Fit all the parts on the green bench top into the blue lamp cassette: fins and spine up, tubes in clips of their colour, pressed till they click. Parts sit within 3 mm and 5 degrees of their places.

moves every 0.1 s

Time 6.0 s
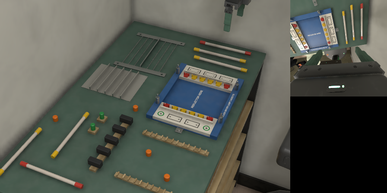C541 R581695576500600500552500585110e637605510

hold
R500500499 B501500504
B503501516
B506502531
B509502545
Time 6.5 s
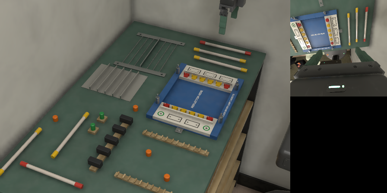C541 R574695571500600500546500589110e635605509

B512503556
B514503564
B514503568
B513504568
B513504564
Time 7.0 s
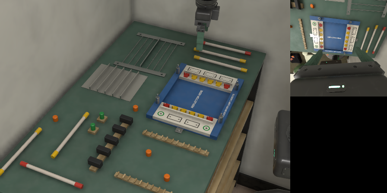C541 R551695550500600500525500597110e624605502

R501499499 B512503557
B510502547
B507502534
B504501519
hold
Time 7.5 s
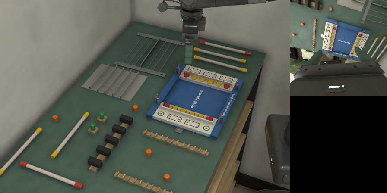C541 R538695532500600500509500600110e617605497

hold
hold
hold
hold
R497501502500497500460
R491504505500492500460
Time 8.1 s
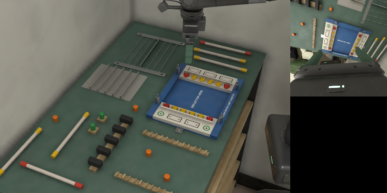C541 R538695533500600500508500600110e617605497

R483508510500487500460
R475511515500484500500
R470514519500482500500
R467515520500481501460
R466515520500481501460
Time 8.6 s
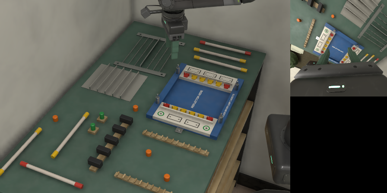C541 R523702542500600499477501597051e600610503

R466515520501482500469
R466516520501482500500
R467516520500481501500
R467517520500481501500
R467518520500482501500
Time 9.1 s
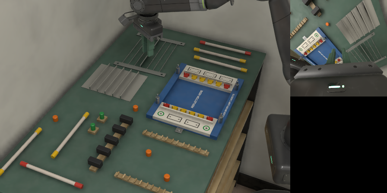C541 R504711553501600500443501582020e580621511

R467519519500482501500
R469520519501482501500
R470522518501482501500
R471524518500482501500
R472527517500482500500
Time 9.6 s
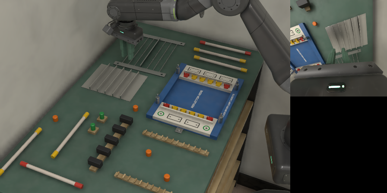C541 R486724564500600500418500558020e562638520

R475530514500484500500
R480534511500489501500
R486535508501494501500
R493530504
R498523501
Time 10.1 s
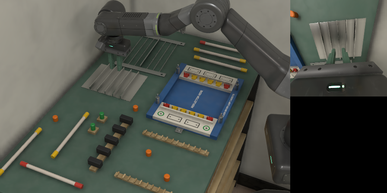C541 R476742571501600500409501542020e551654525

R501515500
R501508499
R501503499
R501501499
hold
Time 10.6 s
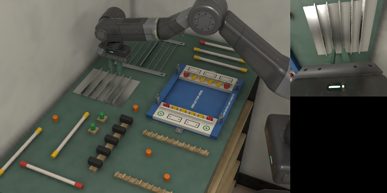C541 R476747571500600500409500542020e550656525

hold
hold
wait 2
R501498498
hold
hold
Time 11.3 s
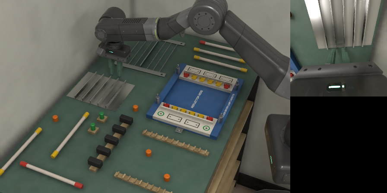C541 R476747570500600500409500542020e550656525

hold
R501494498
R499489496
R491485488
R482486479
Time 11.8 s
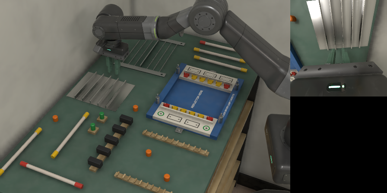C541 R474743568500600500409500542020e550655523

R477495472
R476505471
R483516480
R493523490
R499520497
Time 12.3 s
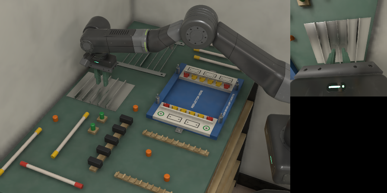C541 R463749557500600500409500542020e543663518

R501514499
R501508499
R501504499
R501501499
R501500500
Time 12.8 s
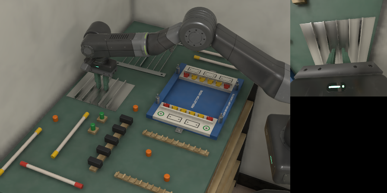C541 R463753557500600500409500542020e543664518

R501499500500500500480
hold
hold
hold
hold
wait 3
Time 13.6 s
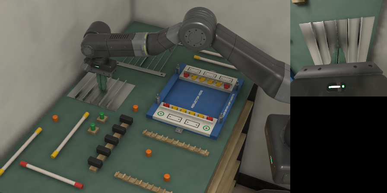C541 R463753557500600500409500542003e543664518

R501494499
R501487499
R503475499
R507465499
R520463497
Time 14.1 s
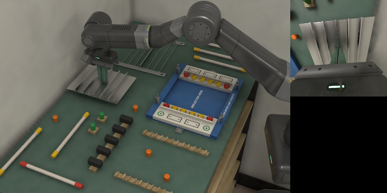C541 R466741556500600500409500542003e545659517

R533468495
R543477493
R550486492499501500500
R553493492
R553497493
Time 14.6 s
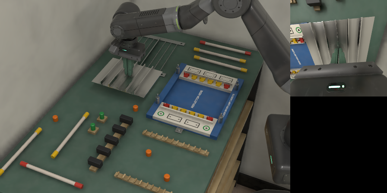C541 R491733552499600500410500543003e563635514

R552499492
R553499491
R553498492
R553498492
R553498492
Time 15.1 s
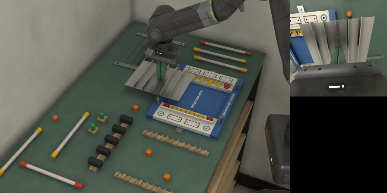C541 R521733548499600500410500543003e582620510

R553499492
R552500492
R551501492
R547504493
R539508494
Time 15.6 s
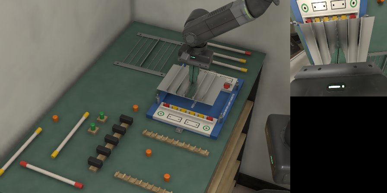C541 R546735544500600500410500543003e600611506

R523513497
R509516499
R502513499
R501508499
R501504499
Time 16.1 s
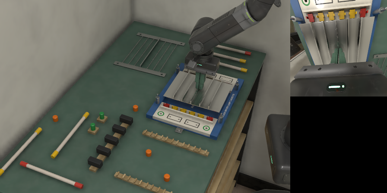C541 R552742543500600500410500543003e598611508

hold
R501500500
hold
hold
hold
R500504500501501500500
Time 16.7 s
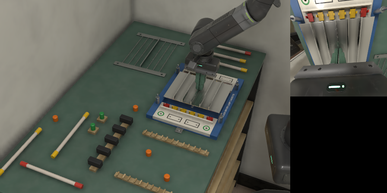C541 R552742543500600500410500543003e598612508

R500509501
R500509501
R500506500
R500503499
R501501499
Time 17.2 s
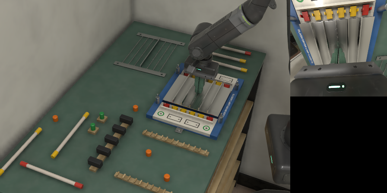C541 R551747544500600500410500543003e594613509

R501500500
hold
hold
hold
R501501499
R501504499
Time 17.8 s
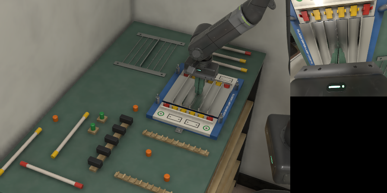C541 R552748544500600500410500543003e594614509

R500506500
R500506500
R501505500
R502504499
R501503499
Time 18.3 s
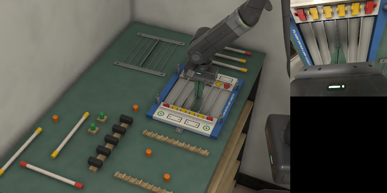C541 R552751544500600500410500543003e591615511

R501503499
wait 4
R500500500
R500501500
hold
hold
R500499500
hold
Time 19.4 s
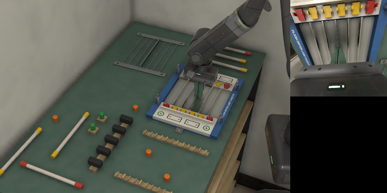C541 R551752544500600500410500543003e590616511

hold
R501499499
R501500499500500500512
hold
hold
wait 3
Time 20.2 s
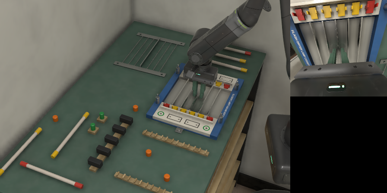C541 R551752544500600500410500543015e590616511

hold
R501496500
R501491500
R499480499
R497469498500499500512
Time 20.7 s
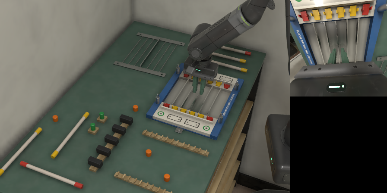C541 R551746544500600500410500543015e593614510

R486466493
R472470487
R459480483
R453489481
R451495480
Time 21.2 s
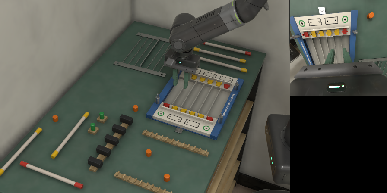C541 R531734536501600501410500543027e593613504

R451498479
R451500479
R451500479
R452500479
R452499480
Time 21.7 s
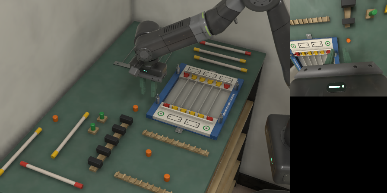C541 R503734524501600500410501543027e577622500

R451499480
R451500479499499501500
R452500479
R452499480500500501500
R451499480
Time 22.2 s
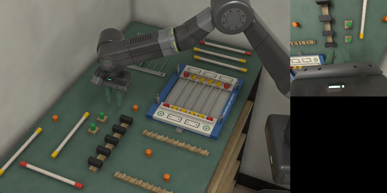C541 R475734513501600500409500542027e559636495

R451500479
R452501480
R452503480
R455510481500499501500
R459519483
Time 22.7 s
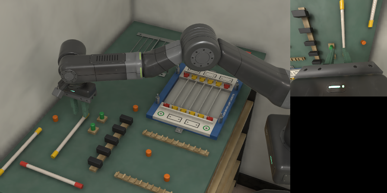C541 R448737503501600500409500541027e541661490

R473524489
R488526496
R497518500
R500511500
R501506500
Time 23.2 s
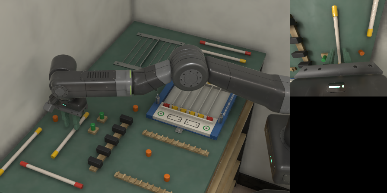C541 R443748500500600500409500541027e534677488

R502504500
hold
R501499501
hold
hold
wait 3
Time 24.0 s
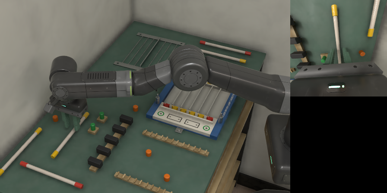C541 R443749501500600500409500541027e534677488

R502498501
hold
hold
hold
R502502500
R502506501
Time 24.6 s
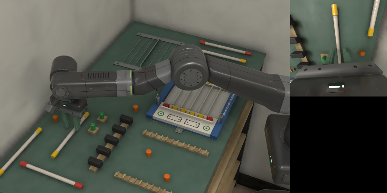C541 R443749501500600500409500541027e534677488

R502510501
R501513501
R501510500
R501505500
hold
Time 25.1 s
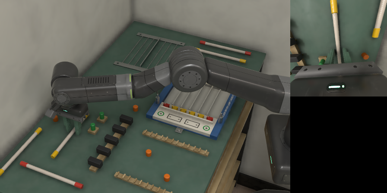C541 R443754501500600500409500541027e534679488

hold
R501499500500500500474
hold
hold
hold
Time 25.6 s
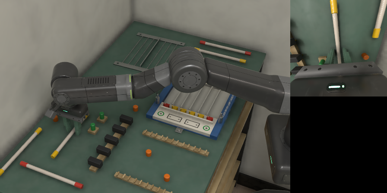C541 R443754501500600500409500541020e534679488

hold
hold
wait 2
R502493500
R502485501
R504474502
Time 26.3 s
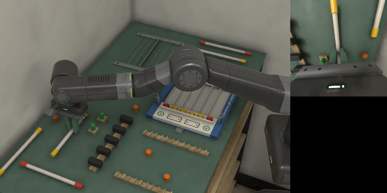C541 R443751501500600500409500541011e534677488

R508466504
R519463509
R531467515
R541477521
R547488524
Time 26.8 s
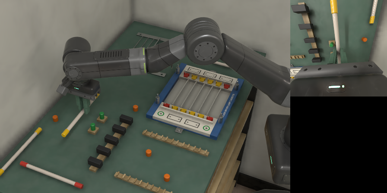C541 R456735507499600500409499541011e545654492

R549494525
R549497525500501499500
R549499525
R549499525
R549499525500500500500
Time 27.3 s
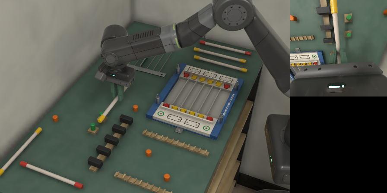C541 R483734521500600500409500542011e562633498

R549499524
R549499524
R549499525
R549499525500501499500
R549499525
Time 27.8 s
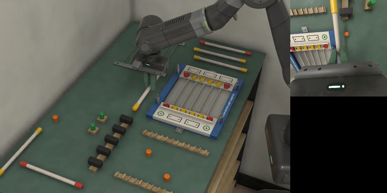C541 R510734535500600500410500543011e579621504

R549499525
R549500524
R548503523
R544508522
R532513516
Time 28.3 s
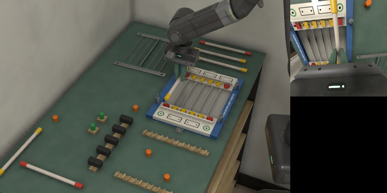C541 R536736548500600499410500543011e592614510

R520517509
R509515504
R503509501
R500504499
R500502499
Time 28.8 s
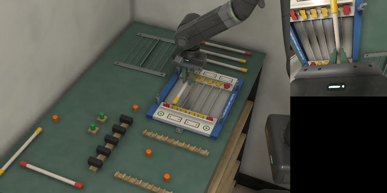C541 R542743551500600500410501543011e591616512

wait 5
R501499499
hold
hold
R500502499
R500506499
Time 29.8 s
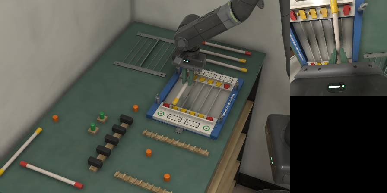C541 R541744551500600500410500543011e590616512

R501508499
R501509499
R501509499
R501509499
R501508500
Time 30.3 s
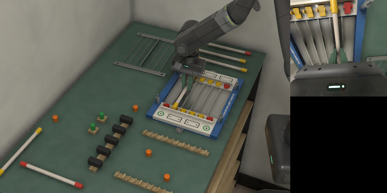C541 R541749550500600500410500543011e586618514

R501508500
R501506499
R501508499
hold
R501508499500501500500
R501505499
R501501499
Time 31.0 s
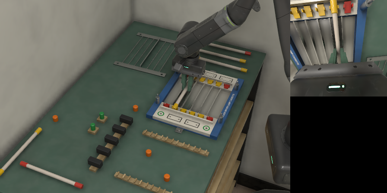C541 R541750551500600500410500543011e586618514

R501499499
R501498500500500500500
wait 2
R501498500500500500510
R501498500500500500509
hold
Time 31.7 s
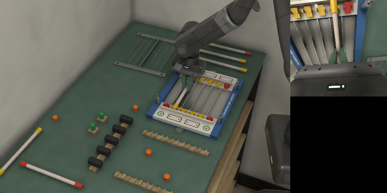C541 R541749550500600500410500543015e586618514

hold
R501496499
R501492499
R501485500500501500500
R502478501500502500500
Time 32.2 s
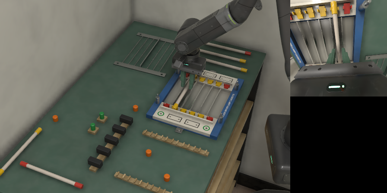C541 R541746551500600500410500544020e589617513

R505475505500505500500
R510478511500509500500
R513483516500513500506
R515488519500516500500
R516492520500518500500
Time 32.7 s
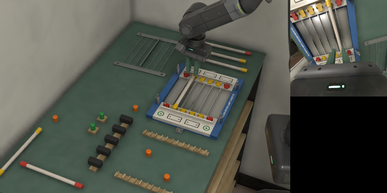C541 R547735558500600500421500561020e597613513

R516495521500518500500
R516496522500518500500
R517498522500518500500
R517499521501517500500
R517499521501517499500
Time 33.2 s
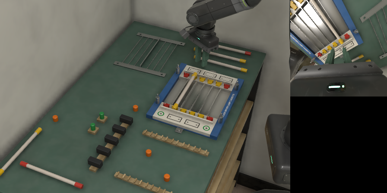C541 R556734570499600500446500584026e601613518

R516499521500518499500
R516500522500518500500
R517500521500517500500
R517499521500517500500
R517499521501518500500
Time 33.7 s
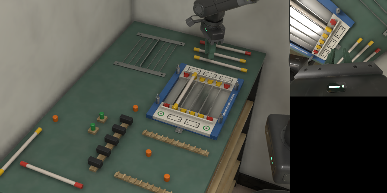C541 R565733582500600499478501597026e603614524

R517500521501518500500
R517500521500517500500
R516500521500517499500
R516501521501518499500
R516502521501518500500
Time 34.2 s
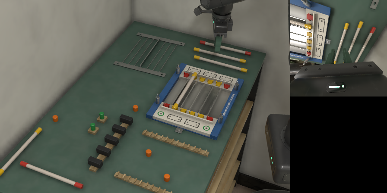C541 R574734595500600500512500599026e605615531

R516504521500517500500
R516507520500517500500
R515511518500515500500
R513515515501510500500
R509519510501506500500
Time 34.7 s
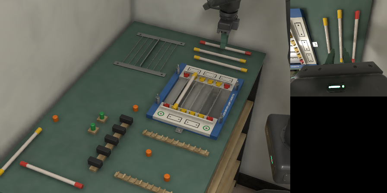C541 R582739606500600500540500592026e606619540

R504521504
R501518501
R500511499
R501506499
R501503499500500500500
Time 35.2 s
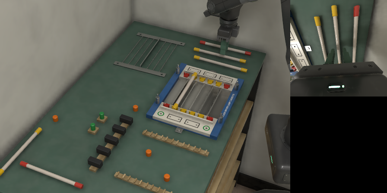C541 R583747607500600500542500591026e603623545

hold
hold
hold
R500503498
R500507498
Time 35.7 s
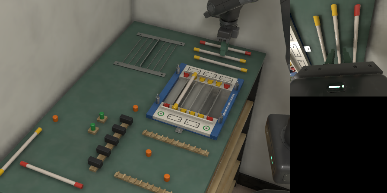C541 R583749607500600500542500591026e603623546

R500510498
R500512499
R500510499
R501505499
R501501499
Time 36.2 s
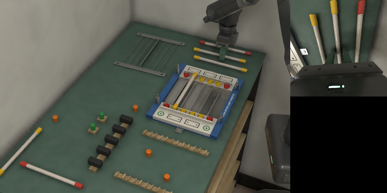C541 R583754607500600500542500591026e601626548

hold
R500500499500500500475
hold
hold
hold
hold
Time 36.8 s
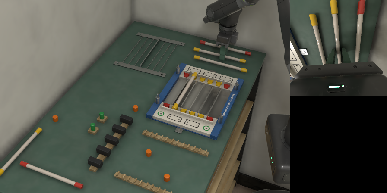C541 R583754607500600500542500591011e601626548

hold
hold
hold
R501493499
R501487499
R500480498
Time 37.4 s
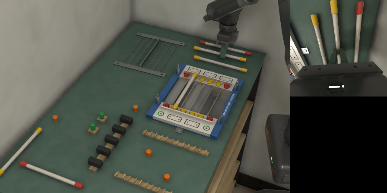C541 R583752607500600500542500591011e602625547

R499475497
R499474494500498500500
R498475490500496500500
R496479484500491500500
R495482479500486500500
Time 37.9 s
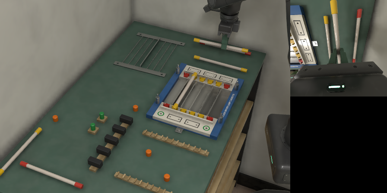C541 R582739602500600500535500594011e606618538

R494486477500483500500
R493490475500482500500
R493494474500482500500
R493496474500482500500
R493497474499482500500
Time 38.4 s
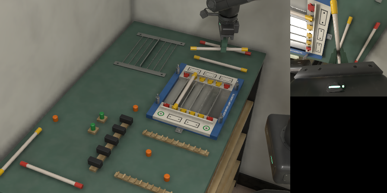C541 R578734589500600501501499600011e608613527

R493498473499481500500
R492499473500481500500
R493499473500482500500
R493499473500482501500
R493499473500482501500
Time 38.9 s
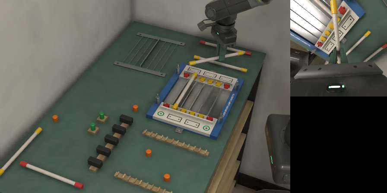C541 R574734574500600500466500594011e609610518

R493500473500482500500
R493500473500482500500
R493499474499481500500
R493499474499481500500
R493500474500482500500
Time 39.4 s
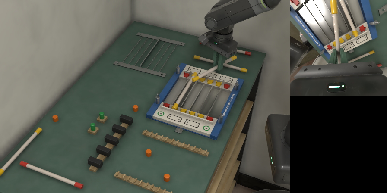C541 R569734560500600500435500576011e610608511

R492501473500482500500
R493501473500482500500
R493502474500482501500
R493505475499484501500
R494508476499488500500
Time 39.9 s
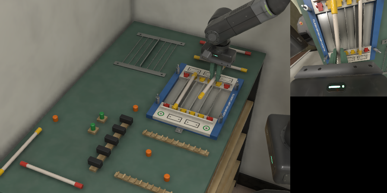C541 R565735546500600500413500549011e611607505

R495512481500493500500
R497516488
R499513495
R500508498
R500505499
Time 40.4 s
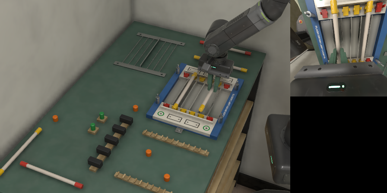C541 R563742540500600500410500544011e605609505

hold
R501500500
R501500500500499500500
hold
hold
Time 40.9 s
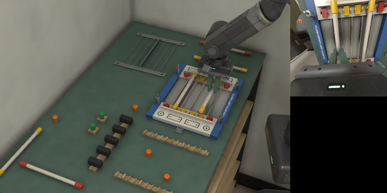C541 R563743540500600500410500543011e604609505

R500502500
R500505499
R500507499
R501509500
R501510500
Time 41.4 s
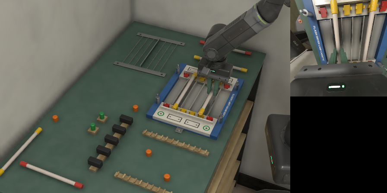C541 R563746540500600500410500543011e601610507

R501509499
R501509499
R500508500
R501506500
R501508500
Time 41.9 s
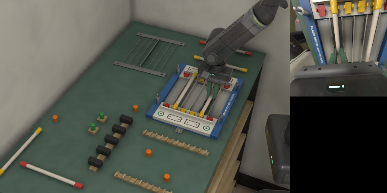C541 R563750540500600500410500543011e598612508

hold
hold
R501504500
R501501500
R501499500
R501498499
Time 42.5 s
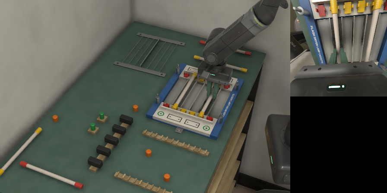C541 R563749540500600500410500543011e599612508

hold
hold
R501499500500500500500
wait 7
R501500500500500500510
R501500500500500500509
hold
hold
hold
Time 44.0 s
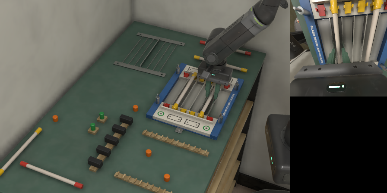C541 R563750540500600500410500543020e598611508

hold
R500498499
R500492499
R501486499
R501481500500501500500
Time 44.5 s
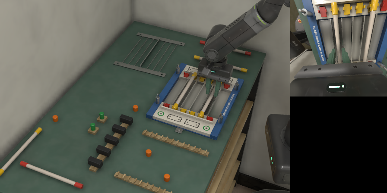C541 R563745540500600500410500543020e601610507

R502479503500503500500
R503480507500508500500
R504483512500512500506
R506487516500515500500
R507489518500518500500
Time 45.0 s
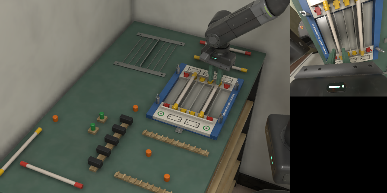C541 R565736546500600500421500561020e610607505

R507492519500518500500
R507495520500518500500
R508496520500518499500
R508497521500518499500
R507499521500518500500
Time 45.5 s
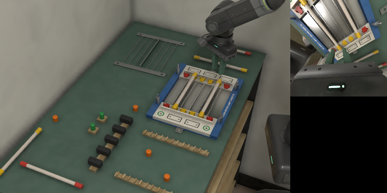C541 R569733556500600500444500583026e611608509

R508500520501518500500
R508499520501518500500
R507499521500518500500
R508500521500518500500
R508500520500518500500
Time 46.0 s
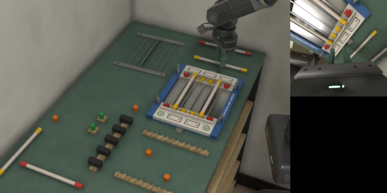C541 R574733570500600500480500598026e610609515

R508499520501518500500
R508500520501518500500
R508501520500518500500
R508502520500517499500
R507503521500517499500
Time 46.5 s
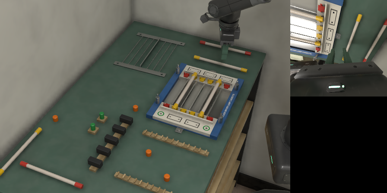C541 R578734581500600500514500599026e609611522

R507505520500518500500
R507507519501518500500
R507509517501516500500
R506513514501512500500
R504517511500508500500
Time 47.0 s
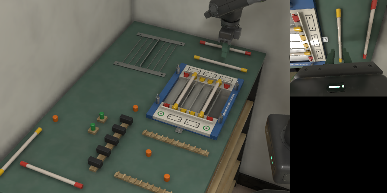C541 R582740591500600500542500591026e607615531

R502518506
R501517501
R501513499
R501508499
R501504499
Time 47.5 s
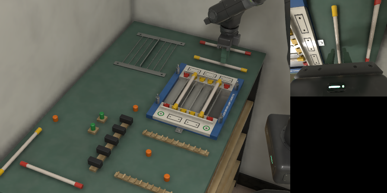C541 R582748592500600500544500590026e604618536

R500502499
hold
hold
hold
R501503498
R501507498
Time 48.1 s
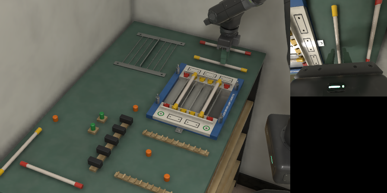C541 R582749592500600500544500590026e603619537

R500510498
R500512499
R500510499
R500505499
R500501499
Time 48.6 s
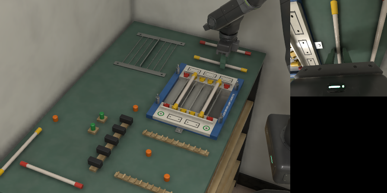C541 R582754592500600500544500590026e601621540

hold
R501500499500500500475
hold
hold
R500499499
hold
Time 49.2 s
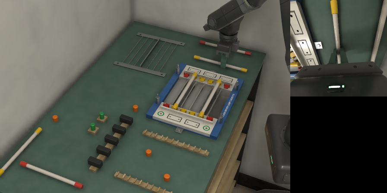C541 R582754592500600500544500590011e601621540

hold
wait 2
R501494499
R501488499
R500481499
R499476498
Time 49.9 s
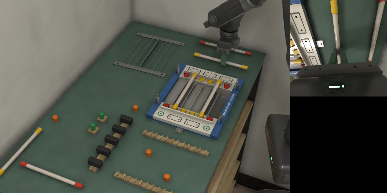C541 R582750592500600500544500590011e603619537

R497475495500502500500
R496477492500504500500
R493479488500508500500
R491482485500513500500
R489486482500517500500
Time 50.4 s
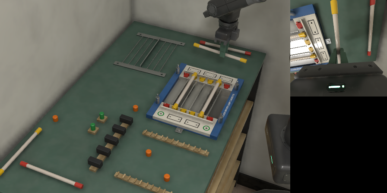C541 R578738587500600500555500584011e607614528

R488489480500518500500
R487492479500518500500
R486495479500519500500
R486497479500519500500
R486498479500518501500
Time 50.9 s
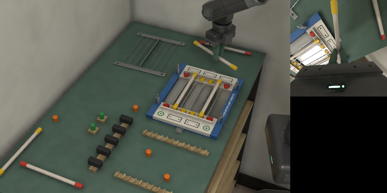C541 R571734576501600500581499559011e607611520

R486498479500518501500
R486499478500519500500
R487500478500519500500
R487500479500519500500
R486499479500519501500
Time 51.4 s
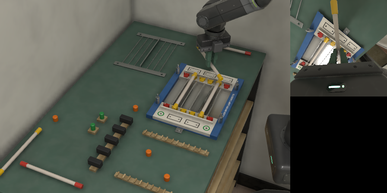C541 R563734565501600501597499526011e605610514

R486499479500518501500
R487499478499518500500
R487500478499519500500
R486500479500519500500
R486501479500518500500
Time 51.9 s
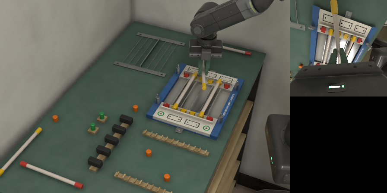C541 R555734553501600500599499489011e603610510

R486502479500518501500
R487503479500518501500
R488505479500516500500
R488507481500513500500
R491512486500507500500
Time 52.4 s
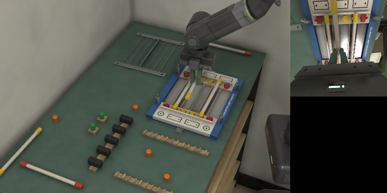C541 R547737542501600500591500459011e599611506

R494515491
R498512495500501501500
R500508498
R501504500
R501502500
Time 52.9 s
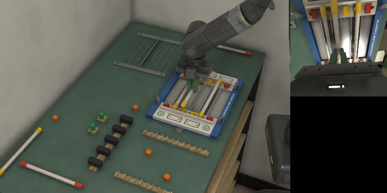C541 R545743540500600500590500457011e594613506

hold
hold
hold
R501502500
R500505500
R500508499
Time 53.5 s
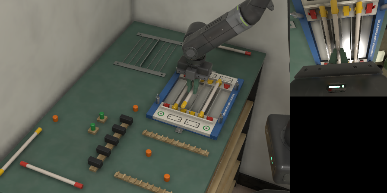C541 R545744540500600500590500457011e593613507

R501509499
R501509500
R501509500
R501509500
R501508499
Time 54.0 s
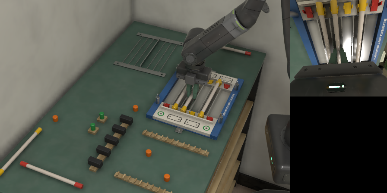C541 R545749540500600500590500457011e589616508

R501506499
R501508499
hold
hold
R501505499
R501501499
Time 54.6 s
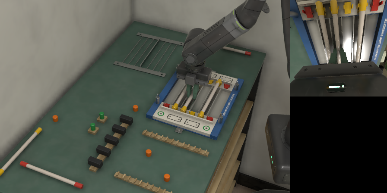C541 R545749540500600501590501457011e589616508

R501499499
R501498499
R501498499
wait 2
R501498499500500499510
R501498499500500499509
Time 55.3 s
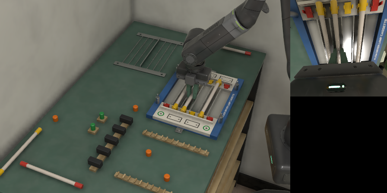C541 R545749540500600500590500457011e589616508

hold
hold
hold
hold
R501497500
R501491500
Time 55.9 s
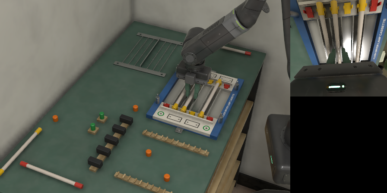C541 R545748540501600500590500457020e590615508

R499482498500499501500
R496473495500498501500
R488471488500495500506
R476475478500490501500
R467484470501486502500
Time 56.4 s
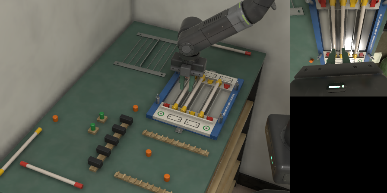C541 R537735532498600501595502468020e597611503

R464491466501484502500
R463496466501483502500
R462499466502482502500
R462500466502482502500
R462500466501482502500
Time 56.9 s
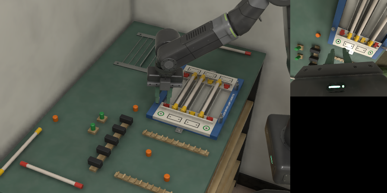C541 R515733514495600503600505501026e588615494

R463499466501482503500
R463499466502482503500
R463499466502482502500
R462500466502483502500
R463500466503483502500
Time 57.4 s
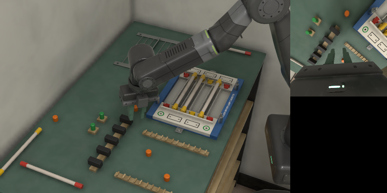C541 R493734495490599505593507535026e576622486

R463499466503482502500
R463499467503482502500
R463499467503483502500
R463499466503483502500
R462499466503482502500
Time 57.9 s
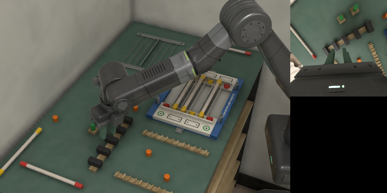C541 R472733476485599508576506565026e564633476

R462500467503482502500
R463500467503483501500
R463500467504483501500
R463502466504483502500
R465509469503485502500
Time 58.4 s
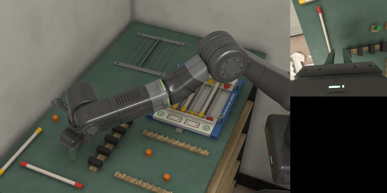C541 R450734457481598509550501587026e551651465

R469517472502488501500
R478522480502493501500
R490524490501497501500
R497519498
R500512501
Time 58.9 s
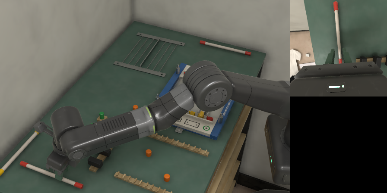C541 R442746449480597510542499591026e543669459

R501506501
R501502501
R501500501
hold
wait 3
R501499502
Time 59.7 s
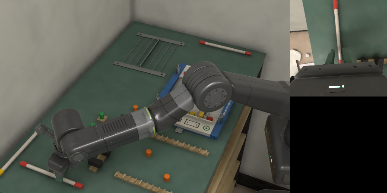C541 R442748449479597510542500591026e543670459

hold
R502498502
hold
hold
hold
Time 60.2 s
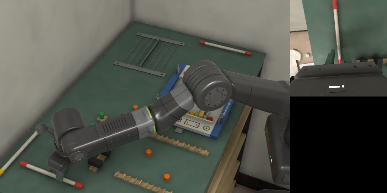C541 R442747450479597510542500591026e543669459

R500503502
R499507503
R498511503
R498513502
R499510502
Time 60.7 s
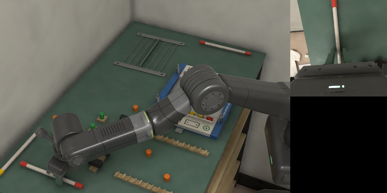C541 R440753451480597510542500591026e541673459

R500505502
hold
hold
R501500500500500500475
hold
hold
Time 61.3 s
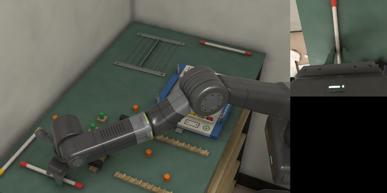C541 R440754451480597510542500591025e541674459

hold
hold
hold
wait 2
R501494502
R502487502
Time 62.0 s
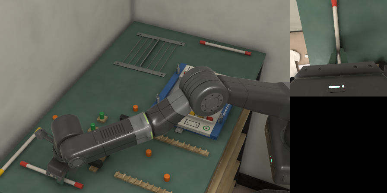C541 R440753451480597510542500591011e541674459

R502475503
R505466505
R513464513499503500500
R521467521499507499500
R527475528499512499500
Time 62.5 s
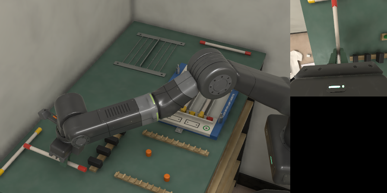C541 R445737456480598510546500589011e546660463

R531486533498516498500
R533493535498518498500
R533496535499518498500
R533498534499518498500
R533499534499518499500
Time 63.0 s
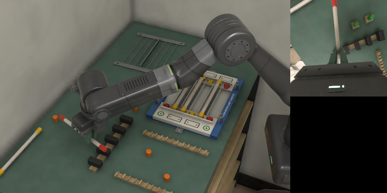C541 R461733472486598512570501571011e557642472

R533499535499518499500
R534499535500519499500
R534499535500519499500
R533499535500518499500
R533499535500518498500
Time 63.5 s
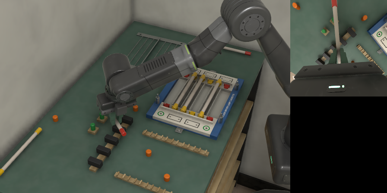C541 R481734493493599515592501538011e566630481

R533499534501518499500
R533499534501518499500
R534499534501519499500
R534499535501519499500
R533498534502518500500
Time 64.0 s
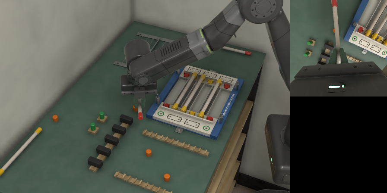C541 R500734513501599517600499503011e574623490

R533499534502518500500
R533499534502518499500
R533500534503518499500
R533501534503518500500
R533504533503515500500
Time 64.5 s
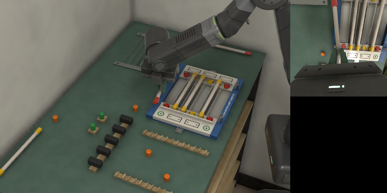C541 R518734531507598519595499468011e582618498

R530507531502512500500
R522513521501507500500
R513516512
R505513504501500500500
R502508501
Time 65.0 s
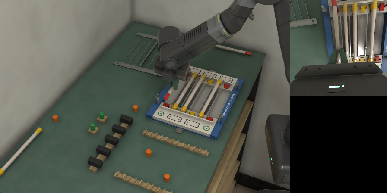C541 R528741542510597520590500457011e582619503

R501504500
hold
R501500499
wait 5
R501499499
hold
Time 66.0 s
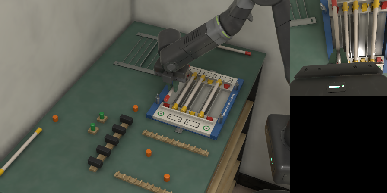C541 R528742541510597520590500457011e581619503

hold
hold
R501503499
R501506499
R500508500
R501508500
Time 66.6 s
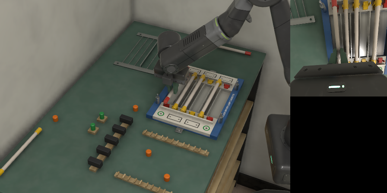C541 R528745541510597520590500457011e579620503

R501509500
R501509499
R501509499
R501508500
R501506500
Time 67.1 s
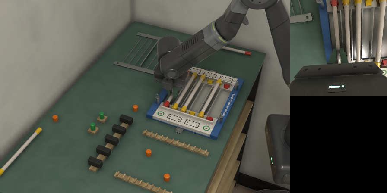C541 R528749541510597521590500457011e576622503

R501508500
hold
hold
R501505500
R501501500
R501500500
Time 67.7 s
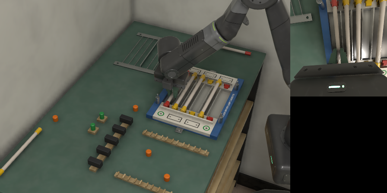C541 R528749541510597521590500457011e577622503

R501499500
R500498500
hold
hold
R501499500
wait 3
R501499500500500500510
R501499500500500500509
hold
hold
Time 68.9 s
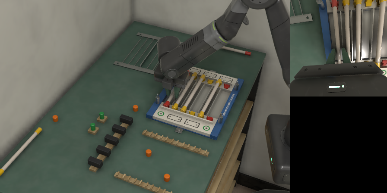C541 R528749541510597521590500457021e577622503

R501498499
R501493499
R501485500
R503475503500499500500
R507471508499496499500
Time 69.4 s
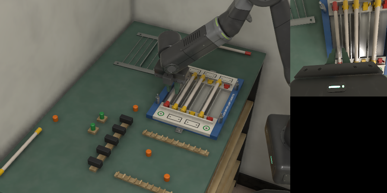C541 R528742542509597521591500458020e581619503

R515476516499492498500
R519483524499488497500
R522488527499485497500
R524493528498483496500
R524496529498482496500
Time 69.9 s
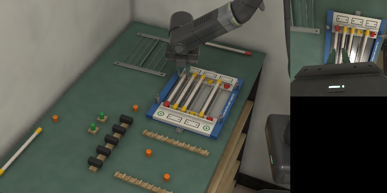C541 R539734555510598520598494481020e591614507

R523499529499483496500
R523499528499483496500
R524499528499483497500
R524499529499483497500
R524499528499483496500
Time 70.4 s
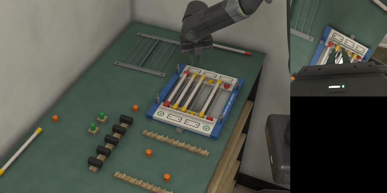C541 R552733571509598520598488515020e596613514

R523500528499483496500
R523500528499483496500
R524499529499483496500
R524499529499482496500
R523499528499482496500
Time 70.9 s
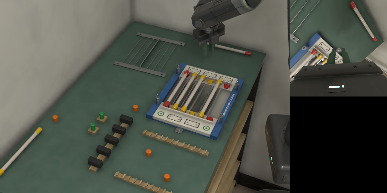C541 R565733587510597520586482547020e600614522

R523499528499483496500
R523499528499483497500
R523500528498483497500
R523500528499483496500
R523501528499483496500
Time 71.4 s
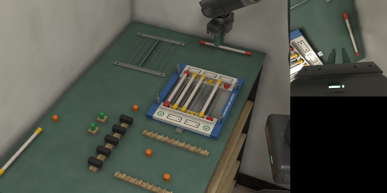C541 R578734603509598520565479573020e604615530

R523503527499483496500
R523507526499484496500
R521513525499487497500
R517518520500491498500
R510521511
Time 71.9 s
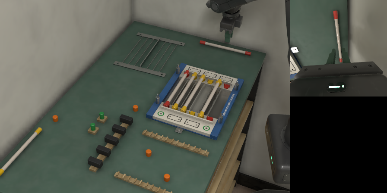C541 R589740618509598520542478588020e606620542

R504519504
R501513500
R500507499500500500500
R500503499
hold
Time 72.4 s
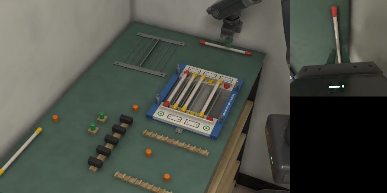C541 R590746619510597520541478588020e604623546

hold
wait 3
R500500498
hold
hold
R501503499
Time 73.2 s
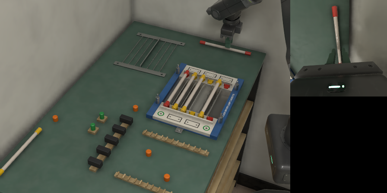C541 R590747619509597520541478588020e604623546

R502508499
R502512501
R502514502
R501511501
R501507500
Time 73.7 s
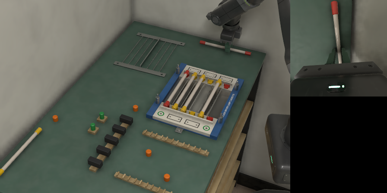C541 R591753620510597520541478588020e602626550

hold
R501501500500500500480
hold
hold
hold
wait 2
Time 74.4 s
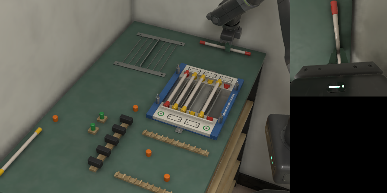C541 R591753620509598520541478588011e602627550

R501495499
R501489499
R500479498
R499472495
R498470490500498500500
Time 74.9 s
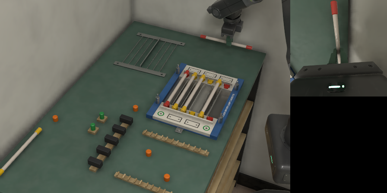C541 R591744619509597520541478589011e604623545

R497472484499494499500
R495478478498489499500
R494484473497486498500
R494489470496484498500
R493493468495482498500
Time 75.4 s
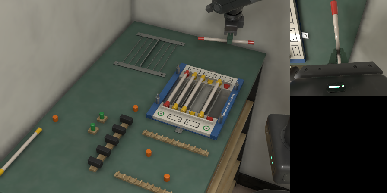C541 R587734605508598517517481597011e608615533

R493495468496482498500
R492498468496482498500
R492499467496482499500
R493499468496482499500
R493499468496482499500
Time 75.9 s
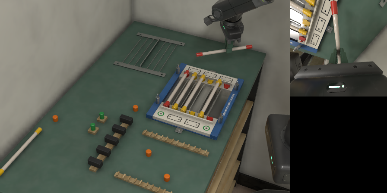C541 R583734587506599513481489598011e610611523

R493500468497482499500
R493500467497482499500
R493499467496482499500
R493499467496482500500
R492499468497482500500
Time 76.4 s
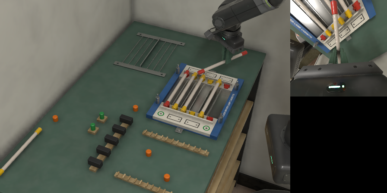C541 R578734570503600508448495585011e612608514

R493500468497482500500
R493500468496482500500
R493500467496482500500
R492500468497482501500
R493501468497482501500
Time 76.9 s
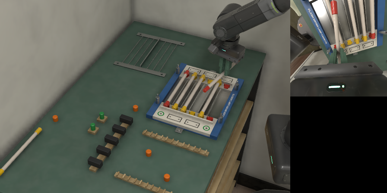C541 R574734552501600503422499562011e615606506

R493502468497482501500
R492504468497485501500
R493506470498488501500
R495511478499493500500
R497515486499498500500
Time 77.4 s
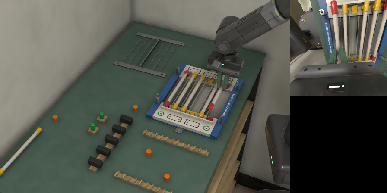C541 R570738537500600500410500543011e615606502

R499513493
R500508498
R501504500
hold
R500500500
hold
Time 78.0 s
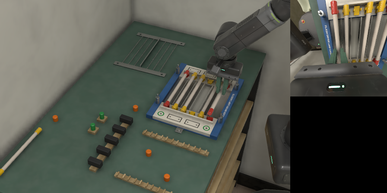C541 R570742536500600500410500543011e610607503

hold
hold
R501503499
R501506499500499500500
R501508500
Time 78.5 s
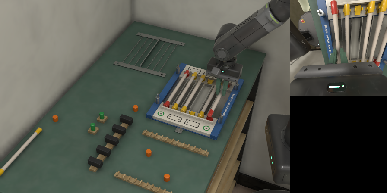C541 R570744536500600500410500543011e609607503

R501509500
R501509500
R500509500
R500509499
R500508499
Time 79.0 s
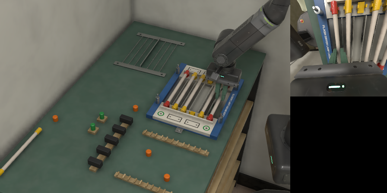C541 R570749536500600500410500543011e604609506

R501506500
R501508500
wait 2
R501505499
R501501499
R501499499
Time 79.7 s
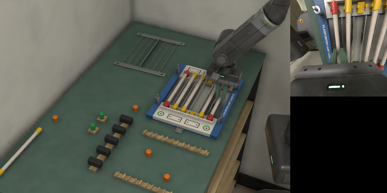C541 R570749536500600500410500543010e604609505

R500498499
hold
hold
R500499499500500500500
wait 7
R500500499500500500510
R500500499500500500509
hold
hold
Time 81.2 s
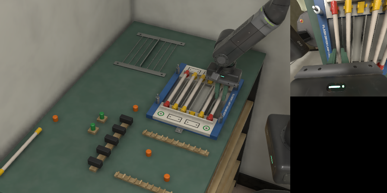C541 R570749536500600500410500543020e604609505

hold
R501499500
R501498500
R501493500
R499486499
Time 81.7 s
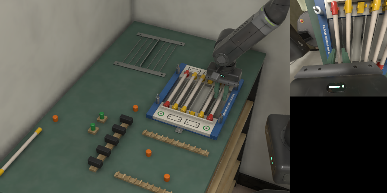C541 R570747536500600500410500543019e605609505

R496477498
R489472497499500501503
R474474494498500502500
R459481490498499503500
R451490488498499504500
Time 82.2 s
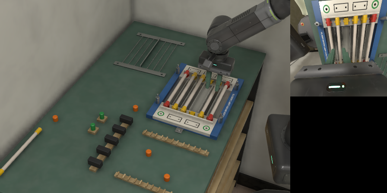C541 R559735534497600498409498542022e611607501

R449495488497499505500
R449498488496499506500
R448499487496499506500
R448500487497499506500
R448500488497499506500
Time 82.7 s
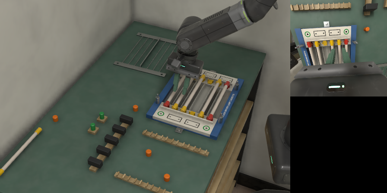C541 R530733527487599492409492541022e597611501

R448500488497499506500
R449499488497499507500
R449499488497499507500
R449499488497499506500
R448500488497499506500
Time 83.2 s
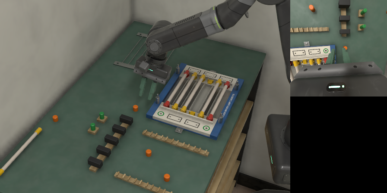C541 R500733521477596487410484539022e582619501

R449499488496500507500
R449499488496500507500
R449499488497499506500
R449499488497499506500
R449499488497499507500
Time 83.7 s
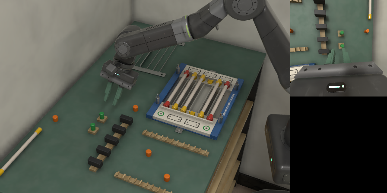C541 R471733514467592480411477539022e566630501

R449498488497499507500
R449498488497499506500
R449499489497500506500
R449500489497500507500
R449500488497499507500
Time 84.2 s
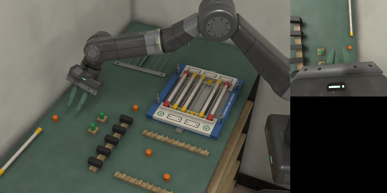C541 R442733507457587475414469540022e551646500

R450503489498499506500
R453510490498500505500
R459517491498500505500
R474521494
R489520498
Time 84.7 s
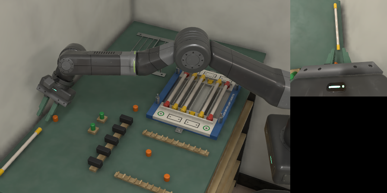C541 R419738502452583471415464539022e536671498

R497513501
R500508501
R501504501
hold
R501500500
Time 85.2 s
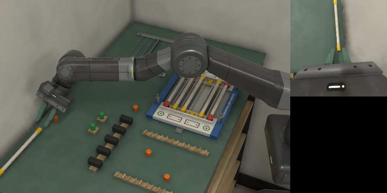C541 R418744502451582472416463540022e535674498

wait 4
R502499501
hold
R502499501
hold
hold
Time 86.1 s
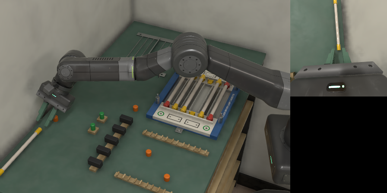C541 R418745503451582472416463540022e535674499

R501500500
R499503499
R496508497
R492513495
R491515494
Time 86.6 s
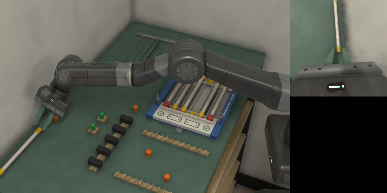C541 R415749501451582472416464540022e534679498

R494512495
R497506497
R499502499
hold
hold
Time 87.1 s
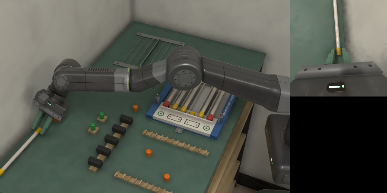C541 R413752500451582472416464540023e532685497

R500502499500500501478
hold
hold
R500502499500500500500
hold
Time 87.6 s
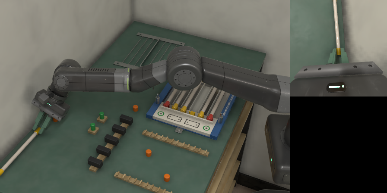C541 R413752500451582471416463540014e532685497

hold
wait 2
R502497500
R506493499
R516491498499500499500
R528492497498500497500
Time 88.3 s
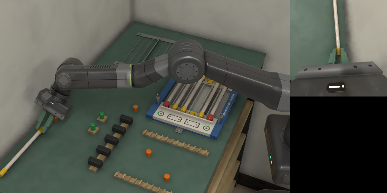C541 R418750499452582471415465540013e534678497

R535495500498500495500
R536498504497500494500
R535500509497500493500
R535500513497500493500
R533499516497500493500
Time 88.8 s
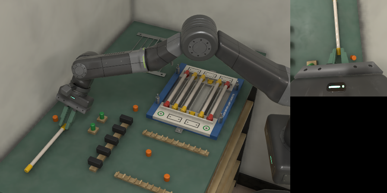C541 R435749502460586467413475542013e541661500

R530499518497500493500
R524501518498500495500
R518503514499500497500
R511503509
R505503504
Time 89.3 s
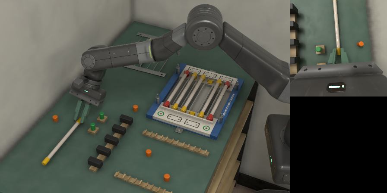C541 R447751511467587464411484543013e545655506

R502503501
R502502500
hold
hold
hold
R500500500499499500510
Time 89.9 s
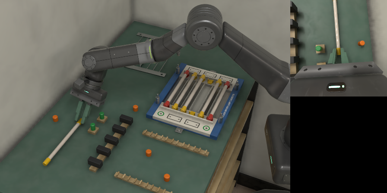C541 R447752511467587464411484543013e545655506

R500500500499499500508
R501500500500500500500
hold
hold
hold
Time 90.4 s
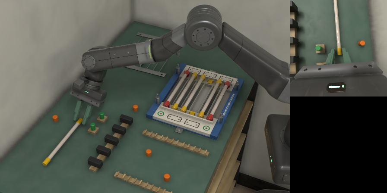C541 R447752511467587463411484542023e545656506

R501496500
R501491500
R501485499
R500479499501500500500
R498478495504501497500
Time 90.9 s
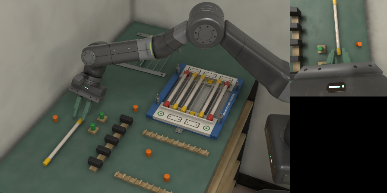C541 R447746511467587464411484542021e546653506

R496484488509501494500
R494492481513502492500
R492496480514502491500
R492498480514502490500
R492500480514502491500
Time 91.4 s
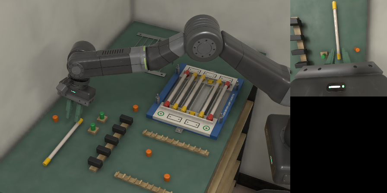C541 R443741502481597486410489542021e542659493

R492502479514502492500
R492503480512502493500
R494506484508502495500
R498511492
R500511497
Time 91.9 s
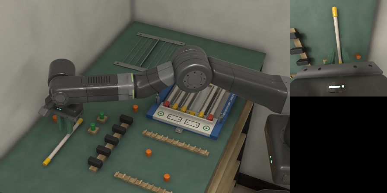C541 R439745493492600504410491543021e535674483

R501508500
R501505500
R501502501
R501500501
hold
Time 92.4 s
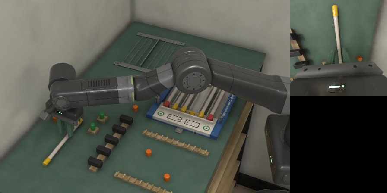C541 R439748493492600503410491543021e535676483

hold
R501503501500499500500
R500507502
R499511502
R499513501
R500511501
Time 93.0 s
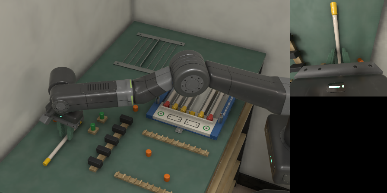C541 R438752493492600503410491542021e534679483

R501506501
hold
R501500500
R501500500500500500479
hold
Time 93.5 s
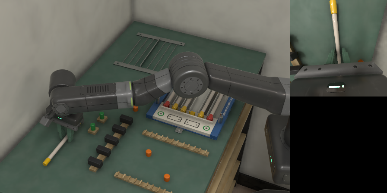C541 R438754493492600503410492542021e534680483

hold
hold
hold
hold
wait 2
R501494500
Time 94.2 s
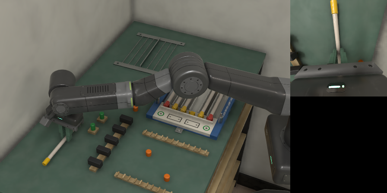C541 R438754493492600503410492542011e534680483

R502487500
R503475501
R507466503
R518464508
R529467513
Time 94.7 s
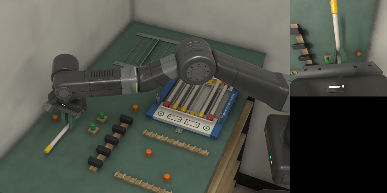C541 R443739495492600504410491542011e538669484

R539475517500500499500
R546485520
R549493521
R549497521499500498500
R549499521
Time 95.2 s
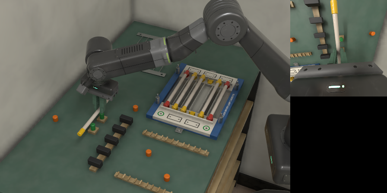C541 R468734506494600503410493543011e555641490

R549500522
R550499521500500499500
R549499521500500498500
R549499521499500498500
R549499521
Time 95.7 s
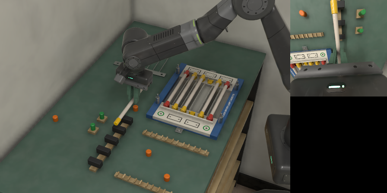C541 R496734518495600501410495543011e571625496

R549498521500500499500
R549499521500500498500
R549499521
R548499521
R549499521500500498500
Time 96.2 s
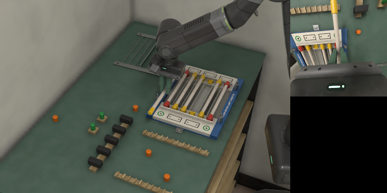C541 R523734530497600501410497543011e588615501

R549500521
R548500521
R549501520499501499500
R547504520
R543508518500500498500
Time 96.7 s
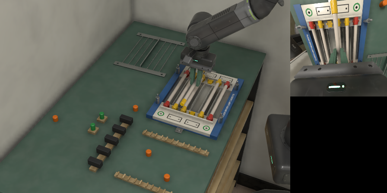C541 R549735541499600500410499543011e602610504

R530513512
R516516507
R507514503
R502509500
R500504499
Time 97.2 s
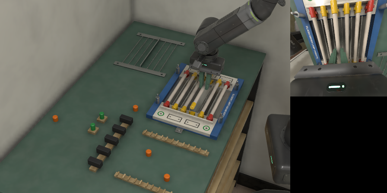C541 R556742544500600500410500543011e600611508

R500501499
hold
R501500500
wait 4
R500499499
hold
R500500499
hold
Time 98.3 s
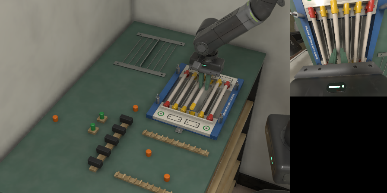C541 R556743544500600500410500543011e600611508

hold
hold
R501502499
R501505499
R500508500
R500509500
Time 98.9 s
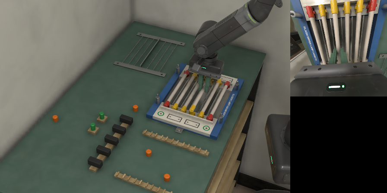C541 R556746544500600500410500543011e598612508

R501509499
R501509499
R501509500
R501508500
R501506499
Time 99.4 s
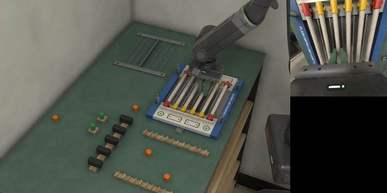C541 R556749543500600500410500543011e594614510

R501508499
hold
R501508499500500500500
R501505499
R501501499
R501499499
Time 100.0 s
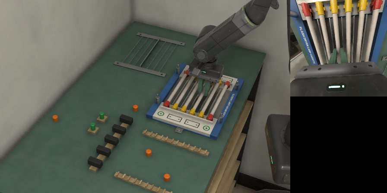C541 R556749543500600500410500543011e594613510

R501498500
hold
hold
R501499499
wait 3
R501499500500500500510
R501499500500500500509
hold
hold
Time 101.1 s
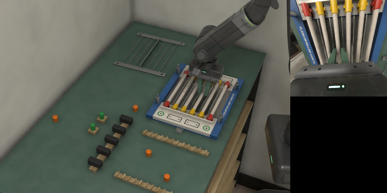C541 R556749543500600500410500543021e594613510

hold
hold
R500498499
R500492499
R499484499
R496475498
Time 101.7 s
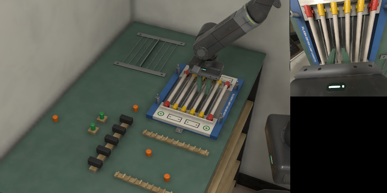C541 R555746543500600500410500543020e597612509

R488471495500500500513
R473474491
R460481487
R454490484
R452496484
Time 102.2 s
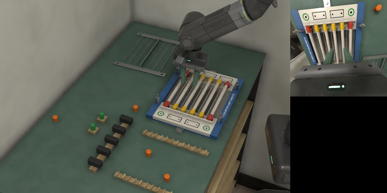C541 R539734538500600500410500543033e597612504

R451498484
R451499484
R452500484
R452500484
R452500483
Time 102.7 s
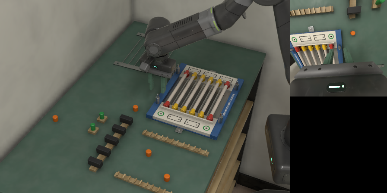C541 R511734530500600500410500543033e580620502

R452499483
R453499484
R452500484
R452501484
R453503484
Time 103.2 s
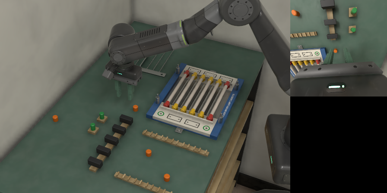C541 R483734521500600500410500543033e563633498

R456508485
R463513487
R476517492
R488516496
R496511499
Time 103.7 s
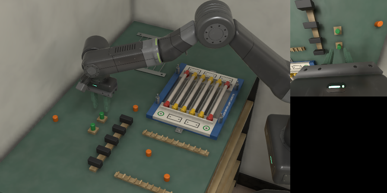C541 R466741515500600500410500543033e550647496

R500506500
R502503500
R501501500
R501500500
hold
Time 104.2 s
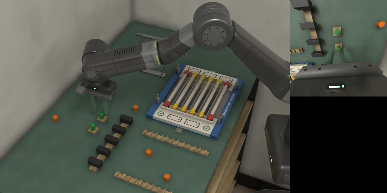C541 R466743515500600500410500543033e549648496

hold
R501503501
R501507501
R501511501
R501513500
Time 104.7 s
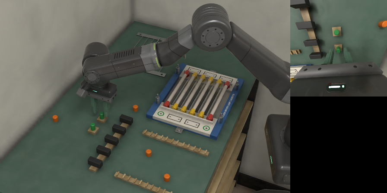C541 R466747515500600500410500543033e548649496

R502511500
R502506500
R501502500
hold
hold
R501498500500500500468
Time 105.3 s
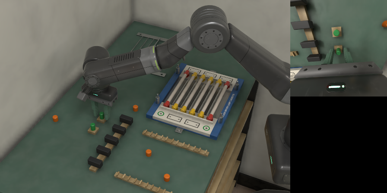C541 R466750515500600500410500543033e547651496

hold
R501499500
hold
hold
hold
hold
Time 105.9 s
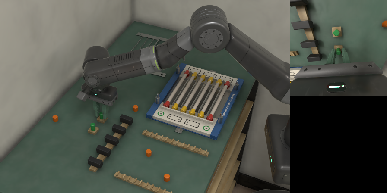C541 R466750515500600500410500543015e547651496

hold
hold
hold
R501494500
R501487500
R503477500
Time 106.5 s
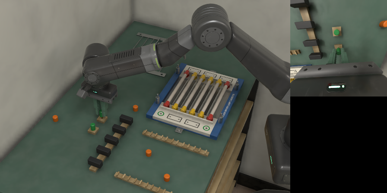C541 R466746515500600500410500543015e548650496

R508469500
R519466501
R531469503
R542477503
R549487503
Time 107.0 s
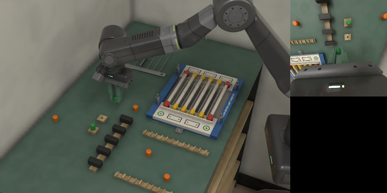C541 R481731516499600500410499543015e561634496

R551494504
R551498504
R551502504
R550505504
R544511503
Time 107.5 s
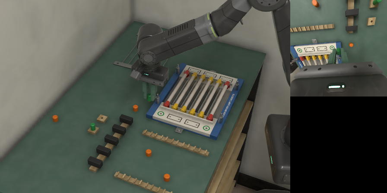C541 R507732518500600500410500543015e580620497

R535517502
R520520501
R508520501
R502515500
R501508500
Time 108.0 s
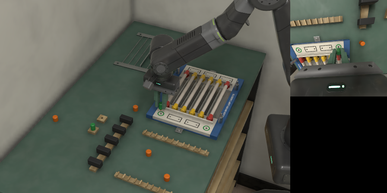C541 R516742519500600500410500543015e580619497

R501504500
hold
hold
hold
R501503500
R501506500
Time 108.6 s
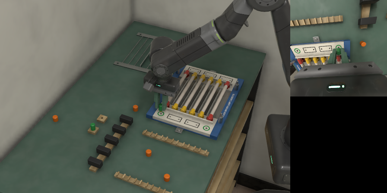C541 R516744519500600500410500543015e579620497

R501507500
R501506500
R501506500
R501507500
R501508500
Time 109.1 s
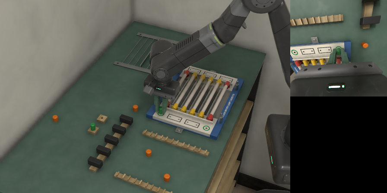C541 R516747519500600500410500543015e577622497

R501508500
R501508500
R501509500
hold
hold
R501503500
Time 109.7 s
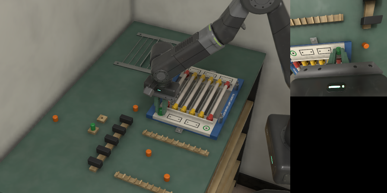C541 R516749519500600500410500543015e576622498

R501501500
R501500500
R501499500
hold
hold
R501499500500500500510
R501499500500500500509
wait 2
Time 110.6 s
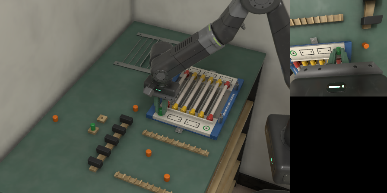C541 R516749519500600500410500543023e576622498

hold
hold
R500496500
R501491500
R499484499
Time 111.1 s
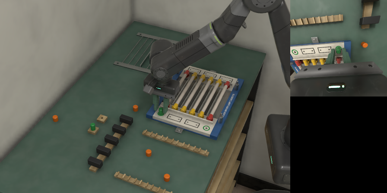C541 R516746519500600500410500543024e577621497

R495475498
R485472495500500500509
R470475490
R458483486
R453492485
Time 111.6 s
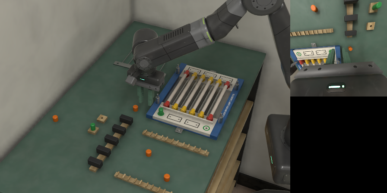C541 R501734514500600500410500543030e576622495

R452497485
R452499484
R452499485
R452501485
R453504485
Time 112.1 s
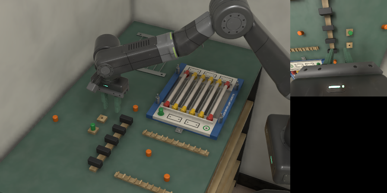C541 R473734506501600500410501543033e559637491

R456509486
R465514489
R479517493
R491515497
R498510499
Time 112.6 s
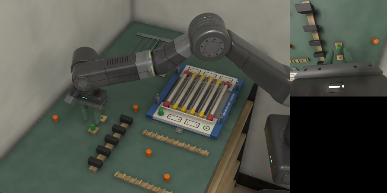C541 R459742502500600500410500543033e546652489

R500506500
R501503501
R501501501
hold
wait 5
R502503501
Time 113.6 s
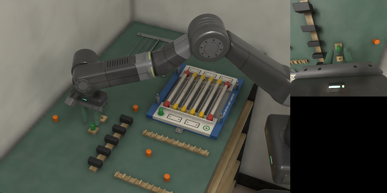C541 R459743502500600500410500543033e546653489

R502507501
R501511501
R501513500
R501510500
R501506500
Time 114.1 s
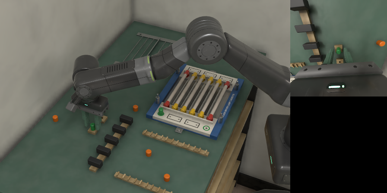C541 R459749502500600500410500543033e544655489

hold
hold
R501499500500500500468
hold
hold
hold
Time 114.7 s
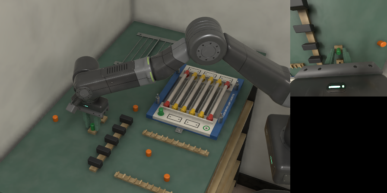C541 R459750502500600500410500543017e544656489

hold
hold
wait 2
R501493500
R501486500
R504474500
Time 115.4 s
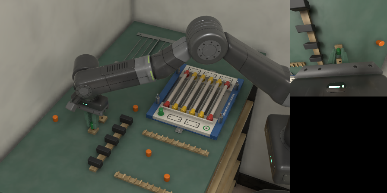C541 R459748502500600500410500543015e545654489

R510466501
R524465501
R537470500
R547479500
R553489500
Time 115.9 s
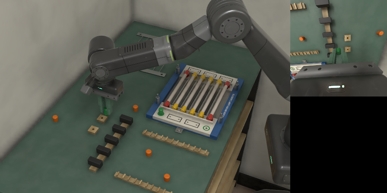C541 R475731502500600500410500543015e559636489

R555496500
R555498500
R555499500
R555499500
R555499500
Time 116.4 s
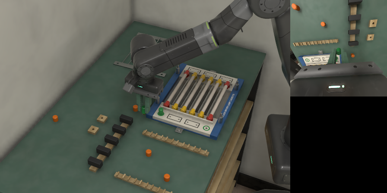C541 R505731502500600500410500543015e580619489

R555499500
R555499500
R555499500
R555501500
R555503500
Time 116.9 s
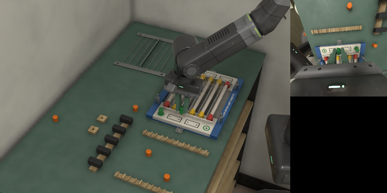C541 R535731501500600500410500543015e602609490

R550509500
R543515500
R527520500
R511522500
R502518500
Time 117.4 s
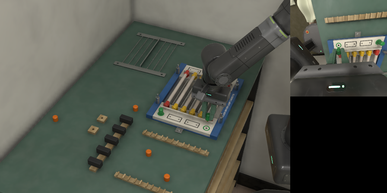C541 R554740501500600500410500543015e608607490

R500511500
R501505500
R501502500
hold
hold
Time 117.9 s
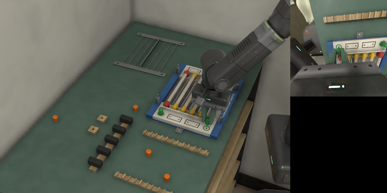C541 R554743501500600500410500543015e605608489

hold
R500503500
R500506500
R501507500
R501507500
R500507500
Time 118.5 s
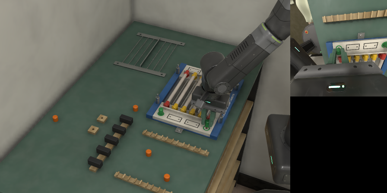C541 R554746501500600500410500543015e602609489

R500507500
R501507501
R501508501
R501508501500500500500
R501508500
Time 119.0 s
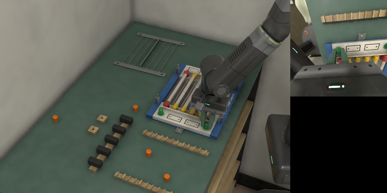C541 R554749501500600500410500543015e599610489

hold
hold
R501503501
R501501501
R501500501
R501499501
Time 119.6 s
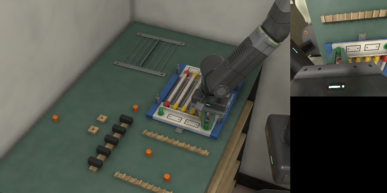C541 R554749501500600500410500543015e599610489

hold
hold
R501498500500500500510
R501498500500500500509
hold
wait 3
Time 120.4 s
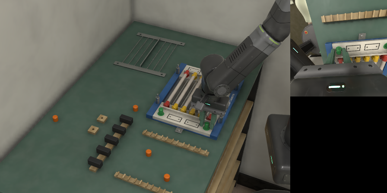C541 R554748501500600500410500543024e600610489

R500497501
R501492501
R499484499500501500500
R496475497500502500500
R488473494500505500511
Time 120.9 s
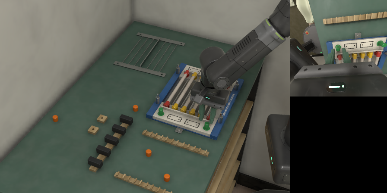C541 R552740500499600500411500545024e606608490

R477478490500510500500
R470485487500515500500
R467491486500518500500
R466496485500518500500
R465498485500518500500
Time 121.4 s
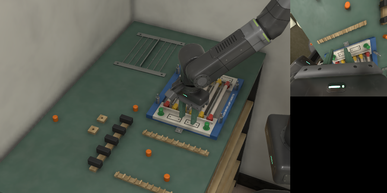C541 R535733493500600500429500570035e602609487

R465499485500519500500
R466500485500519500500
R466500485500518500500
R466499485500518501500
R466499485500519501500
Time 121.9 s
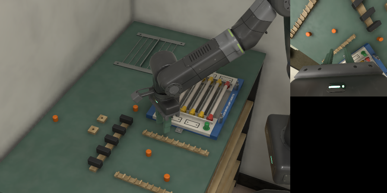C541 R515733484500600501459499591035e588615483

R466500486499519500500
R466500486499518500500
R466499485500518501500
R466499484500519501500
R466500485500519500500
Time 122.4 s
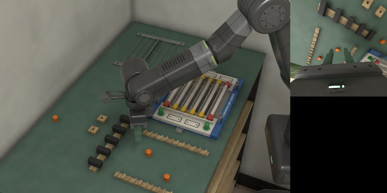C541 R495733476500600500494500600035e575624478

R466500486500518500500
R466500486500518501500
R466500485500518501500
R466502485500518501500
R467505486500518501500
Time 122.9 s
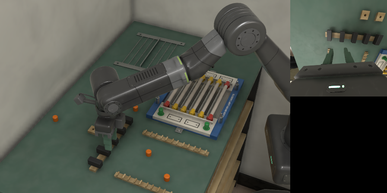C541 R475734468500600501529499596035e561637473

R468509486499516500500
R474513489499511500500
R483518493500506501500
R492516497
R498510499
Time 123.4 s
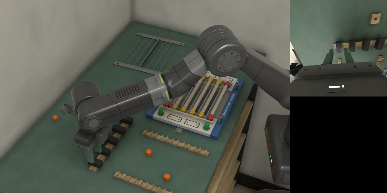C541 R464742463500600501543499590035e551650469

R500505501
R501503501
hold
hold
hold
R502503501
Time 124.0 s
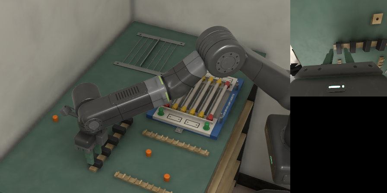C541 R464744463500600500543500590035e550650469

R502507501
R501511501
R501512501
R501509501
R501505501
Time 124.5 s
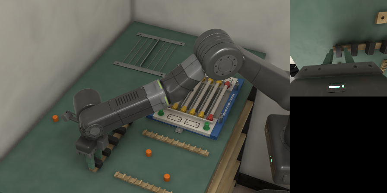C541 R465749463500600500543500590035e549652469

hold
hold
R501499500500500500466
hold
hold
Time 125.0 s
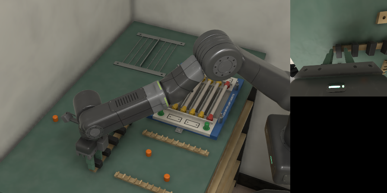C541 R465750463500600500543500590035e549653469

hold
hold
hold
hold
hold
R501494501
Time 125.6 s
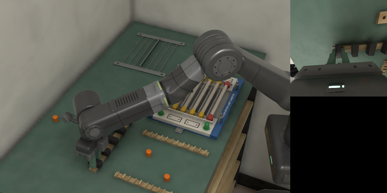C541 R465750463500600501543499590017e549653469

R502486501
R504475503
R508466506
R518465515
R528469523
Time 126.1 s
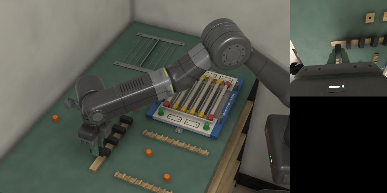C541 R467738465500600500543500590017e555644471

R536478529
R541488532
R542495534
R543498534
R543499534
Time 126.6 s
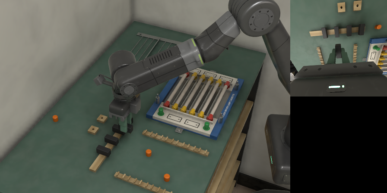C541 R490731484500600500543500590017e571626481

R543499534
R543499534
R543500534
R543501533
R542503533
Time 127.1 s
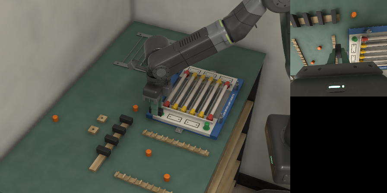C541 R514731502500600500543500590017e587616490

R538509530
R532515525
R520520516
R509522507
R503517501
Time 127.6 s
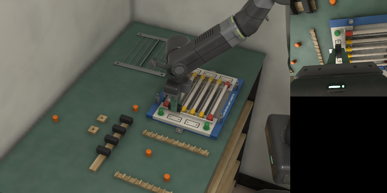C541 R528740513500600500543500590017e589614494

R501510500
R501505500
R501502500
hold
hold
hold
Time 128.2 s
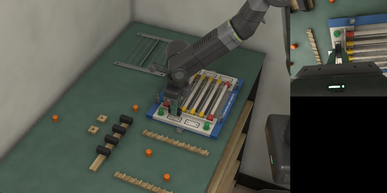C541 R528743514500600500543500590017e587615495

R501502499
R501505499
R501507500
R500507500
R500507500
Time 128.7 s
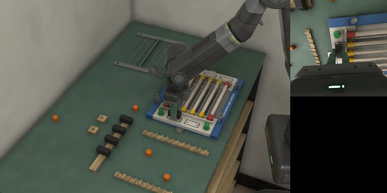C541 R528747513500600500543500590017e585617495

R501507500
R501506500
R501506500
R501507500
R501508500
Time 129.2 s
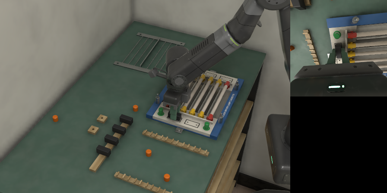C541 R528749513500600500543500590017e583618495

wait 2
R501504500
R501501500
R501500500
R501498500
hold
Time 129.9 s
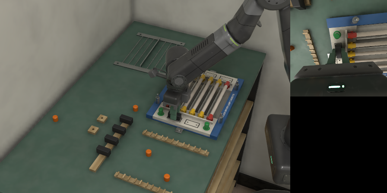C541 R528749513500600500543500590017e583618495

hold
R501498500500500500510
R501498500500500500507
hold
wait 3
R501497500
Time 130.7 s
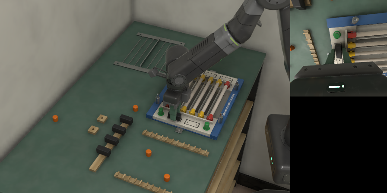C541 R528748513500600500543500590024e583617495

R501492500
R499484499
R496474497
R487472492500500500510
R473476485
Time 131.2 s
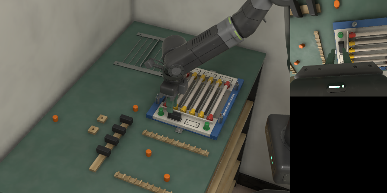C541 R523737511500600500543500590024e589615494

R462484480
R457491477
R455496477
R455499477
R455500477
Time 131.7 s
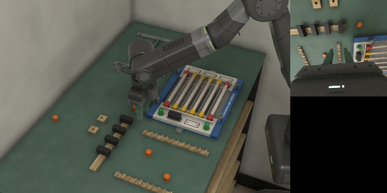C541 R498734498501600501543499590034e576622488

R456501476
R457505477
R459510479
R468515484
R482518490
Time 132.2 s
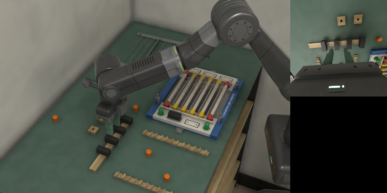C541 R477739487501600501543499590034e560636482

R493515496
R498510499
R500506500
hold
R502501501
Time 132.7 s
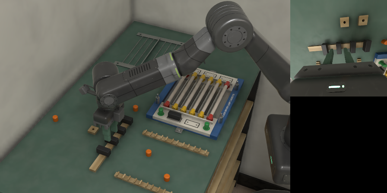C541 R476744487500600500543499590034e556640481

hold
hold
hold
R501502501
R502507501
R502511501
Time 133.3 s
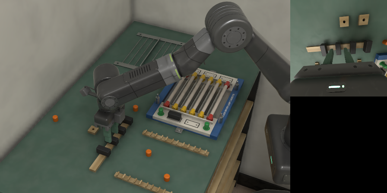C541 R476746487500600500543499590034e556640481

R501512500
R501510500
R502506500
hold
R501500501
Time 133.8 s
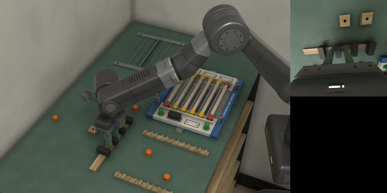C541 R476750487500600500543500590034e555642481

R500499501500499500466
hold
hold
hold
hold
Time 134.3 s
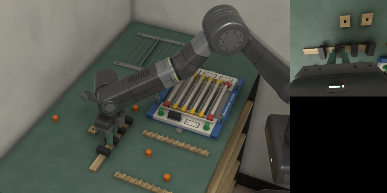C541 R476750487500600501542499591017e554642481

hold
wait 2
R501494500
R502486500
R505475501
R510466503
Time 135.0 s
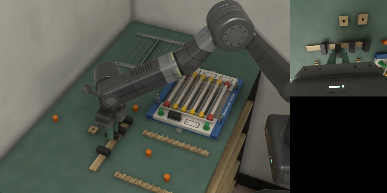C541 R477742487500600500542500591017e557639481

R522465507
R534469511
R544479514
R550489515
R552495515500501500500
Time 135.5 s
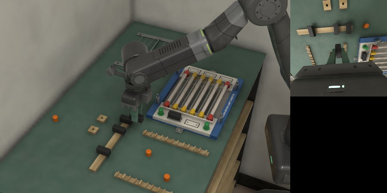C541 R496731493500600500542500591017e575623485

R552498516
R553499516
R553499516500500499500
R552501516
R551504515
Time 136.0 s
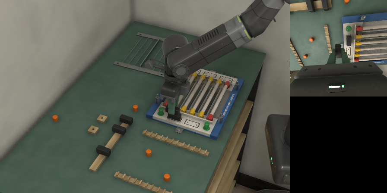C541 R528731502500600500543500590017e595612490

R547509514
R541515512
R525520507
R510522503
R503517501
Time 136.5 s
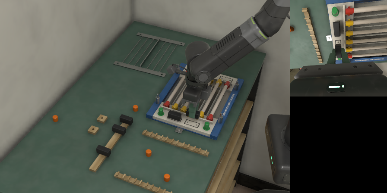C541 R543741506500600500543500590017e599610492

R501510500
R501505500
hold
R500500500
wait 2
R501500500
hold
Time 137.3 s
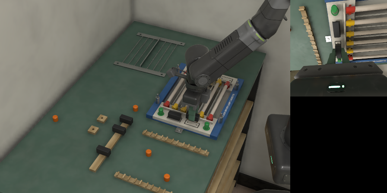C541 R543743507500600500543500590017e597611491

R501502499
R501505499
R500507500
R500507500
R501507500
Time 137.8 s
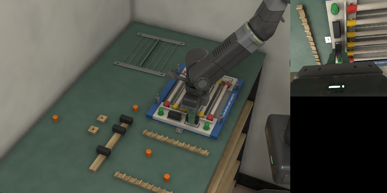C541 R543746506500600500543500590017e594612491

R501507500
R501507500
R501506500
R501506500
R501508500
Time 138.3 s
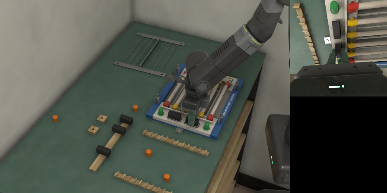C541 R543748506500600500543500590017e592613491

hold
hold
R501504500
R501501500
R501499500
R501498500
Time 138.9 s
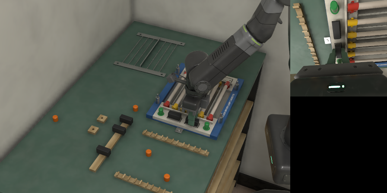C541 R543749506500600500543500590017e592613491

hold
hold
R501498500500500500510
R501498500500500500507
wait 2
R501497500
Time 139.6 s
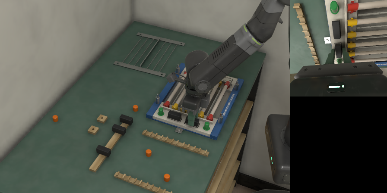C541 R543748506500600500543500590024e592613491

R501492500
R499484500
R496476500
R486473501
R471476502
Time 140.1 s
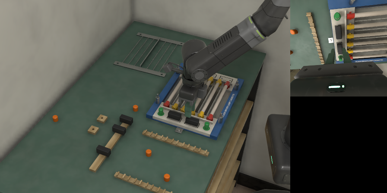C541 R540738507500600500543500590024e599610492

R459483503500500500510
R453491503
R451496503
R451499503
R451500503
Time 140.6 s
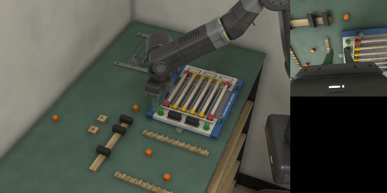C541 R511733509500600500543499590034e584617492

R451502503
R453506503
R456511503
R467515502
R482517501
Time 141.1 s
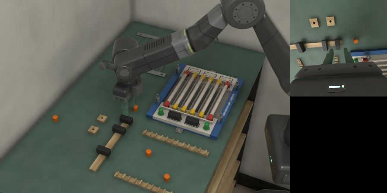C541 R489738510501600500543499590034e565630493

R493515500500501501500
R499510500
R501505500
R501502500
R501501500
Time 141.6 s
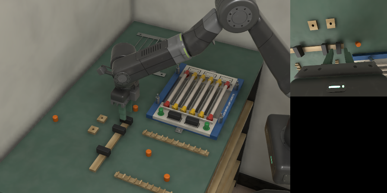C541 R487744510500600500544500590034e562633493

hold
hold
hold
R501503500
R501507500
R501511500
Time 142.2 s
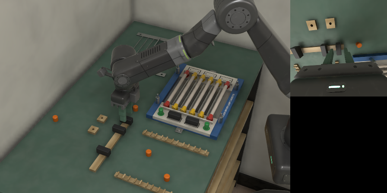C541 R487746510500600500544500590034e561634493

R501512500
R501510500
R501506500
hold
hold
R501499500500500500466
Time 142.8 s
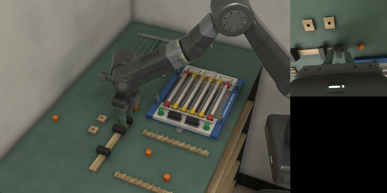C541 R487750510500600500544500590034e559636493

hold
hold
hold
hold
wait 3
R501493500
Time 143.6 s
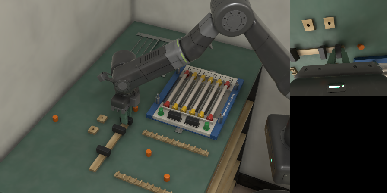C541 R487750510500600500544500590017e559636493

R501486501
R503475503
R507466507
R517465517
R526470527
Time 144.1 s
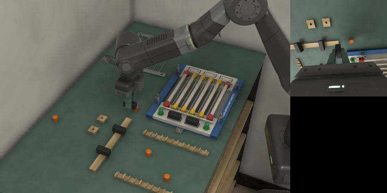C541 R492735516500600500544500590017e567629495

R532480534
R535490538
R536496540
R537498541
R538499540
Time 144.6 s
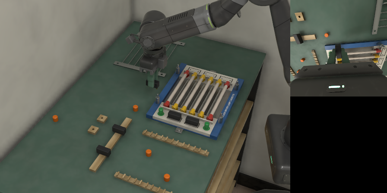C541 R512731537500600500544500590017e580620504

R538499540
R537499540
R537500540
R537500539
R537499539
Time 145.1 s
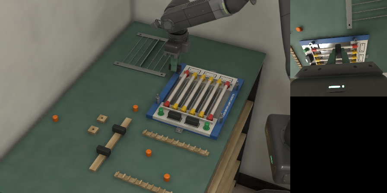C541 R532731560500600500544500590017e590616513

R537500540
R536503539
R534509536
R529515530
R518520518
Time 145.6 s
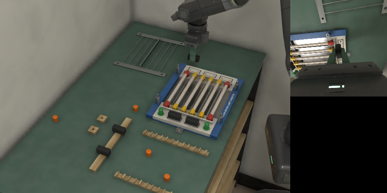C541 R550736579500600500544500590017e595617524

R508522507
R503517501500499500500
R501510499
R500504499
R500502499
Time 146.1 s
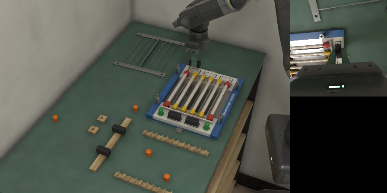C541 R551743580500600500543500590017e592620528

hold
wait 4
R501499498
R500499497
R500499498
hold
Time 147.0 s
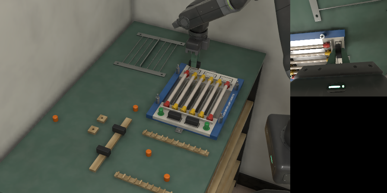C541 R551743580500600500543500590017e591620528

hold
R501502499
R501505499
R501507499
R501507499
R501506499
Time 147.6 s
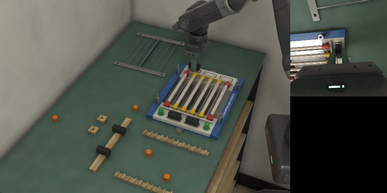C541 R551747580500600500543500590017e590621529

R501506499
R501507499
R501506499
R501507499
R501508499
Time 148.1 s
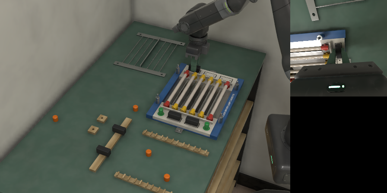C541 R551749580500600500543500590017e589622530

hold
hold
R500504499
R500501499
R500500499
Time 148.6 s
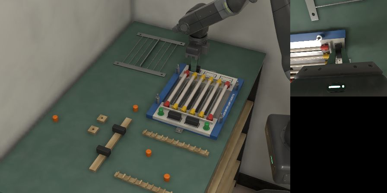C541 R551749580500600500543500590017e589622530

R500498499
hold
hold
R501499499
hold
hold
hold
R501499499500500500510
R501499499500500500507
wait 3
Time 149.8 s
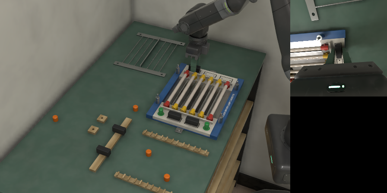C541 R551749580500600500543500590024e589622530

hold
R500497499
R500492499
R500484497
R498475494
R491471488500500500510
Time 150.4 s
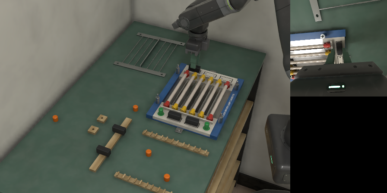C541 R551742579500600500543500590024e592619527

R481474476
R473481466
R469489461
R467496460
R467499460
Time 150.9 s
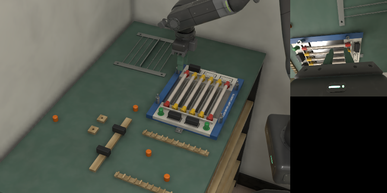C541 R535733561500600500543500590034e591616515

R467500459
R467499459
R467499460
R468499460
R468500460
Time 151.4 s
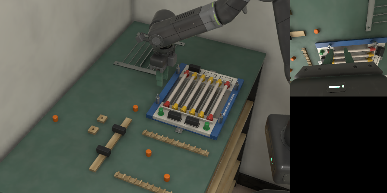C541 R516733539501600500543500590034e582619506

R468499460
R468499460
R467499460
R467500460
R467501460
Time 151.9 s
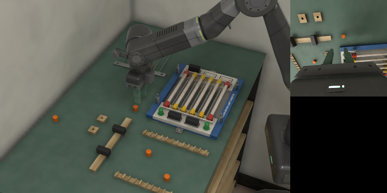C541 R499733519500600500543500590034e572625496

R469504460
R470508462
R474513469
R484518480
R493518490
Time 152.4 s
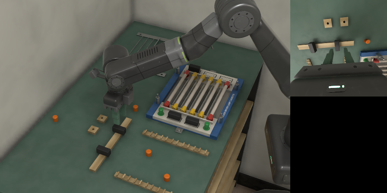C541 R482740499501600500543500590034e561634488

R498512497
R500506500
R501503501
hold
hold
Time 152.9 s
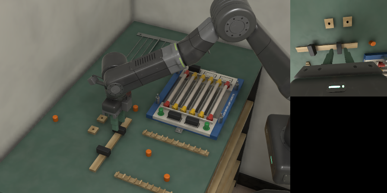C541 R481744498500600500543500590034e559636487

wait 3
R501499501
hold
R502500501
hold
hold
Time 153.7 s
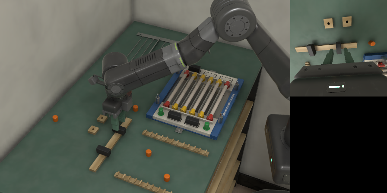C541 R481744498500600500543500590034e559636487

R501502501
R502506501
R502511501
R502513500
R501510500
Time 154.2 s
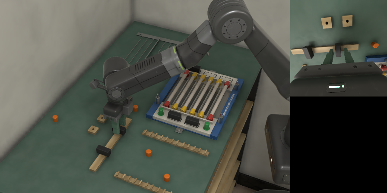C541 R482749499500600500543500590034e558638487

R501505500
R501502500
hold
hold
R501499500500500500466
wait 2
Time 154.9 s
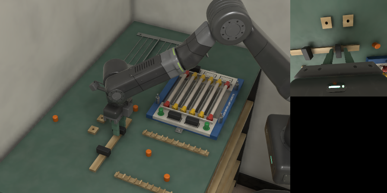C541 R482750499500600500543500590034e557639487

hold
hold
hold
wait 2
R501494501
R501487501
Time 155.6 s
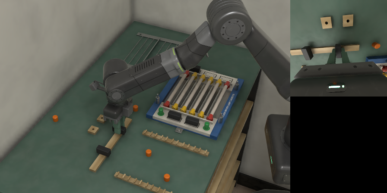C541 R482749499500600500543500590017e557638487

R503476502
R507468505
R516466513
R525469522
R532478529
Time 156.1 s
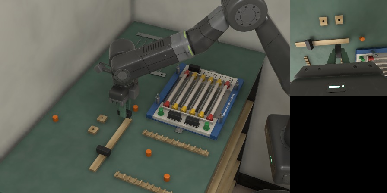C541 R488734504500600500543500590017e567628490

R537488533
R539494535
R540497535
R540499535
R539500535
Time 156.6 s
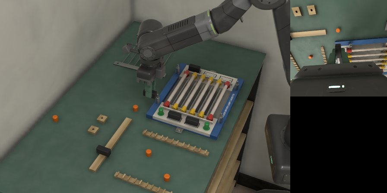C541 R510731523500600499543501590017e581619499

R540500535
R540499535
R539499534
R539499534
R540499535
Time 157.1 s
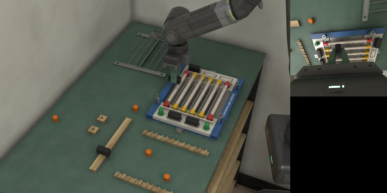C541 R531731543500600499543501590017e593613506

R540499535
R540499534
R539500534
R539502534
R538504534
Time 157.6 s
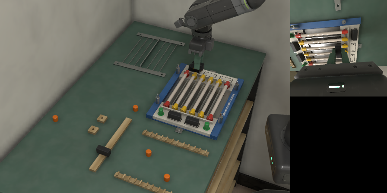C541 R553731562500600499543501590017e602611513

R534510530
R528516524
R517520514
R507521505
R501516501
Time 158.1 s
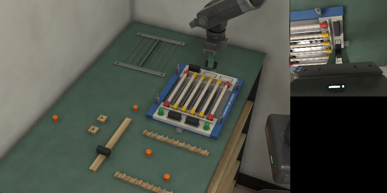C541 R566740573500600500543500590017e602613522

R500509499
R500504498
R500502498
hold
hold
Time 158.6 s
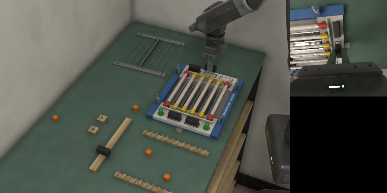C541 R566743573500600500543500590017e600615523

hold
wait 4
R501503498
R501505498
R500506499
R500507499
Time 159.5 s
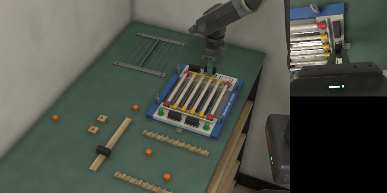C541 R566746573500600500543500590017e599615524

R501507499
R501507499
R500507499
R500506499
R500507499
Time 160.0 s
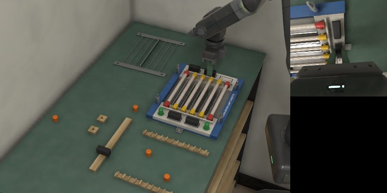C541 R566749573500600500543500590017e597617526

R500508499
R500508499
R500507499
R500504499
R500501499
R500500499
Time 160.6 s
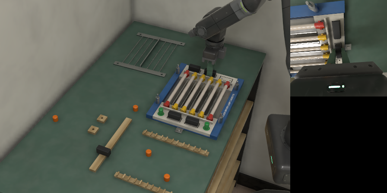C541 R566749573500600500543500590017e597617526

R500499499
R500498499
hold
hold
R501499499
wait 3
R500499499500500500510
R500499499500500500507
hold
hold
R501497499
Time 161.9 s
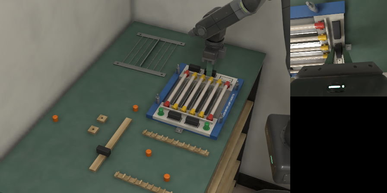C541 R566749573500600500543500590027e597617526

R501492499
R499484497
R496474494
R489470487500500500510
R478475476
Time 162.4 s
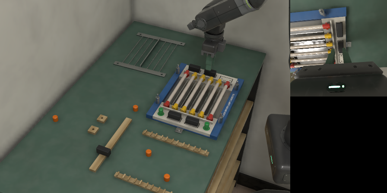C541 R563738570500600500543500590024e602613519

R469483466
R465490462
R463496461
R463499460
R463500460
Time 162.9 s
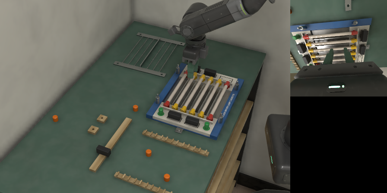C541 R544733550501600500543499590034e598612509

R463500460
R463500461
R464500461
R464500461
R463500461
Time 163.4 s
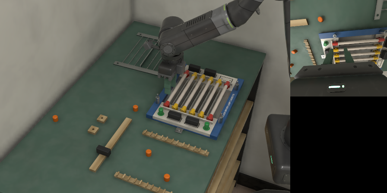C541 R522733528501600500543499590034e588615501

R463500461
R463500461
R464500461
R464499461
R464499461
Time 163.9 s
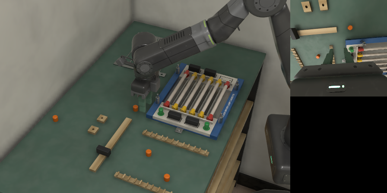C541 R501733507501600500543500590034e576622492

R464500461
R464500461
R464500461
R464503462500500501500
R465508463
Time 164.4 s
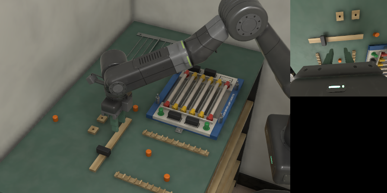C541 R480734485501600500543499590034e562634481

R470512468
R481517479
R491518490
R497513497
R500507500
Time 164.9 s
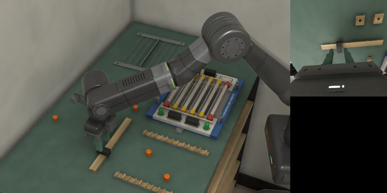C541 R470743475500600500543499590034e554644475

R501504501
hold
hold
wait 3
R501499501
R502499502
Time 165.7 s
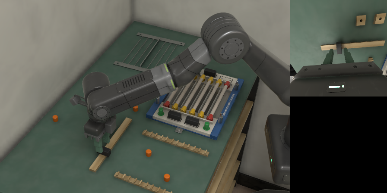C541 R470744475500600500543500590034e553644475

hold
R501499501
hold
hold
R501502501
R501506501
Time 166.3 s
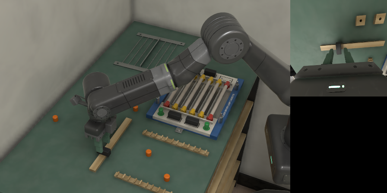C541 R470745475500600500543500590034e553644475

R501510501
R501513501
R501511501
R501506501
hold
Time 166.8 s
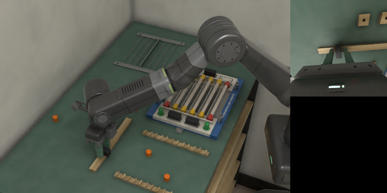C541 R470750475500600500543500590034e552647475

hold
R501499500500500500466
hold
hold
hold
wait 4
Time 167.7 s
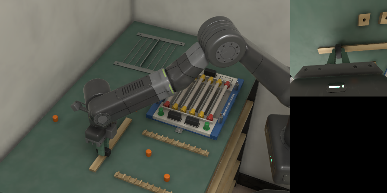C541 R470750475500600500543500590017e552647475

R501494501
R501486501
R504474503
R508466506
R518465515
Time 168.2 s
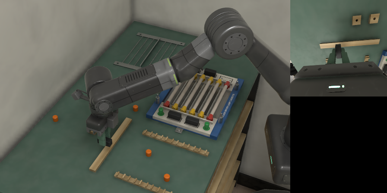C541 R472738477500600500543500590017e556642476

R528469524
R536479530
R541489533
R542496535
R542498536
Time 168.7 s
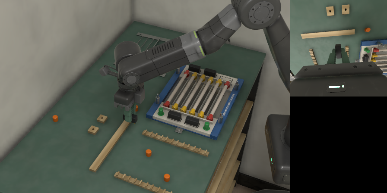C541 R493731495500600500543500590017e571626485

R542499535
R542499535
R542499535
R542499535
R542499535
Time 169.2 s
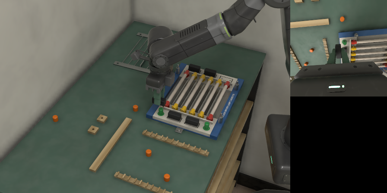C541 R517731514500600500543500590017e586616494

R542499535
R542499535
R542500535
R542500534
R542499534
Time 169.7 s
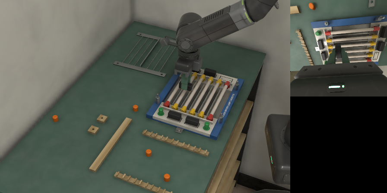C541 R540731533500600500543500590017e600610501

R542499535
R542499535
R542499534
R542500534
R541501535
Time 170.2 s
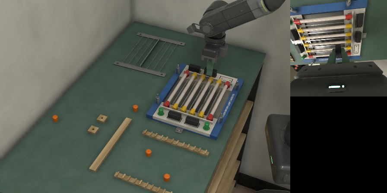C541 R564731553500600500543500590017e611607506

R541503535
R537509532
R532515527
R520521516
R508523507
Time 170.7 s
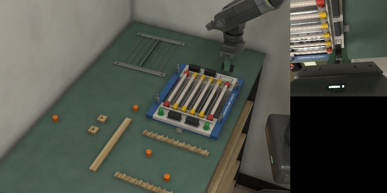C541 R580739566500600500543500590017e612609515

R501517502
R500510500
R500505499
R500502499
hold
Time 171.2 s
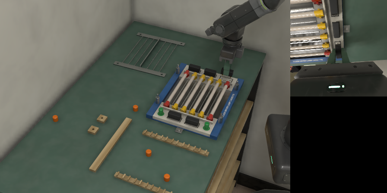C541 R580743566500600500543500590017e608610518

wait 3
R500500499
R500500498
R500500498
hold
hold
R500502499
R500505499
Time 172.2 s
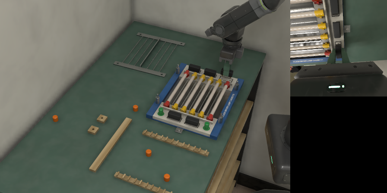C541 R580744566500600500543500590017e608611519

R501507499
R501507499
R500507499
R500507499
R500507499
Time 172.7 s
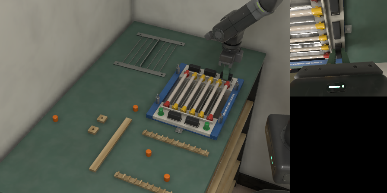C541 R580748566500600500543500590017e605612521

R501506499
R500506499
R500507499
hold
hold
R500504499
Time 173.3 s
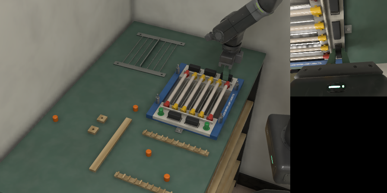C541 R580749566500600500543500590017e604613522

R500501499
R500500499
R500498499
hold
hold
R500499499
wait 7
R500499499500500500510
R500499499500500500507
hold
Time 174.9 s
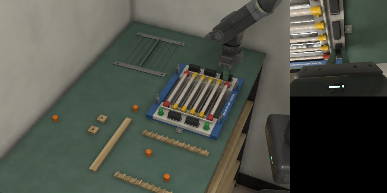C541 R580749566500600500543500590017e604612522

hold
R501499499
R501494499
R500486499
R497477501500502500500
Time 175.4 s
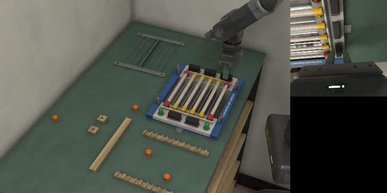C541 R580746566500600500543500590024e606611520

R492473504500504500496
R484476509500509500500
R477482513500514500500
R472489515500517500500
R470493516500518500500
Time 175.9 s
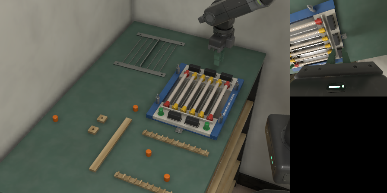C541 R570734572500600500561500580020e607611518

R470496517500519500500
R470498517500519501500
R471500517500518501500
R471500517500518500500
R470499517500519500500
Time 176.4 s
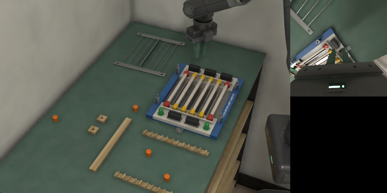C541 R553734582500600500585500553020e597616525

R470499516501519500500
R471500516501519500500
R470499517500518501500
R470499517500518501500
R471499516500519500500
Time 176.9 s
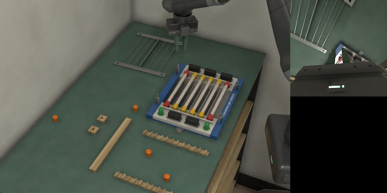C541 R538733591500600500597500522020e586625532

R471499516501519500500
R471500516501518501500
R471500516500518501500
R471501517500519501500
R471504517500519500500
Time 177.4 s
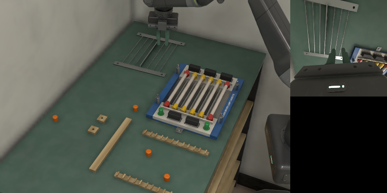C541 R519734602500600500598500482020e575636539

R472508515501517500500
R475515514501513501500
R480520511500509501500
R489523506500505500500
R496521501
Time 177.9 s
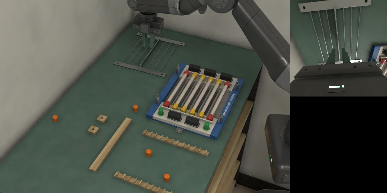C541 R507743609501600499592499460020e565651546

R500514499
R501508499
R501504499
hold
hold
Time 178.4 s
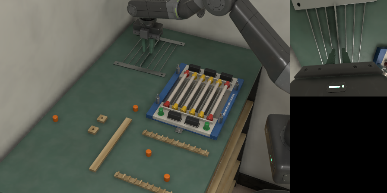C541 R506748610501600500592499460020e564653547

R501499499
hold
hold
R502499499
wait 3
R501501498
R502505498
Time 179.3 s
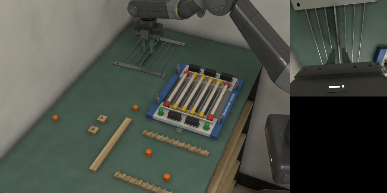C541 R507749609501600500592499460020e564653547

R502508498
R502510498
R501508499
R501504499
hold
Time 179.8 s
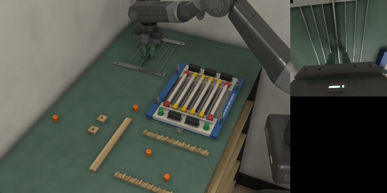C541 R507753609501600500592499461020e563654547

R501499499
R501499499500500501480
R501499499
hold
hold
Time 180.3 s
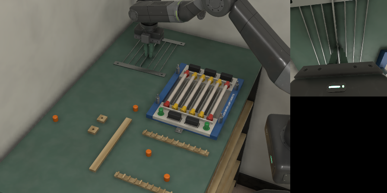C541 R507753609500600500592500461004e563654547

hold
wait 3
R500493499
R500487499
R501477499
R503469497
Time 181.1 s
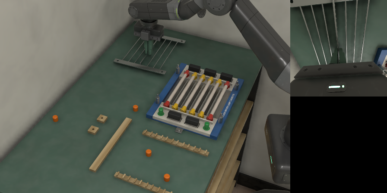C541 R507749609500600499592500460004e564652546

R505466494501497500500
R507468490501494500500
R510471485500490499500
R514475480500486499500
R517482476500483500500
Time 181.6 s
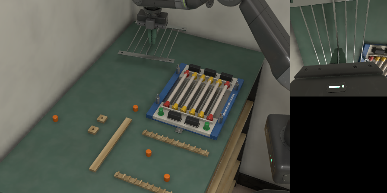C541 R512733603500600500597500475004e571640540

R518487474500482500500
R519491474500483500500
R519494473500483500500
R520497472500482500500
R520498472500482500500
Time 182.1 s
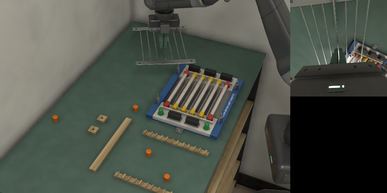C541 R522729588500600500599500510004e580627530

R520498472500483500500
R519498472500483500500
R519498472500482500500
R520498473500482500500
R520498472500483500500
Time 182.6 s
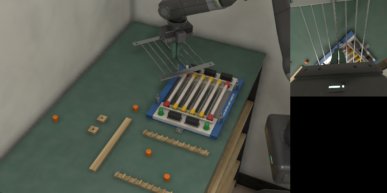C541 R532729573500600500590500544004e589619521

R520498472500483500500
R520498472500482500500
R519498472500482500500
R519498473501483500500
R520498473500483500500
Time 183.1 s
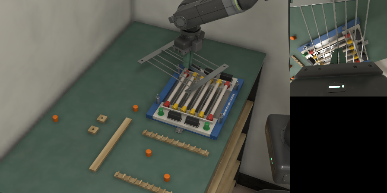C541 R542729558499600500569500572004e598612512

R520499472500482500500
R520500472500483500500
R520501473500486500500
R518503474500489500500
R514507480500494500500
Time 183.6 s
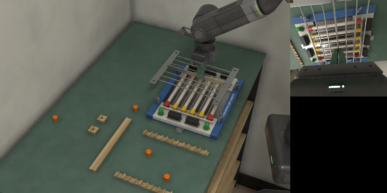C541 R553731542499600500545500589004e608608504

R509510487
R505509494
R502507498500500500500
R501504499
R500501500
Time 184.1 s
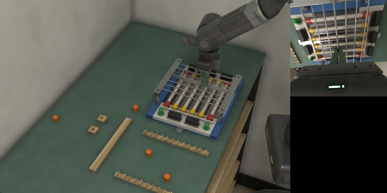C541 R555736539500600500544500590004e606608503

hold
hold
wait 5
R501502500
R501505500
R500506500
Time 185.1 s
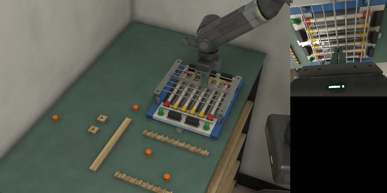C541 R555737539500600500544500590004e605609504

R500506499
R501506499
R501506500
R501506500
R501505499
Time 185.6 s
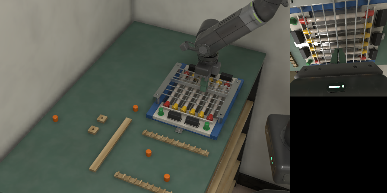C541 R555741539500600500544500590004e601610505

R501503499
R500501500
R500500500
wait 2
R501500499500499501512
hold
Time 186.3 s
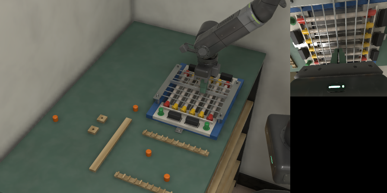C541 R555743539500600500543500590004e600610506

R501500500
hold
hold
hold
R500496499
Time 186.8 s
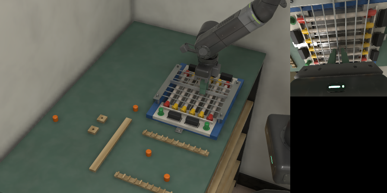C541 R555743539499600500543500590016e600610506

R500491499
R498486499
R492482498
R480483496
R465488493
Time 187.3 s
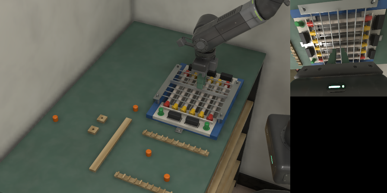C541 R550735538499600500543500590016e604609503

R454493491500500499518
R449497490
R448499489
R448500489
R448500489
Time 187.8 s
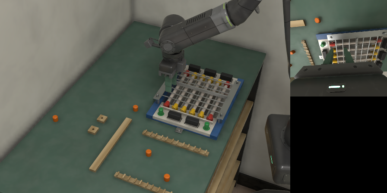C541 R522733533501600500543500590034e587616503

R448502490
R450507490
R454515491
R466521492
R482524496
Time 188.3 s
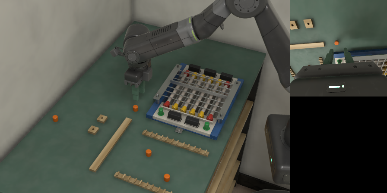C541 R496740528501600500543500590034e568629502

R494521499
R499514500
R501507500
R502503499
R501501499
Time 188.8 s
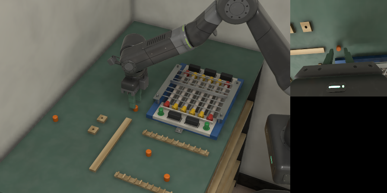C541 R494747528500600500543500590034e564632502

hold
hold
hold
R501503500
R501507500
R501510500
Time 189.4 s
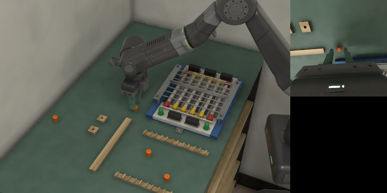C541 R494749528500600500543500590034e563633502

R501511500
R501509500
R501506500
hold
hold
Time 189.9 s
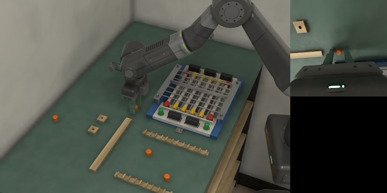C541 R494754528500600500543500590034e561635503

R501499499500501500466
hold
hold
hold
hold
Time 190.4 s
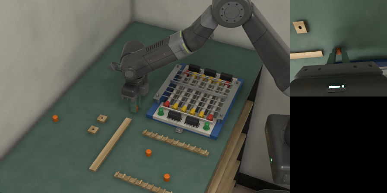C541 R494754528500600500544500590018e561635503

hold
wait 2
R501494500
R501488500
R501479500
R502471500
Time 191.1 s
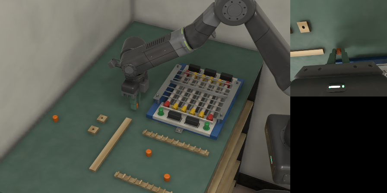C541 R494749528500600500544500590017e563633502

R507462501
R513458503
R521465505
R529478507
R534492508
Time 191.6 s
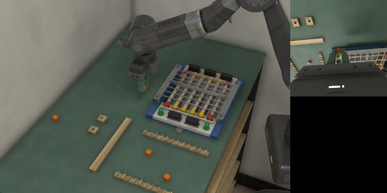C541 R503730530500600500544500590017e576622502

R535502508
R524509506
R512512503
R504511500
R502507499
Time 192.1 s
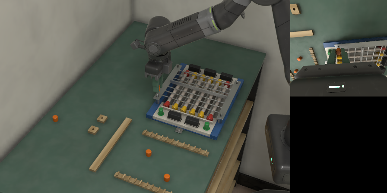C541 R514735533500600500544500590017e581619503

R501503500
R501501500
hold
hold
hold
R501502500
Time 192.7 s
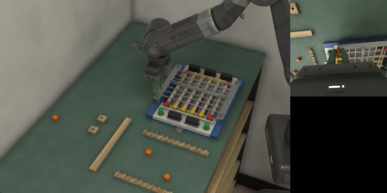C541 R514736533500600500544500590017e580620503

R501505500
R501507500
R501507499
R501507499
R501508500
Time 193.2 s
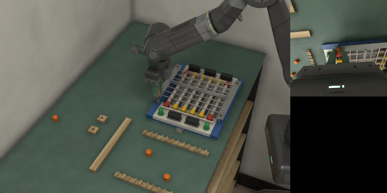C541 R514740532500600500544500590017e578621504

R501507500
R501506500
R501505499
R501506500
hold
hold
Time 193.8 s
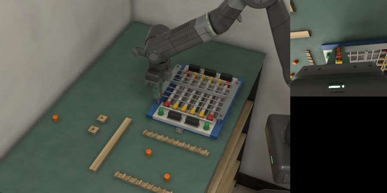C541 R514742533500600500544500590017e577622504

R501504500
R501501500
R501500500
R501498500
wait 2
R501498500500500501510
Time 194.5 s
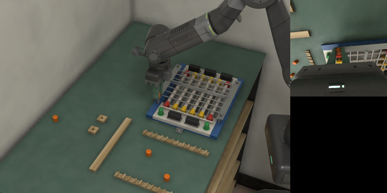C541 R514742533500600500544500590017e577622504

hold
hold
hold
hold
hold
R501497499
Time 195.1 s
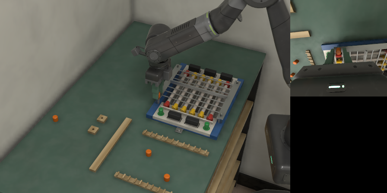C541 R514741533500600500544500590027e578621504

R501491499
R500485497
R499481492
R499482480
R497488465
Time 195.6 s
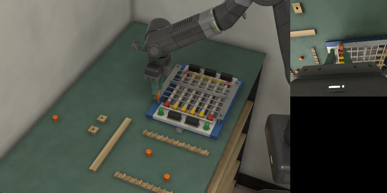C541 R513734528499600500544500590027e582619501

R495493454500499499507
R494496450
R493498448500500500500
R494499447
R494501448
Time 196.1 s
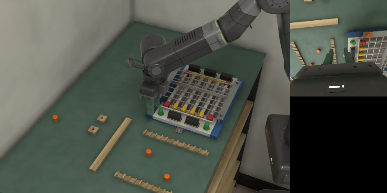C541 R509732501500600501543499590034e583618489

R494504449
R494511452
R495520458
R497525470
R499526485
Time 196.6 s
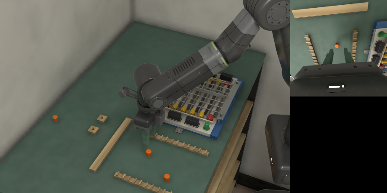C541 R506740476501600501543499590034e577623477

R500521496
R501513500
R501506501
R501502501
R501501501
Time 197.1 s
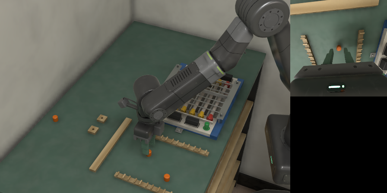C541 R505747475500600500543500590034e573625476

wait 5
R501499501
hold
hold
hold
R501502501
R501506501
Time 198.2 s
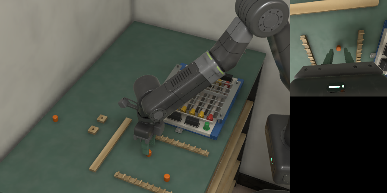C541 R505748475500600500543500590034e573626476

R501511501
R501513501
R501509501
R501505500
R501502500
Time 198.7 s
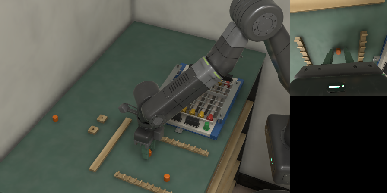C541 R505753476500600500543500590034e570628475

hold
R501499501500500501466
hold
R501499500500500500500
hold
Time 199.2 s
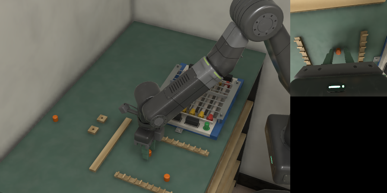C541 R505753476500600500543500590034e570628475

hold
hold
hold
hold
R501494501
R501486501
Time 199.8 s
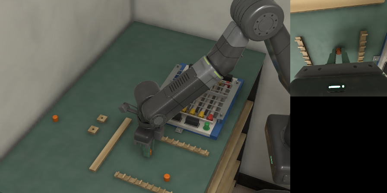C541 R505752476500600500543500590017e570628475

R503475501500501500500
R506466503500503500500
R514461508500507500500
R523461513500510500500
R534469518500510500500
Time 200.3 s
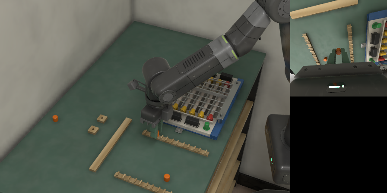C541 R513733480499600500553500585017e584618480

R542480522500510499500
R546490525500511499500
R547497526500511500500
R548499526500511500500
R548499525500511499500
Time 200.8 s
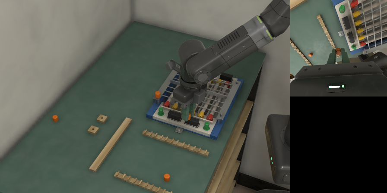C541 R536729492499600500568501573017e605608487

R548500525501510499500
R547501525501510500500
R545502524500510500500
R542504522500510499500
R530508516
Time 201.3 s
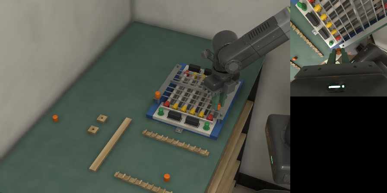C541 R563731506500600500582500557017e623604492

R518512510501502500500
R507511504
R502508501
R500505500
R500503500
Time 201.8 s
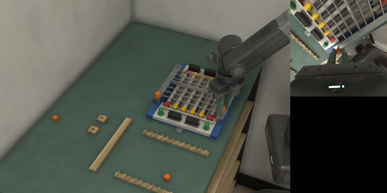C541 R566736508500600500582500557017e622604492

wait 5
R499500500
hold
hold
hold
R501502499
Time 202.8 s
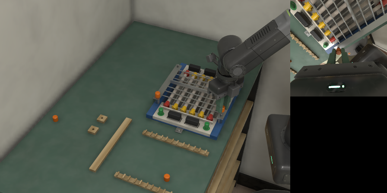C541 R566736508500600500582500557017e621604492

R500505499
R500507500
R500508500
R501508500
R501508500
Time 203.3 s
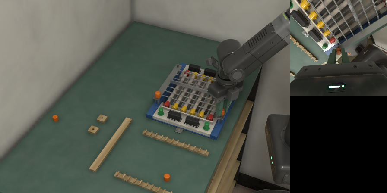C541 R566740508500600500582500557017e617605492

R500508500
R500506500
R500505500
R500506500
hold
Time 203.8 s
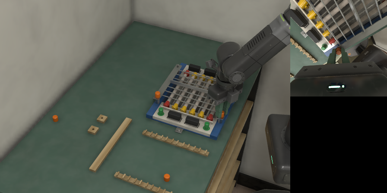C541 R566741508500600500582500557017e614606492

hold
R500504500
R500502500
R500500500
R500498500
hold
hold
R500500500
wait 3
R500500500500500500510
hold
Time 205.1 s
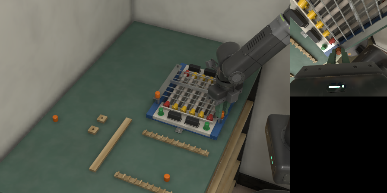C541 R566741508500600500582500557017e615606492

hold
hold
R501497500
R501491500
R499485498
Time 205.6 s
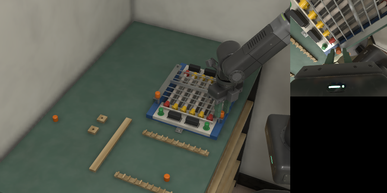C541 R566740508500600500582500557027e617605492

R495482494
R489483486
R479487474
R471492464500500500507
R467497459
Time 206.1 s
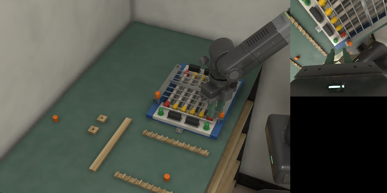C541 R557732497500600501582500557027e619605490

R466500458
R466500458
R465500458499500500500
R465500458
R466501458
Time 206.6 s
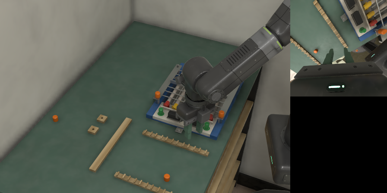C541 R537732473500600501582499557034e604609480

R466503458
R467508459
R471517463
R477524471
R487527484
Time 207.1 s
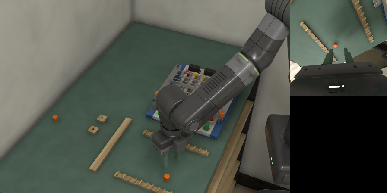C541 R520739452500600501582499557034e587618468

R495524495
R500516500
R501509501
R501504501
R501502501
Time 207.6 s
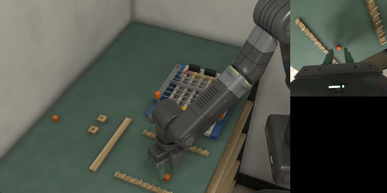C541 R519747450500600500582500557034e582622464

hold
hold
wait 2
R501498501
R502498502
hold
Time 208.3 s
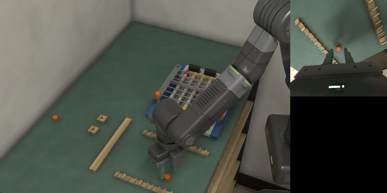C541 R519747451500600500582500557034e582622465

hold
hold
R501503501
R502506502
R501510502
R501512501
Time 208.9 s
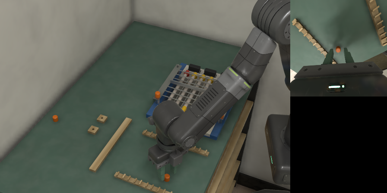C541 R519749451500600500582500557034e581623464

R501510501
R502506501
hold
hold
R501499500500500500466
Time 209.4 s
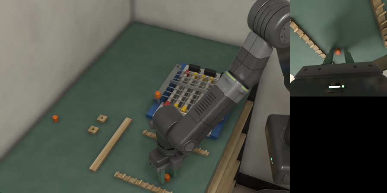C541 R519753451500600500582500557034e579625463

hold
hold
hold
hold
hold
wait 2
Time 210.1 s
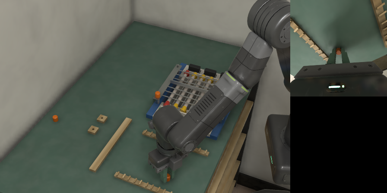C541 R519753451500600500582500557017e579625463

R501494501
R501486501
R501475503
R501467506
R502462514
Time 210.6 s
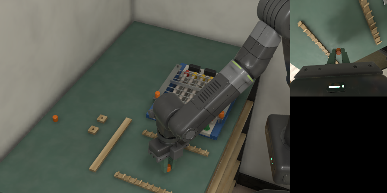C541 R519741453500600500582500557017e584620466

R504461525
R505469537
R506480546
R506490550
R507496552
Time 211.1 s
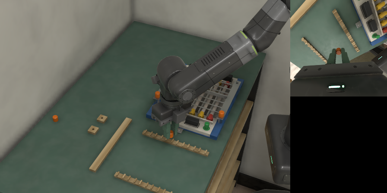C541 R522729476500600500582500557017e594613479

R507499553
R506499552
R507500552
R507500552
R507499552
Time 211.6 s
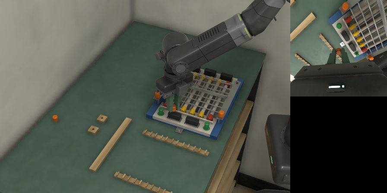C541 R525729502500600500582500557017e595611490

R507499553
R507500552
R506500552
R506499552
R507499552
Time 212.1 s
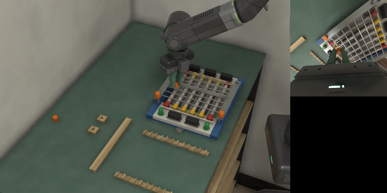C541 R530729534500600500582500557017e594612501

R507500552
R506500552
R506500551
R507500551
R507502549
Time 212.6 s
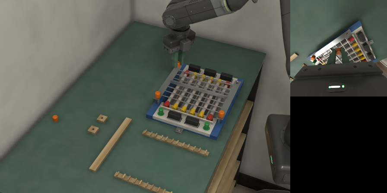C541 R533730564500600500582500557017e591616514

R506505544
R504509531
R502511517
R501509506
R501507501
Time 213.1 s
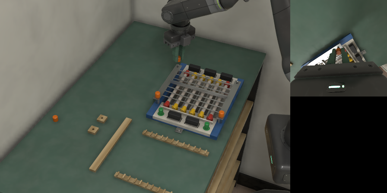C541 R534735576500600500582500557017e587620523

R501504499
R501501499
R501500499
hold
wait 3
R501499498
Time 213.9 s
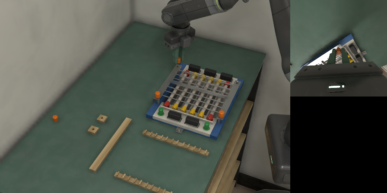C541 R534736576500600500582500557017e586621524

R501499497
hold
hold
hold
R501501499
R501504499
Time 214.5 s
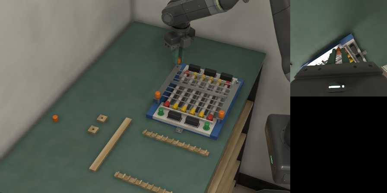C541 R534736575500600500582500557017e586621524

R501506499
R501507499
R501508499
R501508499
R501507499
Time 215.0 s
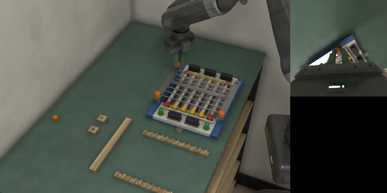C541 R534741575500600500582500557017e584622525

R501505499
R501505499
R501506499
hold
hold
R501504499
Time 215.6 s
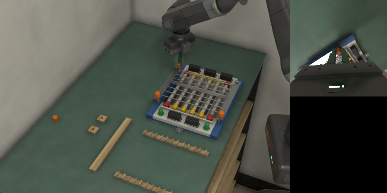C541 R535741575500600500582500557017e584623525

R501501499
R501499499
R501498499
hold
hold
R501498499500500500510
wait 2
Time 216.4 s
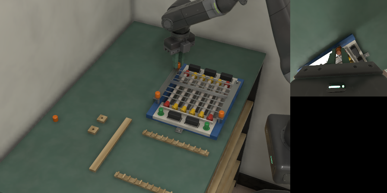C541 R535741575500600500582500557017e584623525

hold
hold
hold
R501496499
R501491499
R498485497
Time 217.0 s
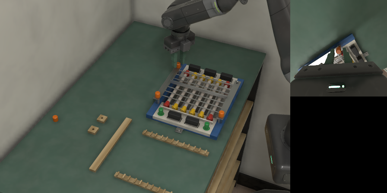C541 R534739575500600500582500557027e585622524

R493481494500499501500
R483482488500497502500
R469487481500494503500
R459493475501491503507
R455497473501490504500
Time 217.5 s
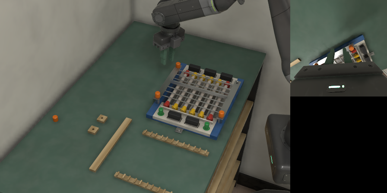C541 R521732568496600501577502564027e583621519

R454498472501490505500
R454499472502490504500
R454499472502490504500
R453499472502490505500
R453499472502490505500
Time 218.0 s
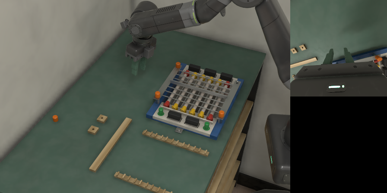C541 R494732553488599503563505578034e572627512

R454499472502490505500
R454499473502490505500
R454499473502490504500
R454499472502489504500
R453499472503490505500
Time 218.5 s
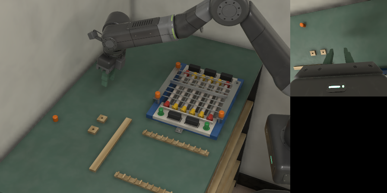C541 R468731538481598504545506589034e559637505

R454499473503490505500
R454499473503490505500
R453500473503490505500
R454502472503490504500
R456509474503491504500
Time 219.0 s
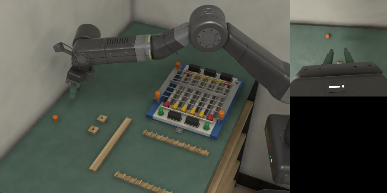C541 R441732523472596505527503596034e545654498

R460518477503492504500
R471524483503494503500
R486526491
R496521498
R500513500
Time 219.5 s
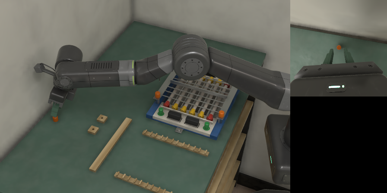C541 R427744515469595506519500598034e536673494

R501507500
R501503500
R501501500
hold
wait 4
R502499501
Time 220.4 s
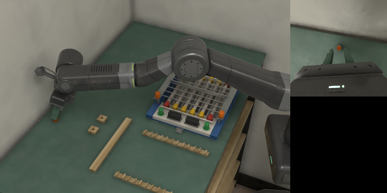C541 R427747515468595506519500598034e535673494

hold
hold
hold
R500503501
R499507502
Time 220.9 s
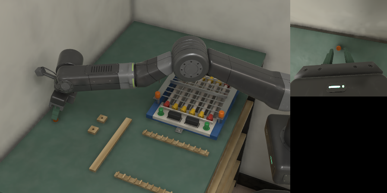C541 R427747515468595506519500598034e535674494

R497512502
R496514502
R497511501
R499505501
R501501500
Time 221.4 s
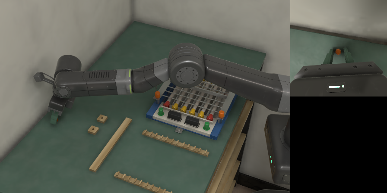C541 R425753516468595506519500598034e533680494

R501500500
hold
R501499500500500500466
hold
hold
hold
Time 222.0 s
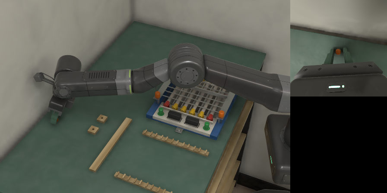C541 R425753516468595506519500598019e533680494

hold
hold
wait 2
R501494500
R502486500
R504474501
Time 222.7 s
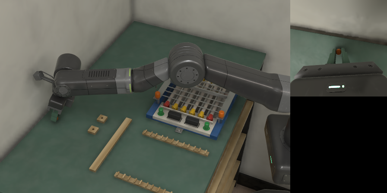C541 R425751516468595506519500598017e533679494

R506465501500499501500
R516460503
R527461506500499500500
R538468509500498499500
R547480511500497499500
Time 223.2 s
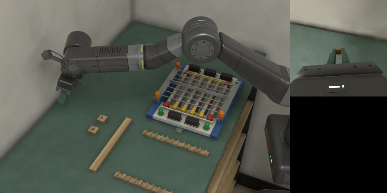C541 R436732518468594505516500599017e544656496

R552490511
R553496511500498499500
R553499511500497499500
R553500512500497499500
R553499512500497499500
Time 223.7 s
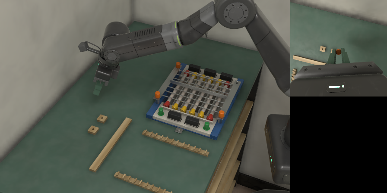C541 R465729525467594504511500599017e564632499

R553499512
R553500511500498500500
R553500511500497500500
R553499511500497499500
R553499511500498499500
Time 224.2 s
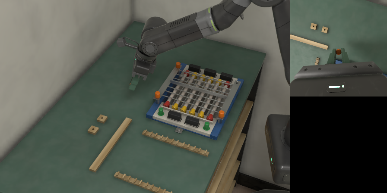C541 R492729530467594502507500600017e583618502

R552499512500498500500
R553499512500498500500
R553499511500497499500
R552499511500497499500
R553500511500498499500
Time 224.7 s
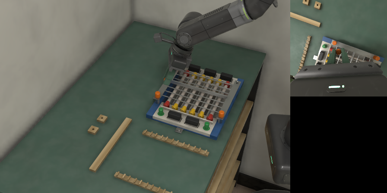C541 R524729537467594500501500600017e601610503

R553500511500498500500
R552499512500497500500
R552499512500497499500
R553500511500498499500
R553500511501498499500
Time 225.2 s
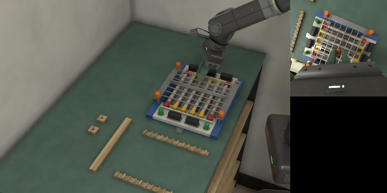C541 R553729543467594498497501600017e619605502

R552500511501497499500
R551500511
R550502511500498500500
R546505511
R533509508
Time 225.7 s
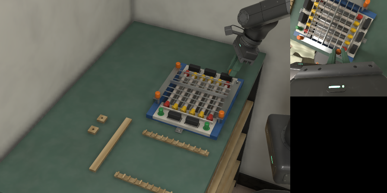C541 R581730549466594497493500600017e631604499

R520512505
R509511503
R502508501
R500505499
R499503499
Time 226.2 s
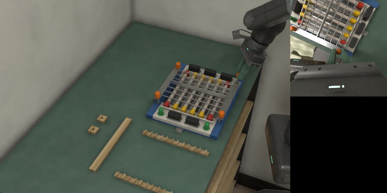C541 R587735550467594498493500600017e628604502

hold
R500500500
hold
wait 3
R499500499
R498500499
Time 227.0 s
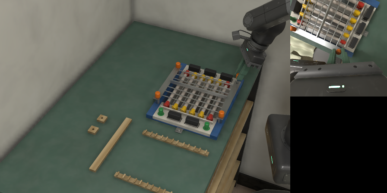C541 R586736550467594498493500600017e628604503

hold
hold
hold
R500502499
R500505499
R500507500
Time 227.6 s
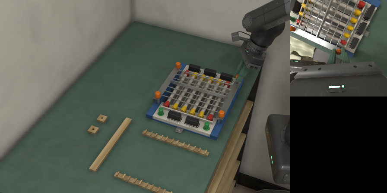C541 R586737550467594498493500600017e627604504

R500508500
R500508499
R500508499
R500507500
R501506500
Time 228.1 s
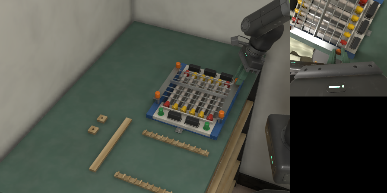C541 R586741550467594497493500600017e623605508

R500505499
R500506500
hold
hold
R500504499
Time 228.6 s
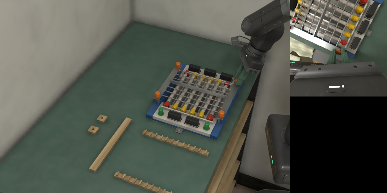C541 R586741550467594498492500600017e623605508

R500502499
R500500499
R500499500
R500498500
hold
hold
R500500499
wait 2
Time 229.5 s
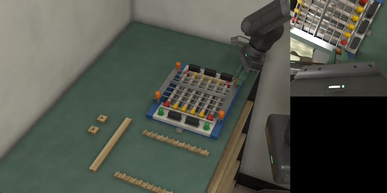C541 R586741550467594498493500600017e623605508

hold
R500500499500500500510
hold
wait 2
R500498500
R500492500
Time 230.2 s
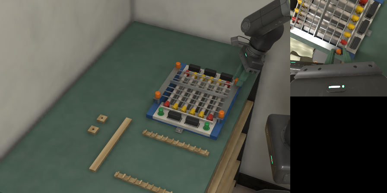C541 R586741550467594498493500600027e624605508

R500485500
R500475499
R500466499
R500458499
R500455499500500500533
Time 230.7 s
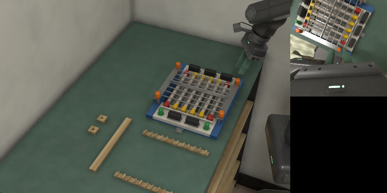C541 R586725550467594498493500600027e636603494

R500457500
R500464500
R499476500
R499487500
R499495500
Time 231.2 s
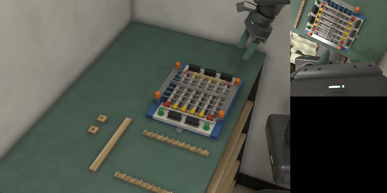C541 R586709550467594498493500600060e645604483

hold
hold
hold
hold
hold
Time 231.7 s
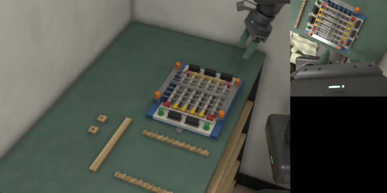C541 R586708550467594498493500600060e645604483

hold
hold
hold
hold
hold
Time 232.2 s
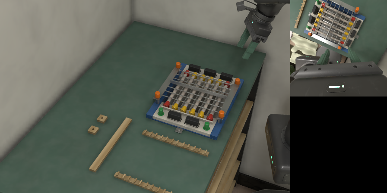C541 R586708550467594498493500600060e645604483

done
